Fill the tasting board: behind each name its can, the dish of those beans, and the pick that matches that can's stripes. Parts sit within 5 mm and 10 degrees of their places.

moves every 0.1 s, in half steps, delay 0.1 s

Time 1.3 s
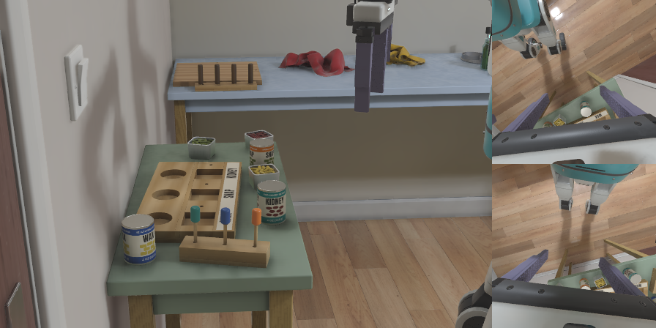C520 R574582618500600500464500407128e611525683 L556581545500600500464500407128e592511479

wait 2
B503500504
B512500513
B525501525
B537501537
L496502499 B547502547
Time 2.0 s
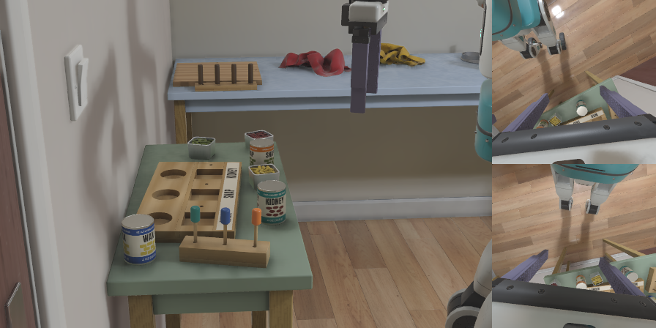C520 R563582615500600500471500404128e595525683 L550581541499600500471500404128e590511477

B555502555
R499500498 B560503561
B562504565
L499502498 B563504565
B561504563
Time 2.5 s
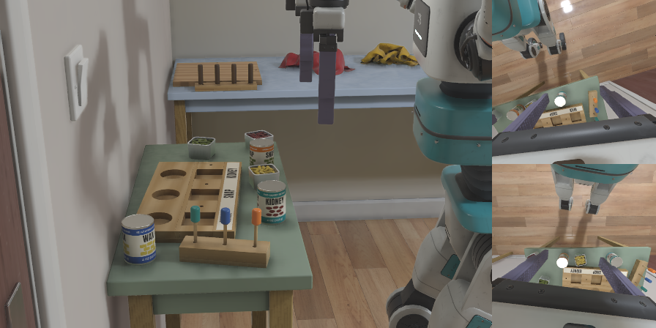C520 R526582600500600500494500400128e542525673 L531581525500600500494500400128e585511472

B556503558
B549503551
B541502542
B530501531
L501498502 B518500519
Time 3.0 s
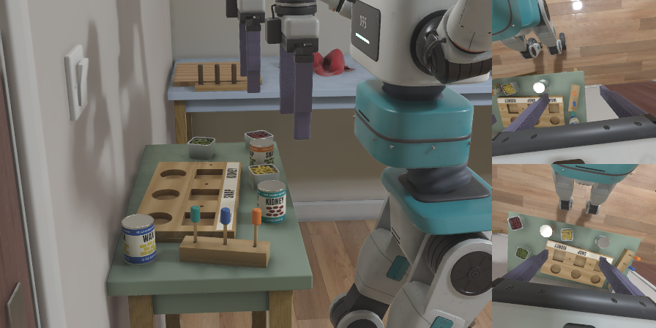C520 R500582582500600500512500401128e503525657 L519582509500600500512500401128e581511467

hold
R503498503 L501498502
hold
hold
hold
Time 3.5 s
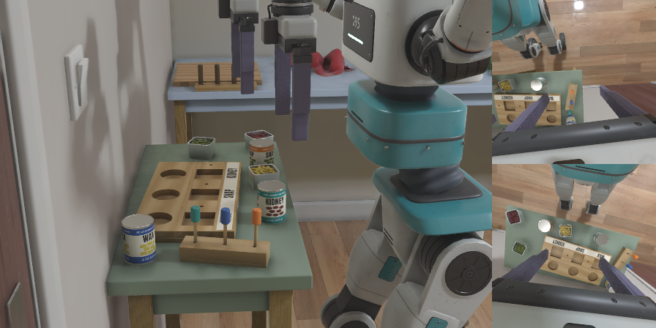C520 R499582581500600500513500401128e501525656 L519581509500600500513500401128e581511467

hold
L502500501
hold
hold
R504516514499502502460
R510534530499504502460
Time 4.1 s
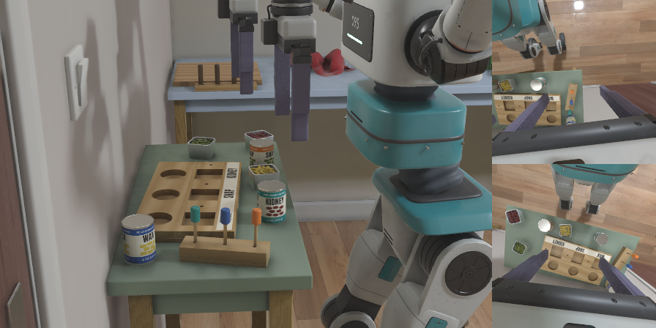C520 R499582581500600500513500401128e501525656 L519581509500600500513500401128e581511467

R513550548501506504460
R516564561500508506500
R520570566500508506500
R522572569501508504465
R520572568501510504500
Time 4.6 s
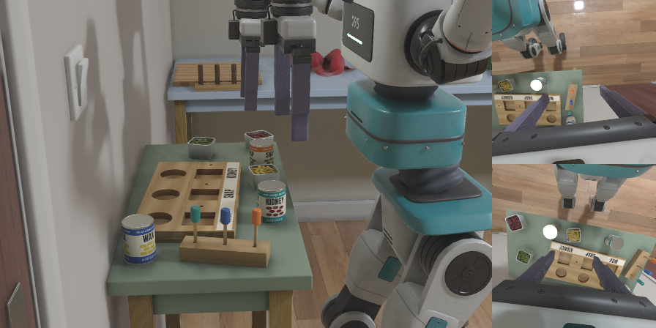C520 R503599597494600500506500400077e502533673 L519581509500600500513500401128e581511467

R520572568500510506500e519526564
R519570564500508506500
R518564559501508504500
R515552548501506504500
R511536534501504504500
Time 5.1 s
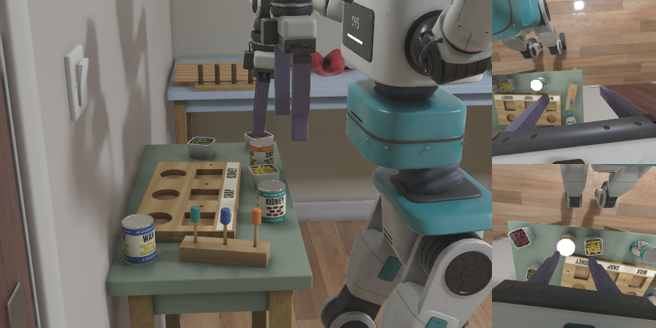C520 R508618614489599500498500400072e507542689 L519581509500600500513500401128e581511467

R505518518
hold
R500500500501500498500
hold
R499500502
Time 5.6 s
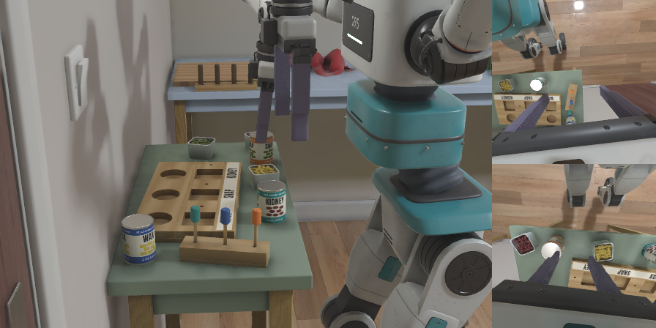C520 R509621617488599500497500400072e508543691 L519581509500600500513500401128e581511467

R499496516499500498500
R503494534500500494500
R503496555500500487500
R504504566501500484500
R503530553500500487500
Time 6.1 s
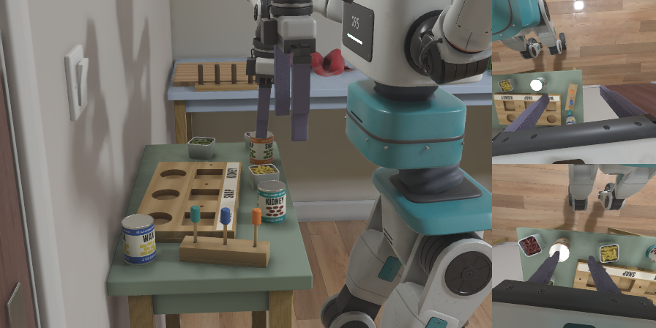C520 R510620626495600500497500400072e517546703 L519581509500600500513500401128e581511467

R502554530500500494500
R500554513
R499538504502500499479e494510498
R500520500e493500496
R500508500
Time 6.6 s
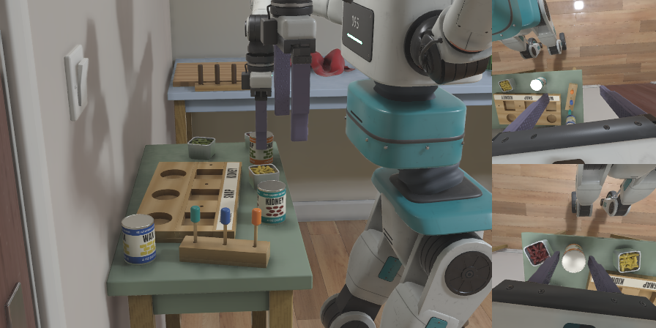C520 R510631632500600500497500400072e519551706 L518581509500600500513500401128e581510467

R500502500
hold
R500498500
R499492498500500500496
R495476494
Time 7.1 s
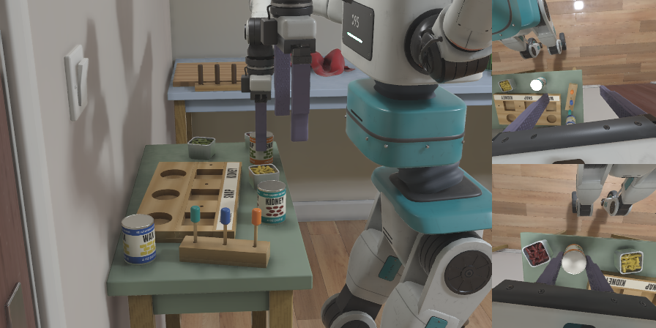C520 R510631632500600500497500400053e519551705 L519581509500600500513500401128e581510467

R487462486
R471456464
R454460443
R441470431
R436480425e450482429
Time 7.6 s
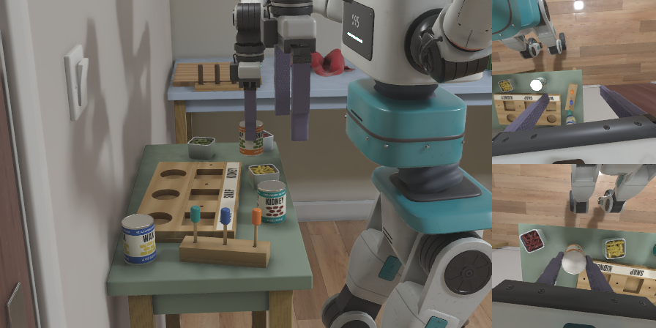C520 R500621621501600501497501400053e510546694 L518581509500600500513500401128e581510467

R437488423498500501500e455486424
R437494423
R435498423
R435500425
R435502425
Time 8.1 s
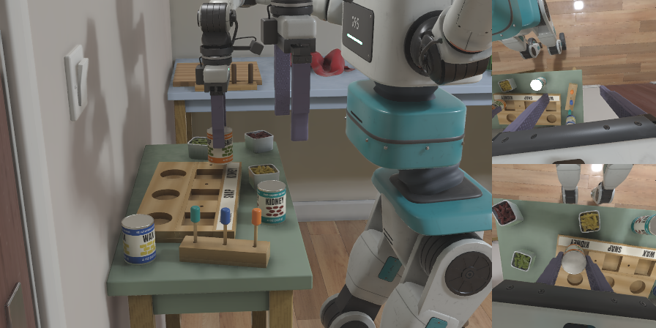C520 R483620600501600500497500400053e499545672 L518581509500600500513500401128e581511467

R435502425
R435504423
R436506425
R438508428
R442510433
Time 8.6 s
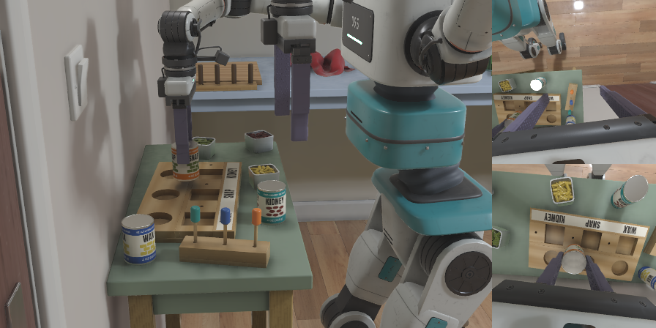C520 R466621579501600500497500400053e494548648 L519581509500600500513500401128e581511467

R456516450
R471518471
R487514488
hold
hold
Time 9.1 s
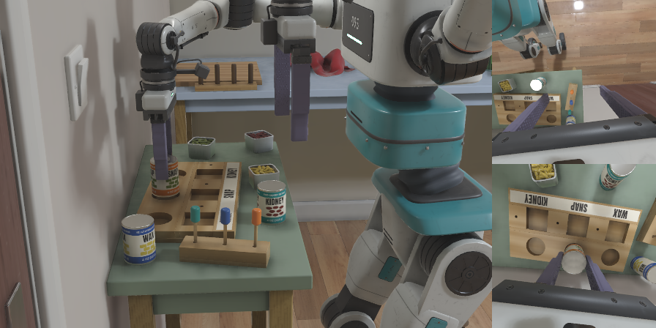C520 R460625571500600500497500400053e495551637 L518581509500600500513500401128e581511467

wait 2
L501500498
L502498494499498502500
L501498488499496502500
L504498480501494502500e519506493
L503496474501492504500e528510491
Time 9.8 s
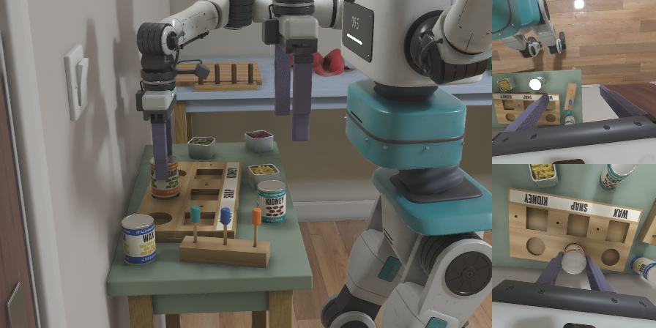C520 R460625571500600500497500400053e495551637 L519581507499600500515500401128e584512466

L505496470501490504500e531516486
L508496467503488505500e534522485
L509498463503488505500e538524484
L511502464504488507500e538532484
L511504464504486507500e537538482
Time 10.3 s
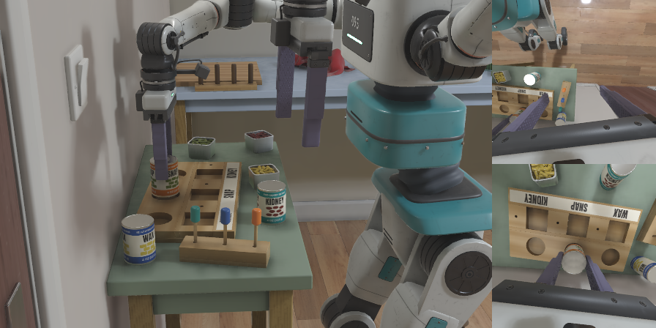C520 R460625571500600500497500400053e495551637 L521580498494600502525504403128e593519462

L510508467507488506500e532544482
L508512471507490504500e528548481
L507516475507492504500e524552482
L505518483507494504500e516556482
L500520492509496505500
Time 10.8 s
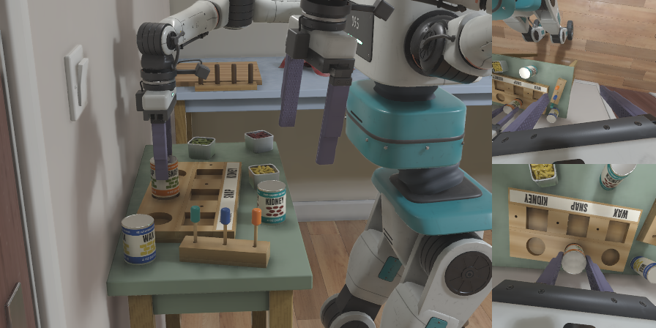C520 R460625571500600500497500400053e495551637 L523583490487599509534513407128e600534456

L496522499509498505500e503560484
L492524506507502504500e492562485
L488524513505506504500e479558487
L484522518505508504500e472556488
L480518525503510505500e463550491
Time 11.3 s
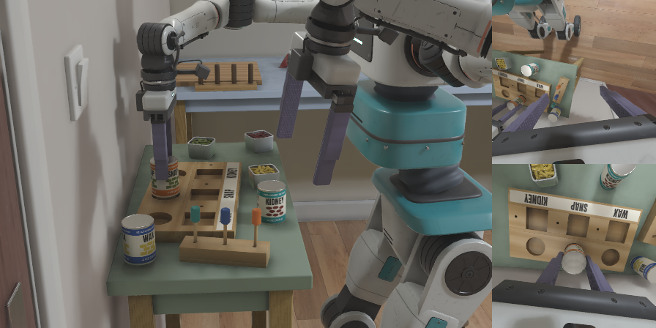C520 R460625571500600500497500400053e495551637 L521589491483597516533521408128e599547453

R500498500 L477514529501512504500e454544493
Re502498501 L475512530499514504500e449536497
Re502498501 L473506534496516505500e446526499
L473502534493516504500
L474498532491516504500
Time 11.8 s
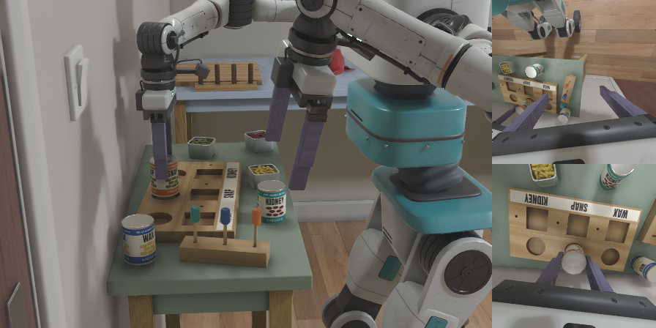C520 R460625571500600500497500400053e495551637 L514593499481597518519521404128e583560452

L475498528490514505500e451498504
L478496525488514505500e466470503
L481490522488514505500e463476504
L481492522488512505500e461486505
L483492516488510505500e464490508
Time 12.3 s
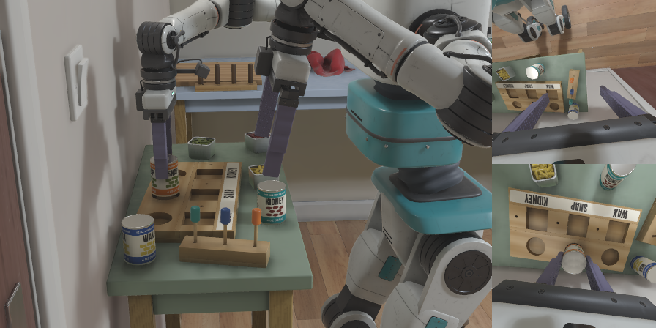C520 R460625571500600500497500400053e495551637 L508591507480597510505511401128e570557454

Re500498500 L486490513488508505500e471484508
L491492510491508504500e482484505
R500500500 L491494508493506504500e486488504
L492494506495504503500e488488505
L495496503496502501500e489496503
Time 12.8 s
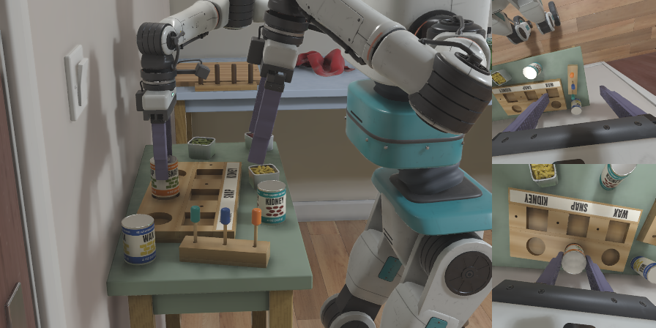C520 R460625571500600500497500400053e495551637 L504589509476597502497501400128e564553455

L498498501e491500504
hold
hold
hold
R499504502 L485510502500500500460
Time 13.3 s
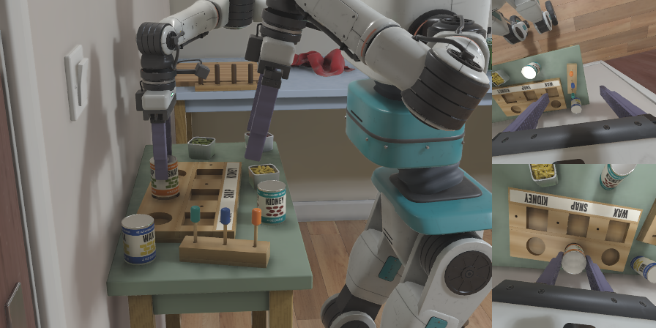C520 R460625571500600500497500400053e495551637 L504589510476597501497500400128e563553456

R499508502 L466522503500500500460
R499516502 L446534507500500500460
R500522500 L431542507500500500460
R500518500 L424548509499500502478
R500510500500500500515 L421550508
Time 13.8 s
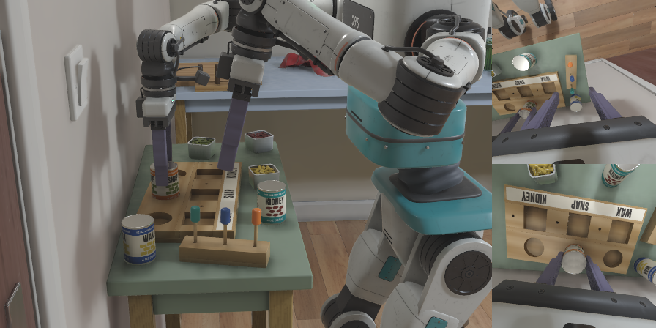C520 R459629571500600500497500400053e495553637 L489599511477597501497500400071e553557460

R500504500 L421550508
R500502500 L421550508
L418550509501502502500e459512527
L418548509
R500496500 L423544507
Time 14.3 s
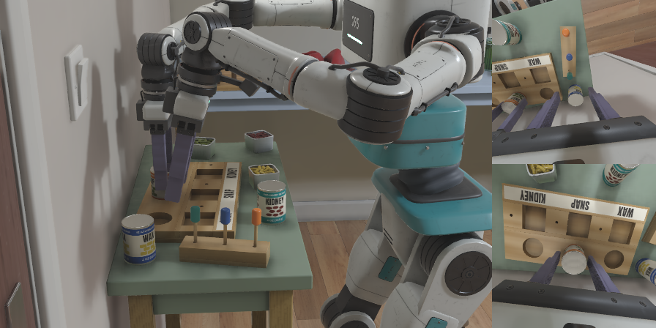C520 R459630571500600500497500400068e495554637 L467612513477597501496500400071e541562468

R500488500 L429544506
R500466500 L444534507
R504446499500500500504 L461522505
R518450495 L480510503
R537466488e501472502 L494504500
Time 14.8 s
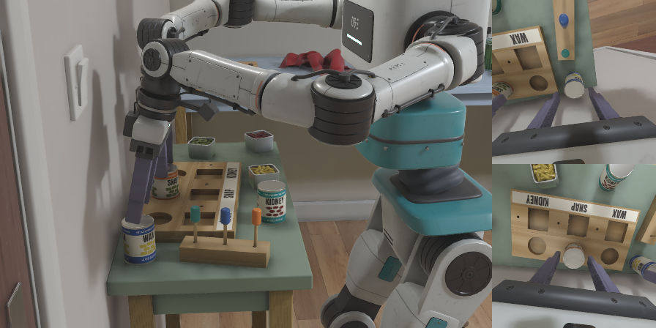C520 R461620571500600500497500400068e495549638 L454620515476597501496500400071e533565474

R563482477
R587494467
R600502465
R602506463
R601508463
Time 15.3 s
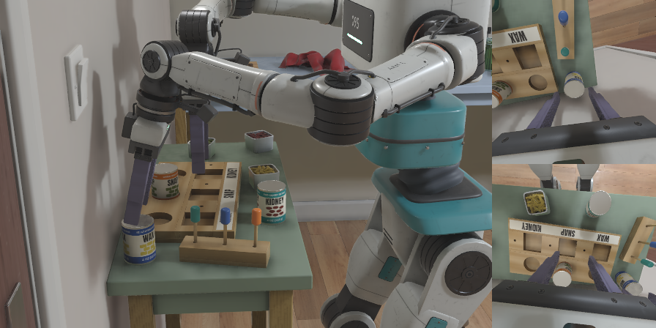C520 R484619563499600500497500400072e496545637 L454621515476597501496500400071e533565474

R601510463
R601510463
R596510465
R575508472
R551504482
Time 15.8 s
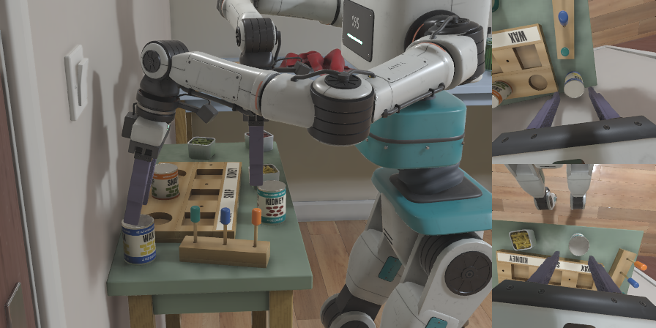C520 R510621553499600500497500400072e498545627 L454621514476597501496500400071e533565474

R526502491
hold
hold
hold
R500520500 L501522498
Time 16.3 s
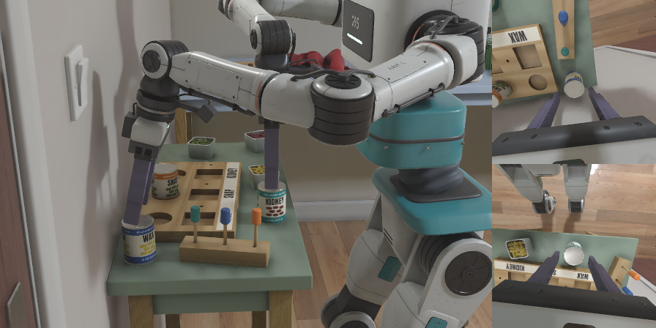C520 R513621552500600500497500400072e499545626 L454621515476597501496500400071e533565474

R500542500 L501544498
R498548499 L499550498
R500542500500500500478 L500544500500500500479
R500526500 L499526502
R500510500 L499510502
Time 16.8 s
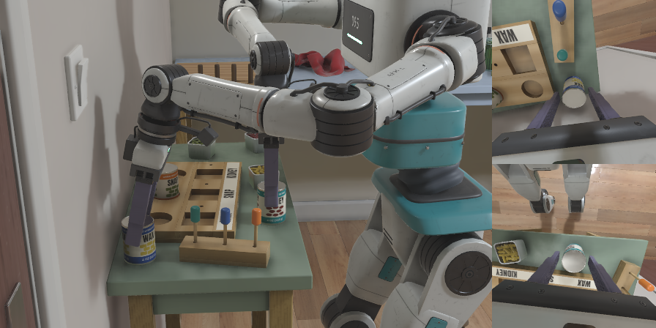C520 R513632552500600500497500400072e498550625 L454631514476597501496500400071e534569475

L500502500
hold
R500496500 L500498500
R499492502 L500494500501500498497
R494476507500500500496 L501478502
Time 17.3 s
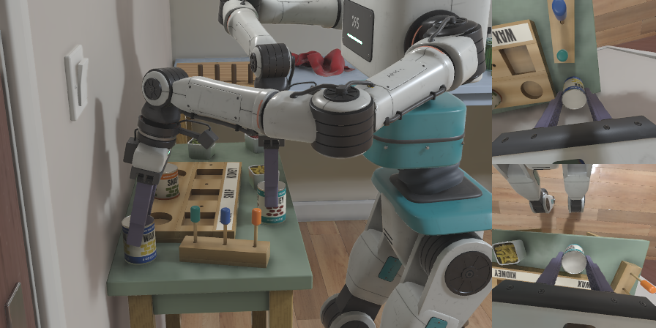C520 R513631552500600500497500400053e498550625 L454631514477597501496500400053e534569475

R483462514e497474516 L501462511
R463460533 L506454531
R443464552 L509454555
R431474565 L512468574
R428482568 L513486585
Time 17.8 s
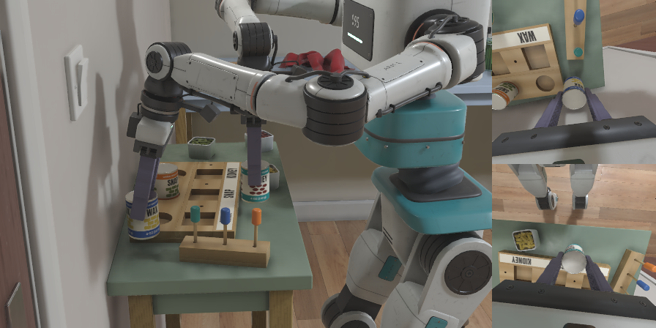C520 R501622563500600500497500400053e496545638 L455621525476597501496500400053e530565478

R428490568 L514500581
R425494570 L514506573
R425498570 L510514551
R425500570 L506520531
R426502568 L502514513
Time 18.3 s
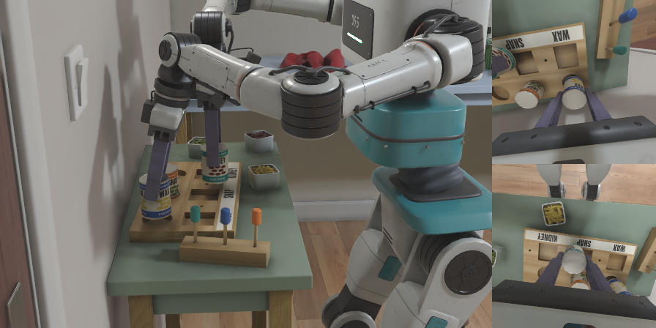C520 R480621582501600500497500400053e495546655 L458624542477597501496500400053e524566486

R426502568
R428504567
R434508562
R451514546
R471518529
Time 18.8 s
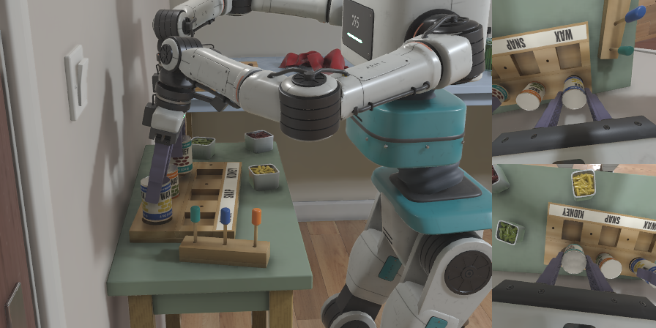C520 R463623598501600500497500400053e496548664 L458624542476597501496500400053e524567486

R486510513
R497502503
hold
hold
R500504500 L499502498
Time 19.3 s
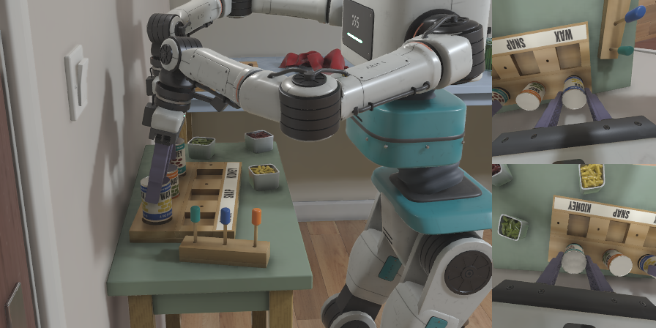C520 R461625600500600500497500400053e496549666 L458624542477597501496500400053e524567486

R500508500 L499508498
R500516500 L498516499
R500522500 L500520500
R500518500 L502516501
R500508500500502500516 L500510500500500500516
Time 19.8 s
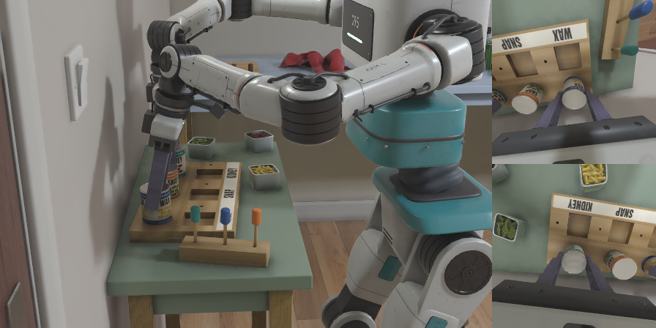C520 R461629600500600500497500400053e496551666 L458628542477597501496500400053e524569486

R501504498 L500504500
R501502498500500500500 L500502500
R500502500 L500502500
hold
R500498500 L500498500
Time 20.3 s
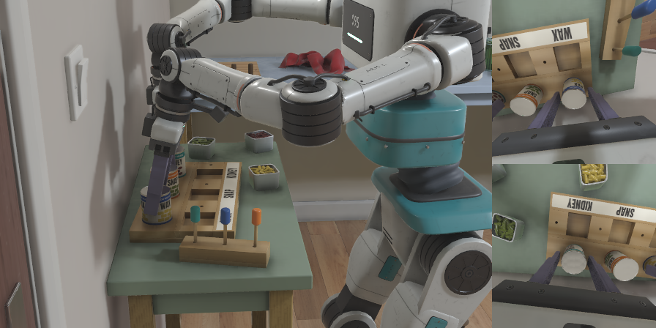C520 R460630600500600500496500400069e496552665 L458629542476597501496500400069e524569486

R500488500 L500488500
R500464500e503476503 L500462500
R501446502500500500505e505468506 L503442503500498500505
R506452516500502500500e508474517 L513450512
R511470532500504500500 L528470527499496498500
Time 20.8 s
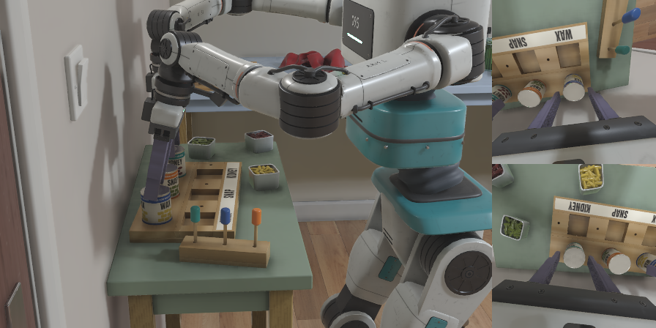C520 R461620601500600500496500400069e497546667 L459619543476597501497501400069e523565486

R518486559500508500500 L545490545500492494500
R524494580500510500500 L561498562500490492500
R527500593500512500500 L573508571501490490500
R528504596501512498500 L575512572501490490500
R529510594501514498500 L573514571501488490500
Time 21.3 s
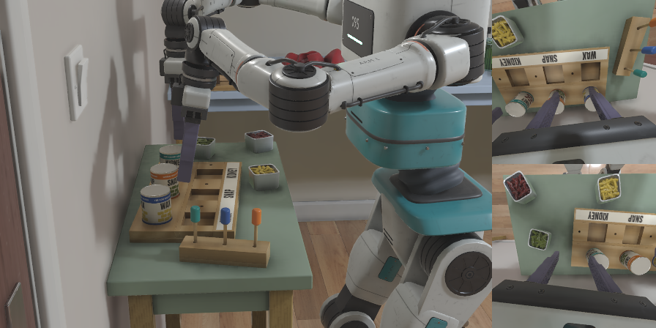C520 R467619623500600500486500401074e505546688 L475619559483599500506501400074e519566493

R529516592501514498500 L572516573501488490500
R529528588501512498500e550510565 L573516571501490490500
R523538578502510501500 L573516571503490490500
R515538550502508501500 L573518571503488488500e482498553
R508536523501506498500 L573520571501488488500e483498558
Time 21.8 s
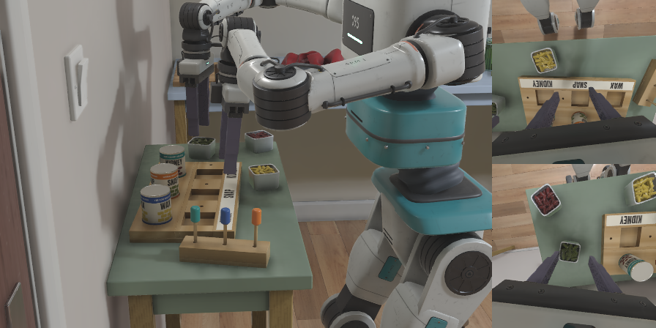C520 R473626643499600500476500403074e516549703 L493623577491600500516501401074e515568504

R502522509501504498500 L568518568501490490500
L564520565503490490500
R500500500 L550520550502492494500
L534518533501494496500
L516510517501498496500
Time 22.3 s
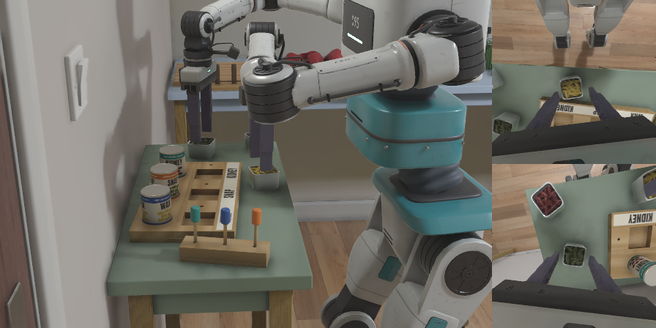C520 R474630645500600500474500404074e518551705 L510629595499600500525500403074e512571520

hold
L500500500
hold
L500502500
L500516500
L499530498
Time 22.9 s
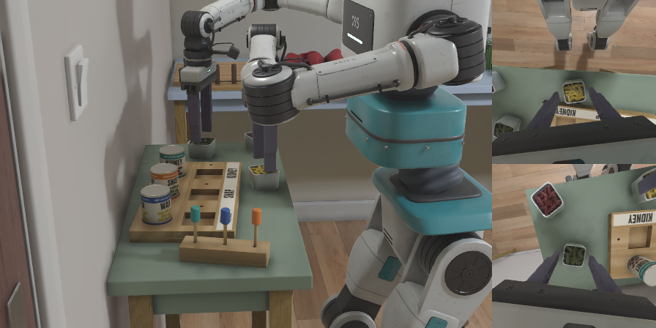C520 R474629645500600500474500403074e518551705 L511630595500600500525500403074e512572521

L499534498
L498530499500500500480
L500518500
L500508500
hold
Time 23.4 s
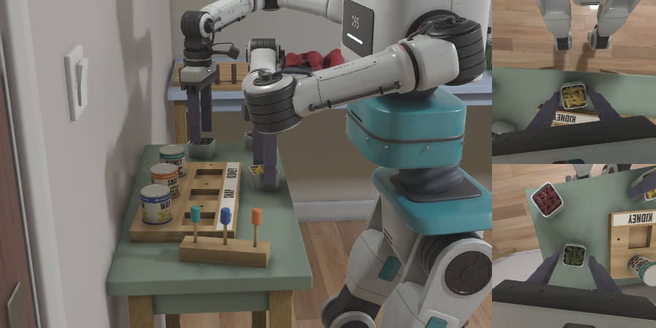C520 R474629645500600500474500403074e518551705 L510637595500600500525500403058e513575520

hold
L500498500
L501492498500500500495
L496474493
L488458484500502500500
L474452459500508500500
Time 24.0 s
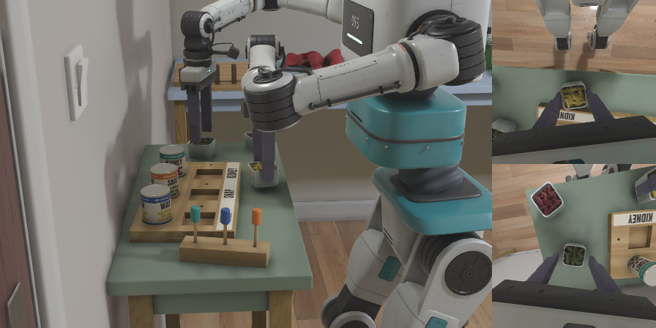C520 R474629645500600500474500403074e518551705 L509632593500600500524500403058e512573519

L460454432500512500500
L450468415500514500500
L445484411500514500500
L443494410500514500500
L443498408499514502500
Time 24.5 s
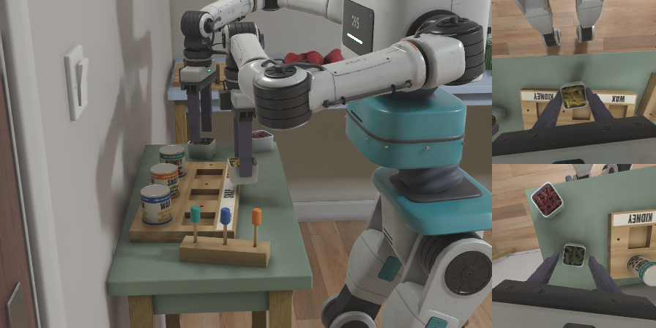C520 R474629645500600500474500403074e518551705 L496625571500600501512501401058e517567499

L444502407498514501500
L445504409498514499500
L447506411500512500500
L449510418499512502500
L462516439498510501500
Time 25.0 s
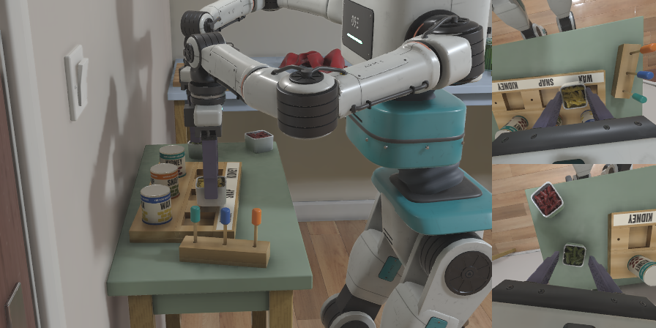C520 R474629645500600500474500403074e518551705 L481627546500600501499501400058e525566485

L478520462
L490514483500502500500
hold
L500498500
hold
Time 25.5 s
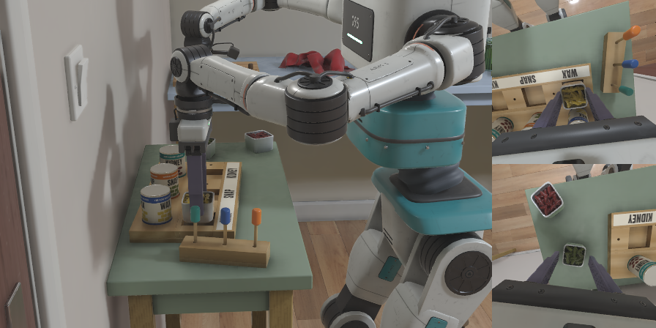C520 R474629645500600500474500403074e518551705 L478630541500600500497500400058e526567483

R500502500
R500516500 L500500500
R500530500 L500504500
R502534501 L500514500
R500530500499500502480 L500520500
R500518500 L500516500
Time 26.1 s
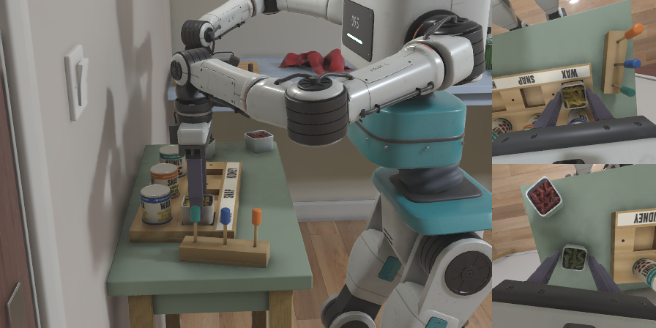C520 R474636645500600500474500403074e517553704 L478633541500600500497500400058e526568483

L499510502499500502513
R500502500 L499506502
R500500500 L500502500500500500500
R500498500
R500492500
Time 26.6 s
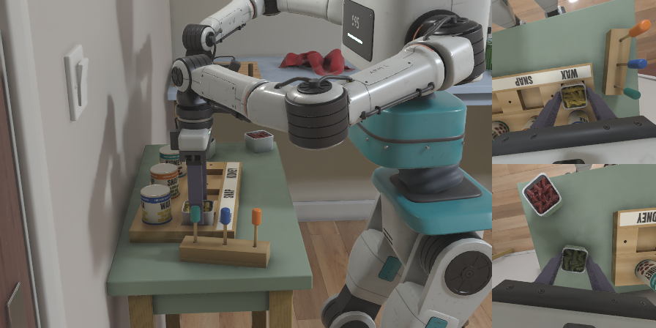C520 R474637645500600500474500403058e517554704 L478634541500600500497500400071e526569483

R501470496500500500496 L500498500
R500448487500498500500 L500490500
R502432465500496500500 L500472500
R503424440500494500500 L502458501500500500463
R505434418500492500500e459466448 L503452497
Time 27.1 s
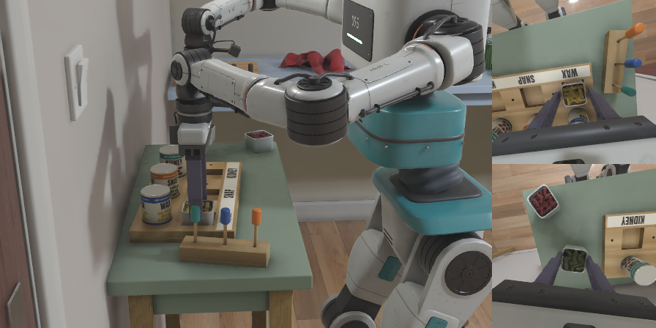C520 R474623638499600500476500403058e515549701 L478629541500600500497500400071e526567483

R507450404501490498500e454464437 L505450489
R508462396500490500500 L513444470502500501500
R506472393500492500500 L521442450
R507480392500492500500 L533456430504500501500
R507486392498492501500 L538474419503500503500
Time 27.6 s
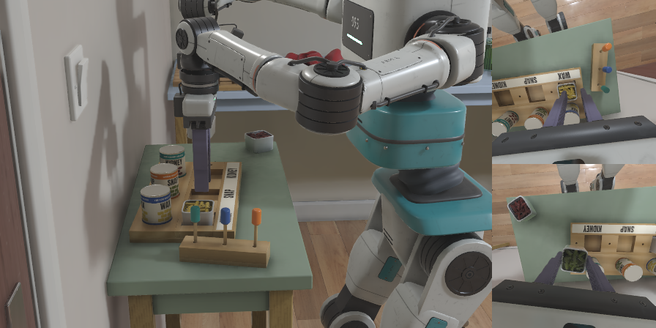C520 R476614610500600501485501401058e502542680 L483615531498600502497502400034e533561474

R507492390498492501500 L540490414504500501500
R507500390498492499500e474496405 L538498419502500501500
R507512392500492500500e479500400 L529506438502500501500
R505526397499492502500e486512406 L518510459
R504548414498492501500e490528420 L508508479
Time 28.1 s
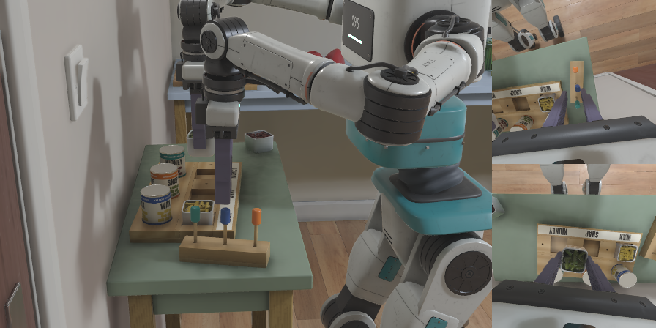C520 R479615580500600501492501400058e495542653 L492615512497600505497504400034e550561461

R503566434498492499500e494538436
R501564463e497534462
R500552485499498502500
R499528498
hold
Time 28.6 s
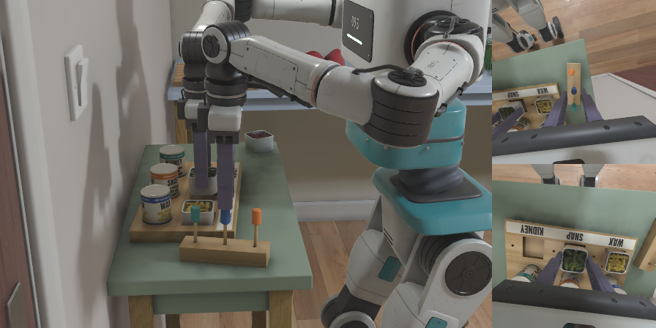C520 R479630570500600500496500400058e495550642 L492615512497600504497504400034e551561461

hold
hold
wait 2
R502502501 L500518500
R502508501 L499536502
R500516500 L499542502
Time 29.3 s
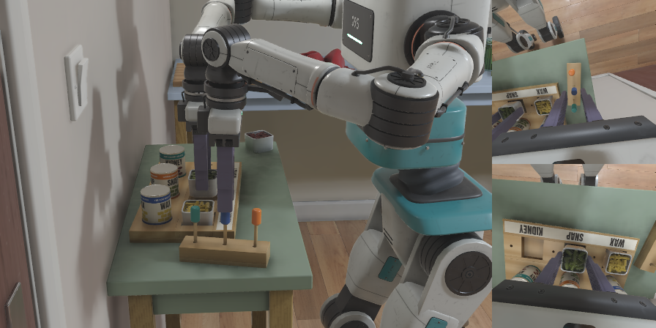C520 R479631570500600500496500400058e494551643 L492619512497600504497504400034e551563461

R500520500 L499536502500500500478
R500516500 L499522502
R500510500500500500513 L500510500
R500506500
hold
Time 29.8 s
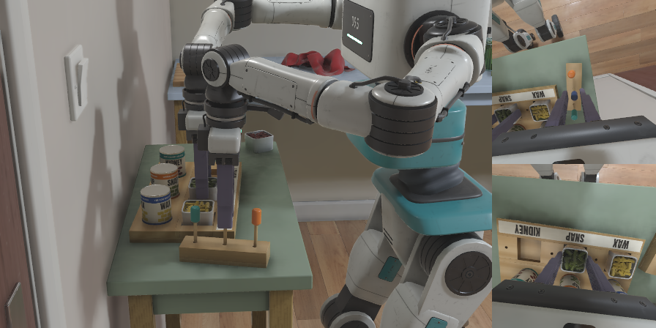C520 R479635570500600500496500400062e494553642 L492624512497600504497504400015e551564461

L500496500
L500492500
R500496500 L501476498499500502496
R500490500 L501460502
R500474500 L495452526501500498500
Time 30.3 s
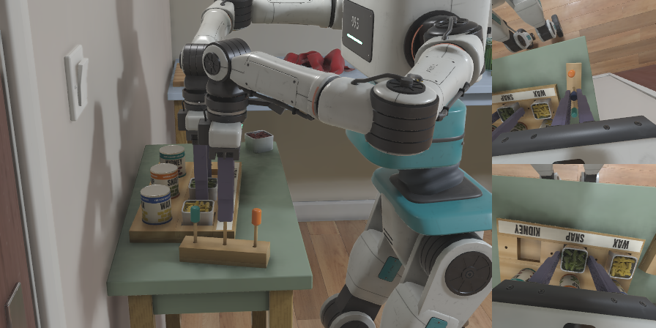C520 R479634570500600500496500400071e494552642 L492619512496600504497504400015e551563461

R503460505500500500504 L485452552
R507464519498496499500 L477460572497500497500
R513478539500492500500 L473472584497500497500
R522488567500488500500 L474480590497500495500
R531494586500486500500 L474486590497500495500e432484568
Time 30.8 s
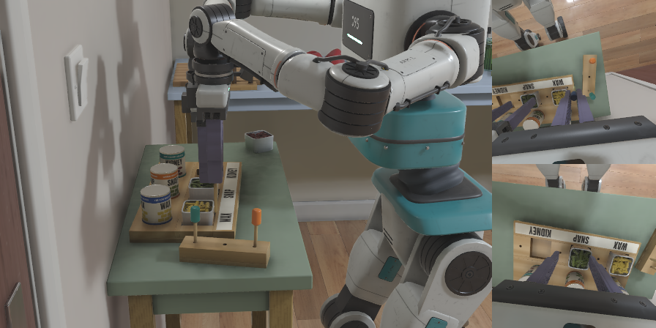C520 R482626579500600500502500400075e495548652 L486610531500600502497502400015e533560474

R534500597500484500500 L473492592e438470569
R535502600501482498500 L472502590499500498500
R537504601501482498500 L475524578499500498500
R535506600502482499500 L479542565499500498500
R535506600502482499500 L489546538
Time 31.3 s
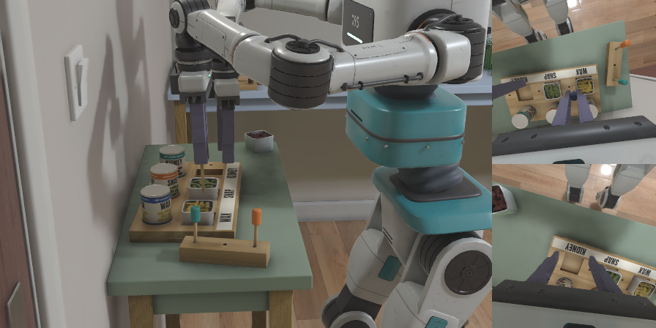C520 R492627606499600499518499402075e501547680 L479614554504600500497500400015e519557493

R535504600502482499500 L496540515
R535504600502482499500e561500591 L499522502
R537506601501482498500e572504590 L500508500e499496496
R536506598501482498500e582514591
R535506600502482501500e591514581 L500498500
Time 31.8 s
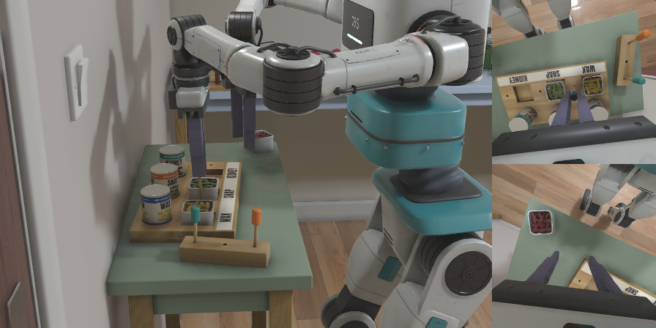C520 R501628633500600499535499406075e520549706 L478619556503600500497500400015e518559494

R536506598502484501500
R532504591502484499500
R527504572502486499500
R518504551502492499500
R509502528502496499500
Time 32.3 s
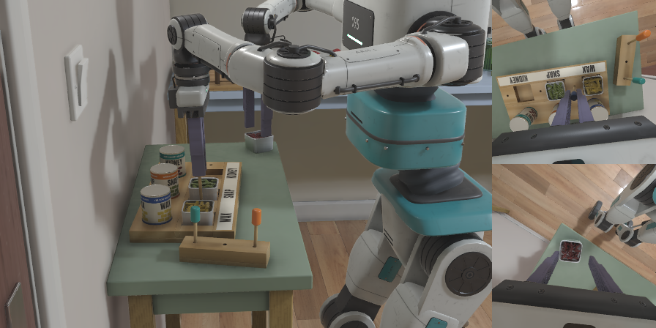C520 R509629654500600499547500412075e541554720 L478619556504600500497500400015e518559494

hold
R500500500500500500500
hold
hold
R498516499 L500502500
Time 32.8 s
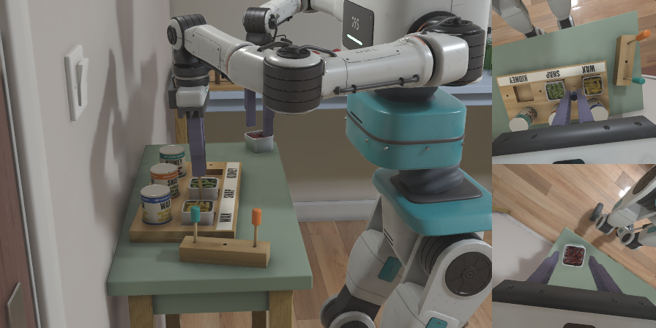C520 R509629656500600500548500412075e545555722 L478619556504600500497500400015e518559494

R498530499 L500508500
R500534500 L500516500
R500530500500500500479 L500522500
R500520500 L500518500
L498510499500500500510
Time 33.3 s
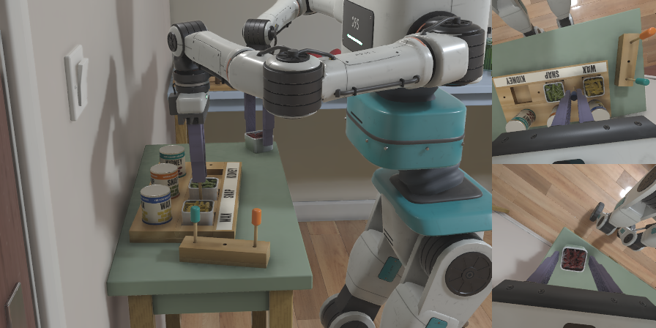C520 R509637656500600500548500412075e544556721 L478623556504600500497500400015e518561494

L498504499500500500503
L500504500
R500496500
R499492498 L500500500
R493480488500504500495 L500496500
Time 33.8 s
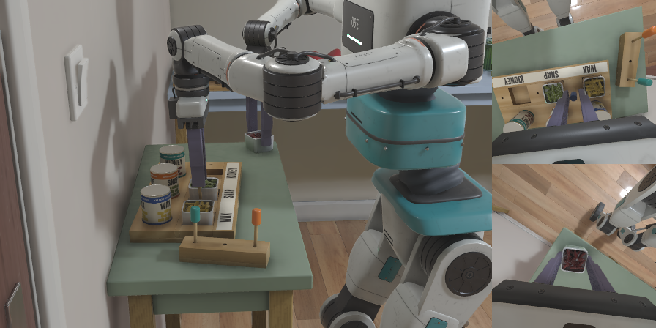C520 R509637656500600500548500412058e544556721 L478624556504600500497500400019e518562494

R486468471500508500500 L500488500500500500516
R470466445500514500500e429474465 L500462500
R458472423500522500500 L499440498
R453480411500524500500 L499450481501500502500
R452486407499524502500 L501472461501500504500
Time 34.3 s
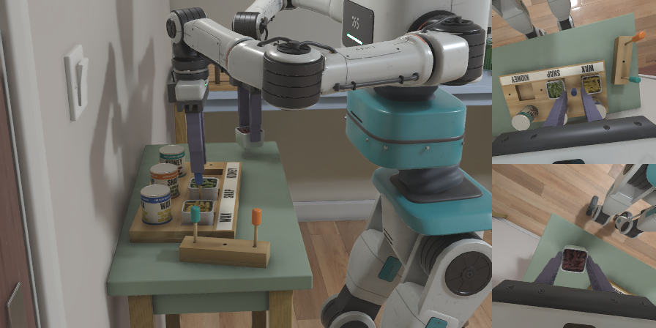C520 R502630642500600500535500406058e530551714 L478615555503600500497500400034e518558494

R453488405499524502500 L503488434502500509500
R454490407500526500500 L501498413503500511500
R452492407498526501500e436484412 L501506402503500511500
R452494407498524501500e446488415 L500508400503500511500
R451496411499524502500e452496413 L501508402502500513500
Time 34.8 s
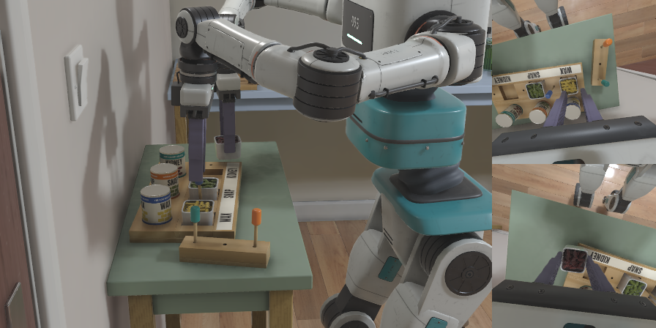C520 R489628616500600500512500401058e507547691 L479613534494600502497502400034e529557478

R456502416499522502500 L502508409503500511500
R467508436498516501500 L500506427502500509500
R480514461498510501500 L500504450500500506500
R490510485 L501500475
hold
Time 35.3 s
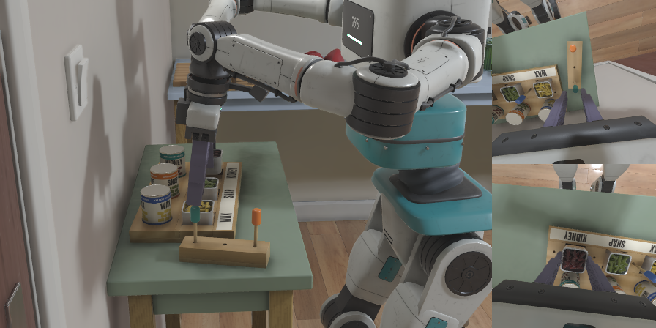C520 R480630599500600500496500400058e498549671 L479615514485599504496504400034e546559464

R499500502500500500500 L500500500500500500500
hold
L500504500
R499502502 L498518499
R501506502 L498536501
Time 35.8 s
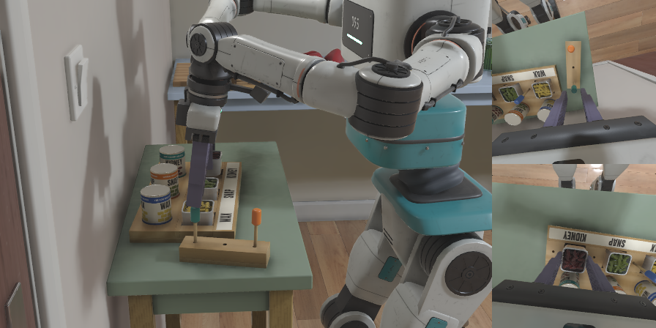C520 R480630599500600500496500400058e498549671 L479616514485599504496504400034e546560464

R501514502 L499544502
R500520500 L499540502502500501478
R500516500 L500524500
R501510498500500500513 L500508500
R500506500
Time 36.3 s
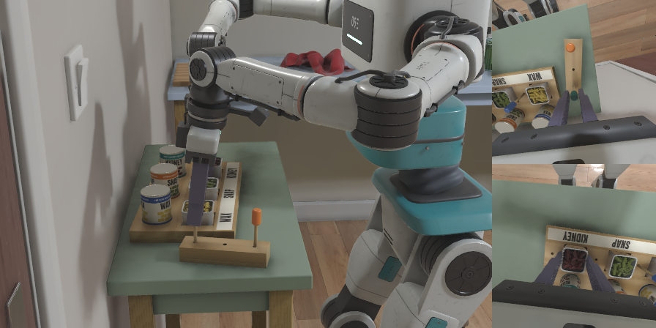C520 R480635599500600500496500400058e497551671 L479624514485599505496504400015e547563463

hold
L500498500
L500492500498500499496
R502498501 L501472498
R500490500 L502452501
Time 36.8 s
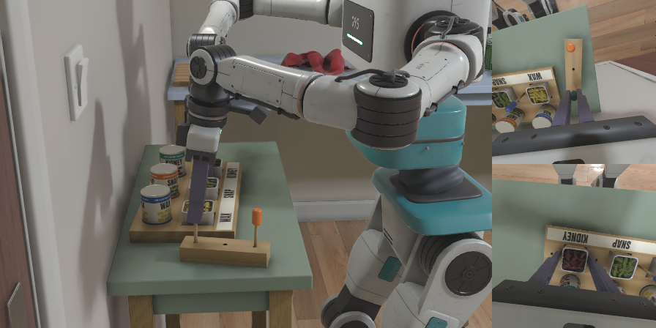C520 R480635599500600500496500400071e497551671 L479622514485599504496503400015e546562464

R500472500 L501430511
R499458502 L501416525500502500500
R501460517 L502420551501504498500
R503468538 L503436576499506498500e451464538
R503470568 L502456592499506498500
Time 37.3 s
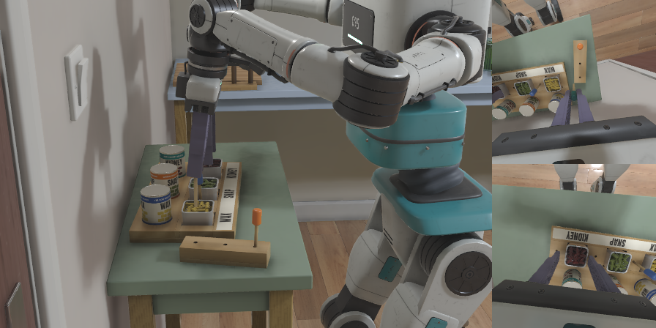C520 R481626603500600500496500400071e499547676 L479602525486599504494503400015e539554469

R505470591e540480578 L502470599499506498500
R506474600 L501482602499506498500
R508476602 L503490605501506498500
R506478606 L503498605501506498500
R506478606 L503502605500506500500
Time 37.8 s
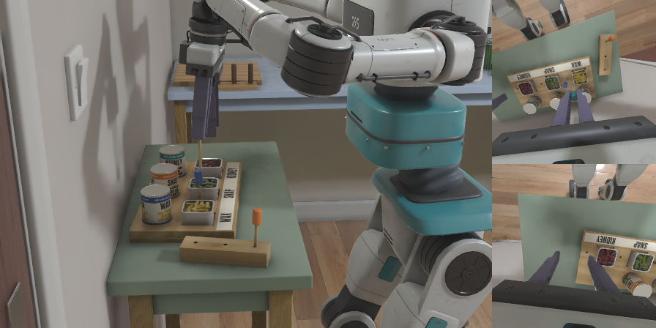C520 R482619630500600499496499400071e513545699 L479597553488599504488502401015e523549487

R507478604 L503504605500506500500
R505478604 L503506603501506498500
R506478602 L501510602501506498500
R505478595 L501514602500504500500
R505484576e550502529 L501518602500504500500
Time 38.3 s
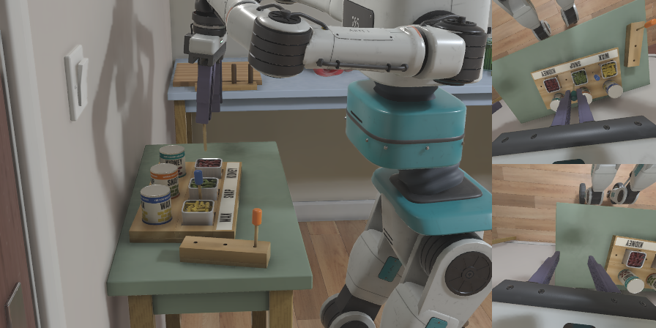C520 R483613656500600499496499400071e529548713 L480599579490599503484502401015e514548505

R503490555 L501522602500506500500
R500494527 L502530601501506498500
L501538596501506498500
R500500500 L501550584500506500500
L501560567500506500500
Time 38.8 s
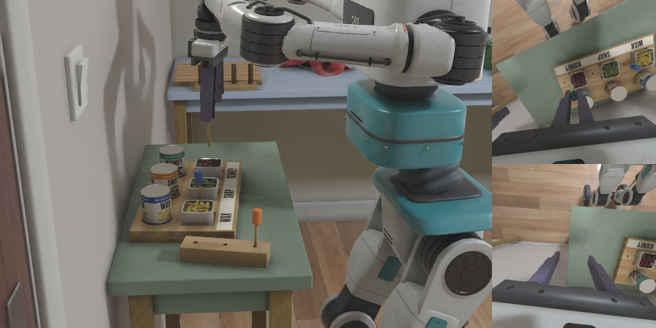C520 R484611666500600500496500400071e537549718 L480609608492600502478501402015e510551536

L502558542
L501546519
L499526504
hold
L500500500
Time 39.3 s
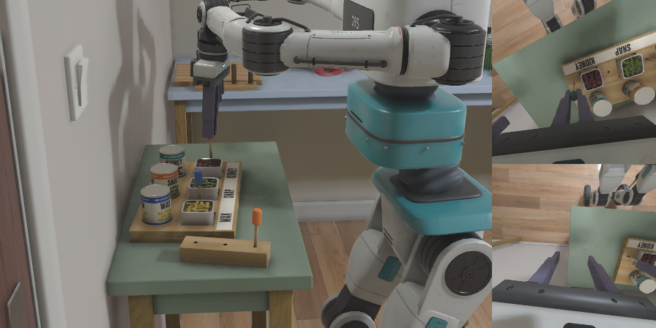C520 R484611666500600500496500400071e537549718 L480619614492600503477501403015e511556541

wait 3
L498502499
L498506499
L498516499
L498522499
L498518499
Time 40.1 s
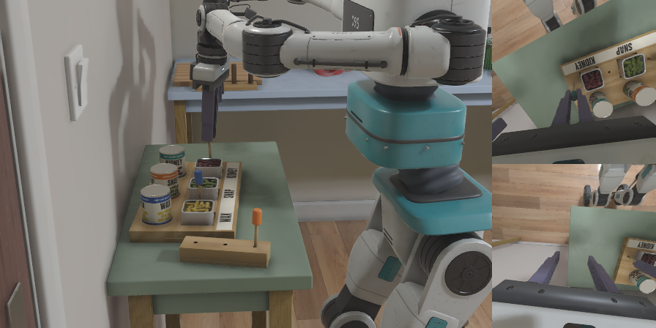C520 R484611666500600500496500400071e537549718 L480622614492600503477501403015e511557541

L498510499500500500510
L498506499499500502503
hold
L498502499
hold
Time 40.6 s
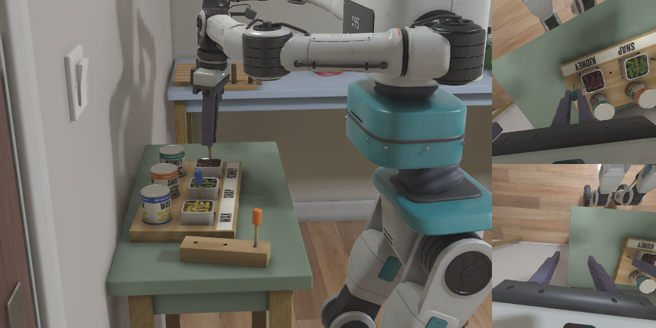C520 R484611666500600500496500400071e537549718 L480623614492600502477501403023e511558541

L500498500
L502488501500500500516
L502460501
L501438496
L506448481
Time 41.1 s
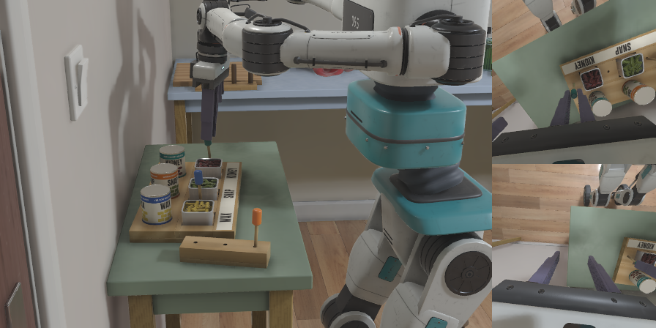C520 R484611666500600500496500400071e537549718 L480616613492600503477501403034e511554541

L510472457500498500500
L515490427499496498500
L521496406499494498500
L524500397499494498500
L527502395499494498500
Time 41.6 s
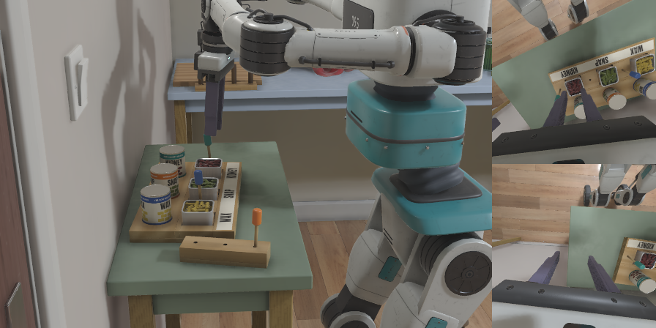C520 R484611666500600500496500400071e537549718 L484612593492600502480500402034e510553520

L527502393497494497500
L527504393497494497500
L525504393499494498500
L525504393499494498500
L525504395497494497500
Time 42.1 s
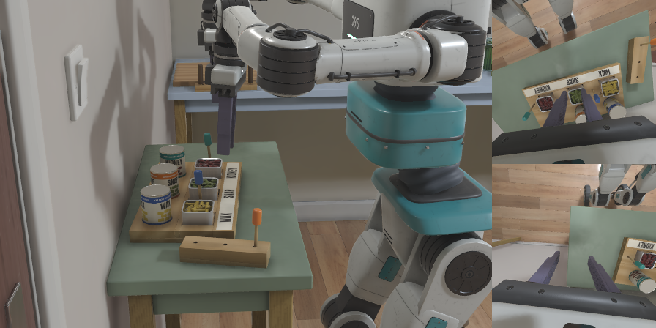C520 R484611666500600500496500400071e537549718 L492613564493600501486500401034e519554492

L527506395497494497500
L527506393497494497500
L525504393497494497500
L525504395497494497500
L526504397499494498500
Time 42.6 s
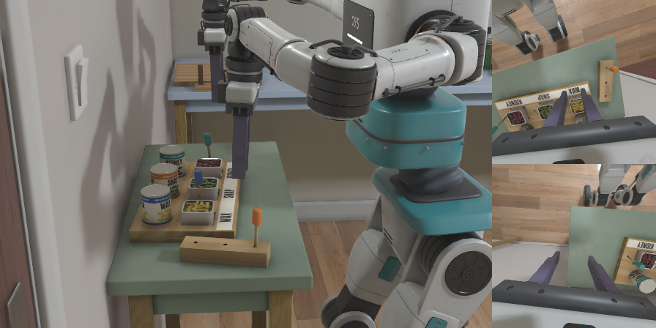C520 R484611666500600500496500400071e537549718 L499614535495600499492498400034e537556470

L526504397498494499500
L522504402496494499500
L519504422
L513504448499496498500
L506502473
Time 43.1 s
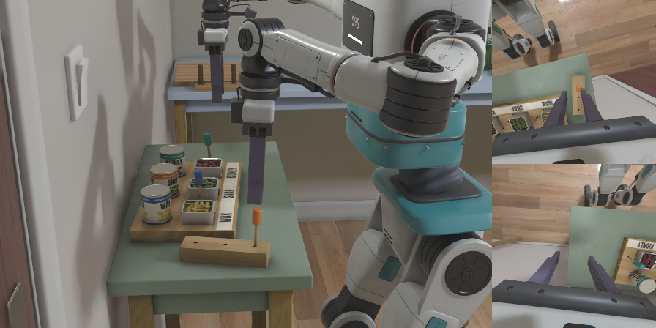C520 R484611666500600500496500400071e537549718 L505615513495600498496497400034e555557459

hold
hold
hold
L500518500
L501536498
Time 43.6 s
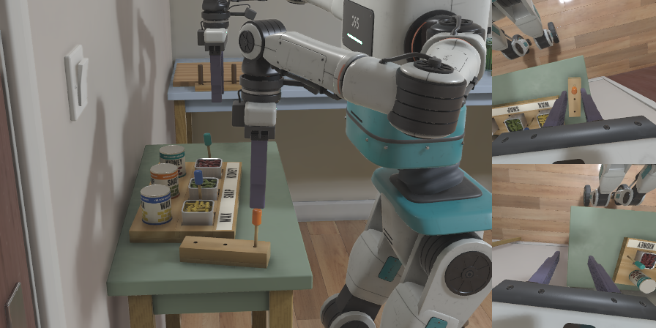C520 R484611666500600500496500400071e537549718 L505616511496600497497497400034e558558458

L499542498
L499536498498500501478
L498522499
L500508500
L500502500
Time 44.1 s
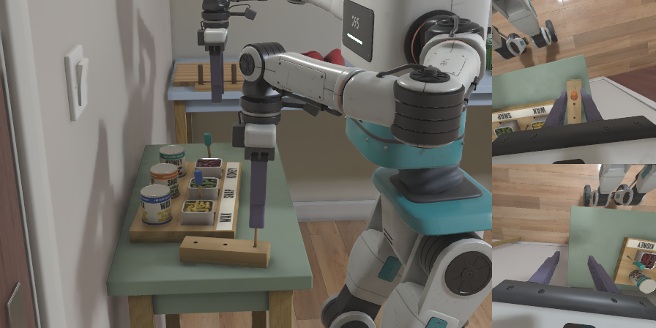C520 R484611666500600500496500400071e537549718 L505624511495600496497496400032e558560457

hold
L500498500
L500492500
L502472501500500500496
L500456508
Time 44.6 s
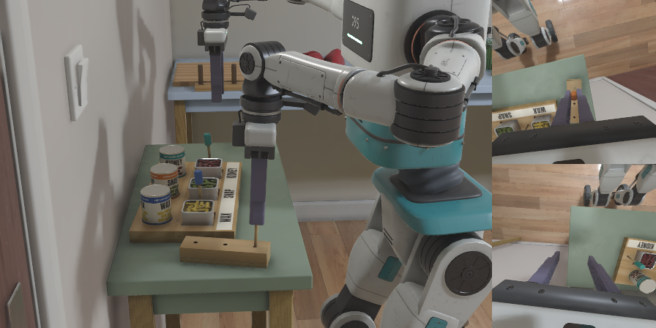C520 R484611666500600500496500400071e537549718 L505621511495600496497496400015e558559457

Re500500500 L489452536501500498500e462478516
L478460567501500496500
L470470587
L466480596501500498500
L464484600503500497500
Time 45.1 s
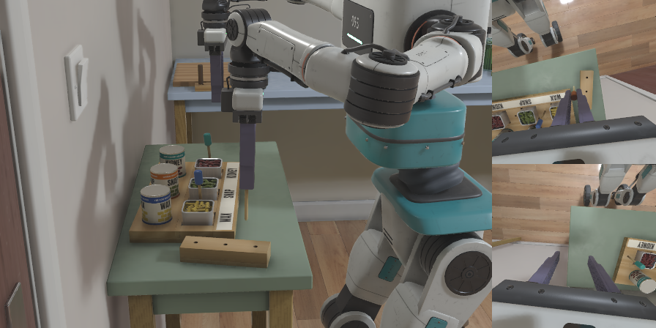C520 R484611666500600500496500400071e537549718 L499612529498600496497496400015e540555468

L466486601
L467488599502500499500
L467490599502500499500
L464494600502500499500e443488588
L464496600502500499500e451488590
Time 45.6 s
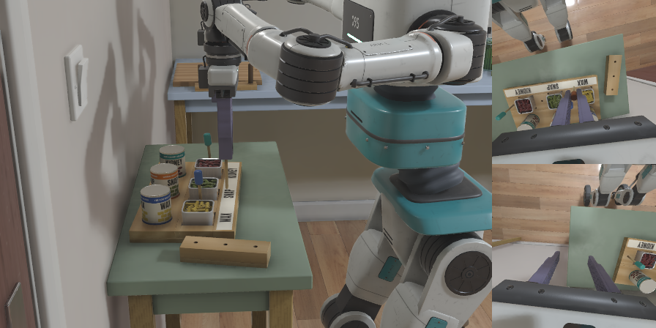C520 R484611666500600500496500400071e537549718 L490609553501600498497498400015e523554486

L467502599502500499500e460492588
L467508599502500499500e464502594
L467522592502500499500e474510588
L473540579
L481546551502500501500
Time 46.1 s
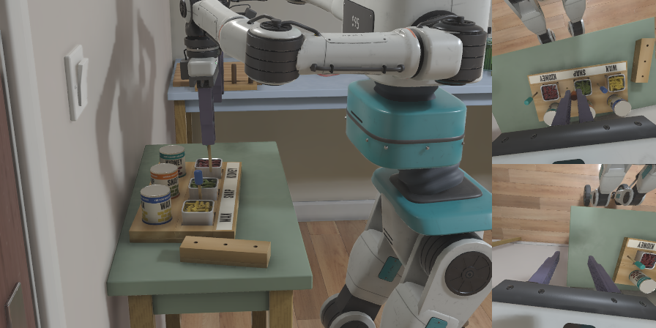C520 R484611666500600500496500400071e537550718 L481613582504600499497499400015e511554515

L489540522
L496526505
hold
hold
L501502498
hold
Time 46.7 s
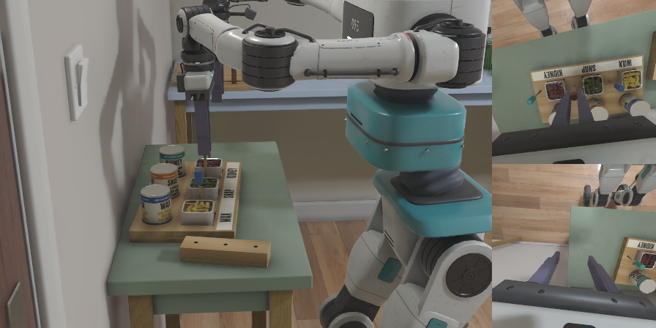C520 R484611666500600500496500400071e537550718 L479619585503600500497500400015e511557518

hold
L500502500
L498508499
L498516499
L500522500
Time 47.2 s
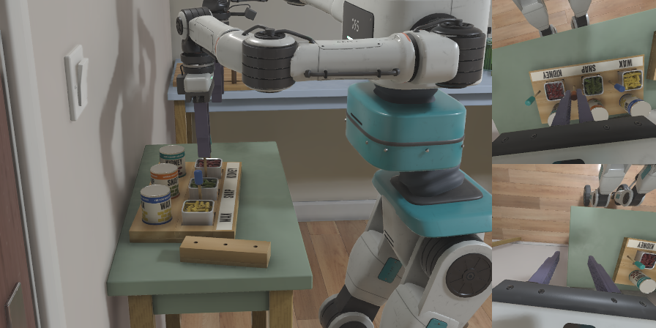C520 R484611666500600500496500400071e537550718 L479621585503600499497500400015e511558518

L500518500
L498510499500500500510
L498504499501500498503
L498504499
hold
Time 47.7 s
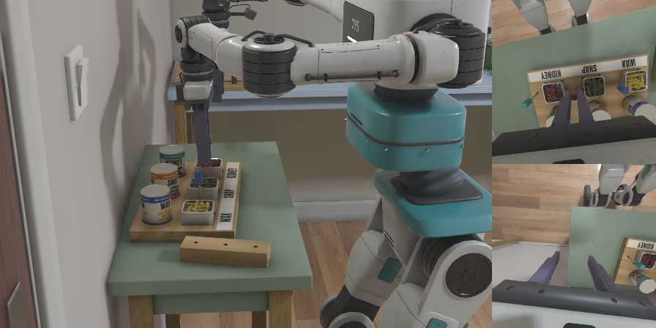C520 R484611666500600500496500400071e537550718 L479624584504600500497500400016e511559518

L500502500
L500496500
L500488500499500502516
L500462500
L502438501500500500540
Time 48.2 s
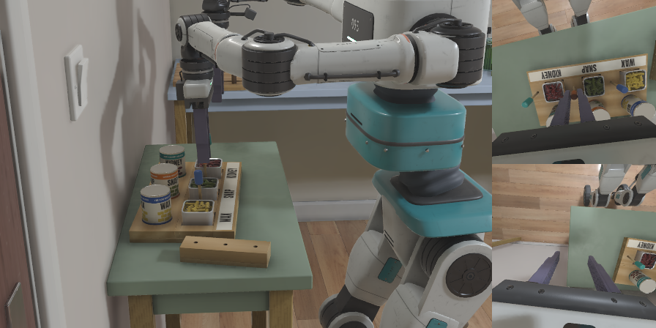C520 R484611666500600500496500400071e537550718 L479620584503600499497500400018e511557518

L507438498500500500540
L514450496500502500540
L526448491500500500522
L537442488
L536452490
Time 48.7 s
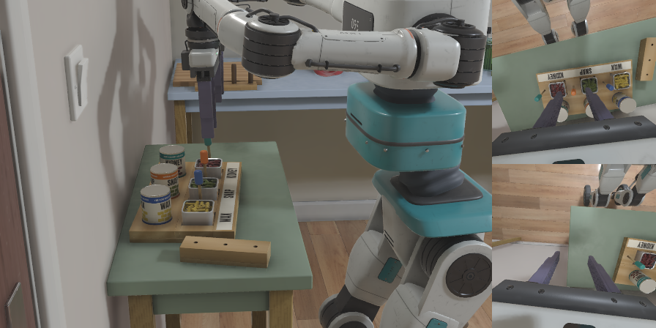C520 R484611666500600500496500400071e537550718 L483606583503600500497500400062e511551516

L527466493e506474487
L514484496e504480493
hold
L500500500
hold
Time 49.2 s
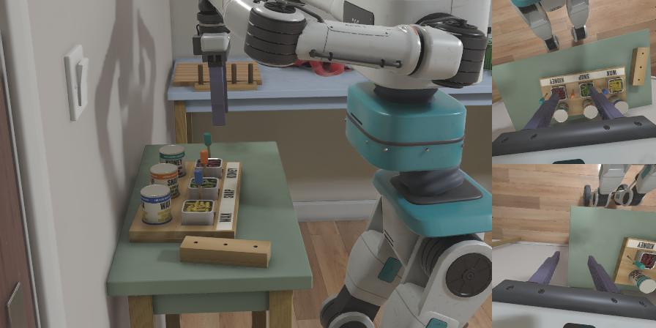C520 R484611666500600500496500400071e537549718 L488600582503600500497500400080e512546513

hold
hold
hold
hold
hold
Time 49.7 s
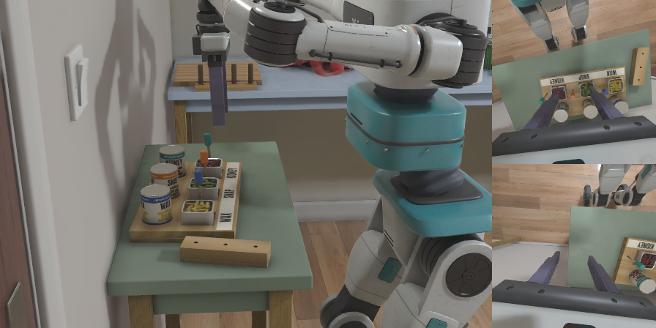C520 R484611666500600500496500400071e537549718 L488599582503600500497500400080e512546513

hold
hold
hold
hold
hold
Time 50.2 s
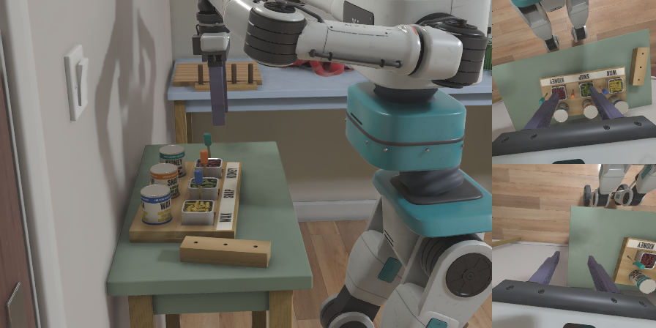C520 R484611666500600500496500400071e537549718 L488599582503600500497500400080e512546513

done
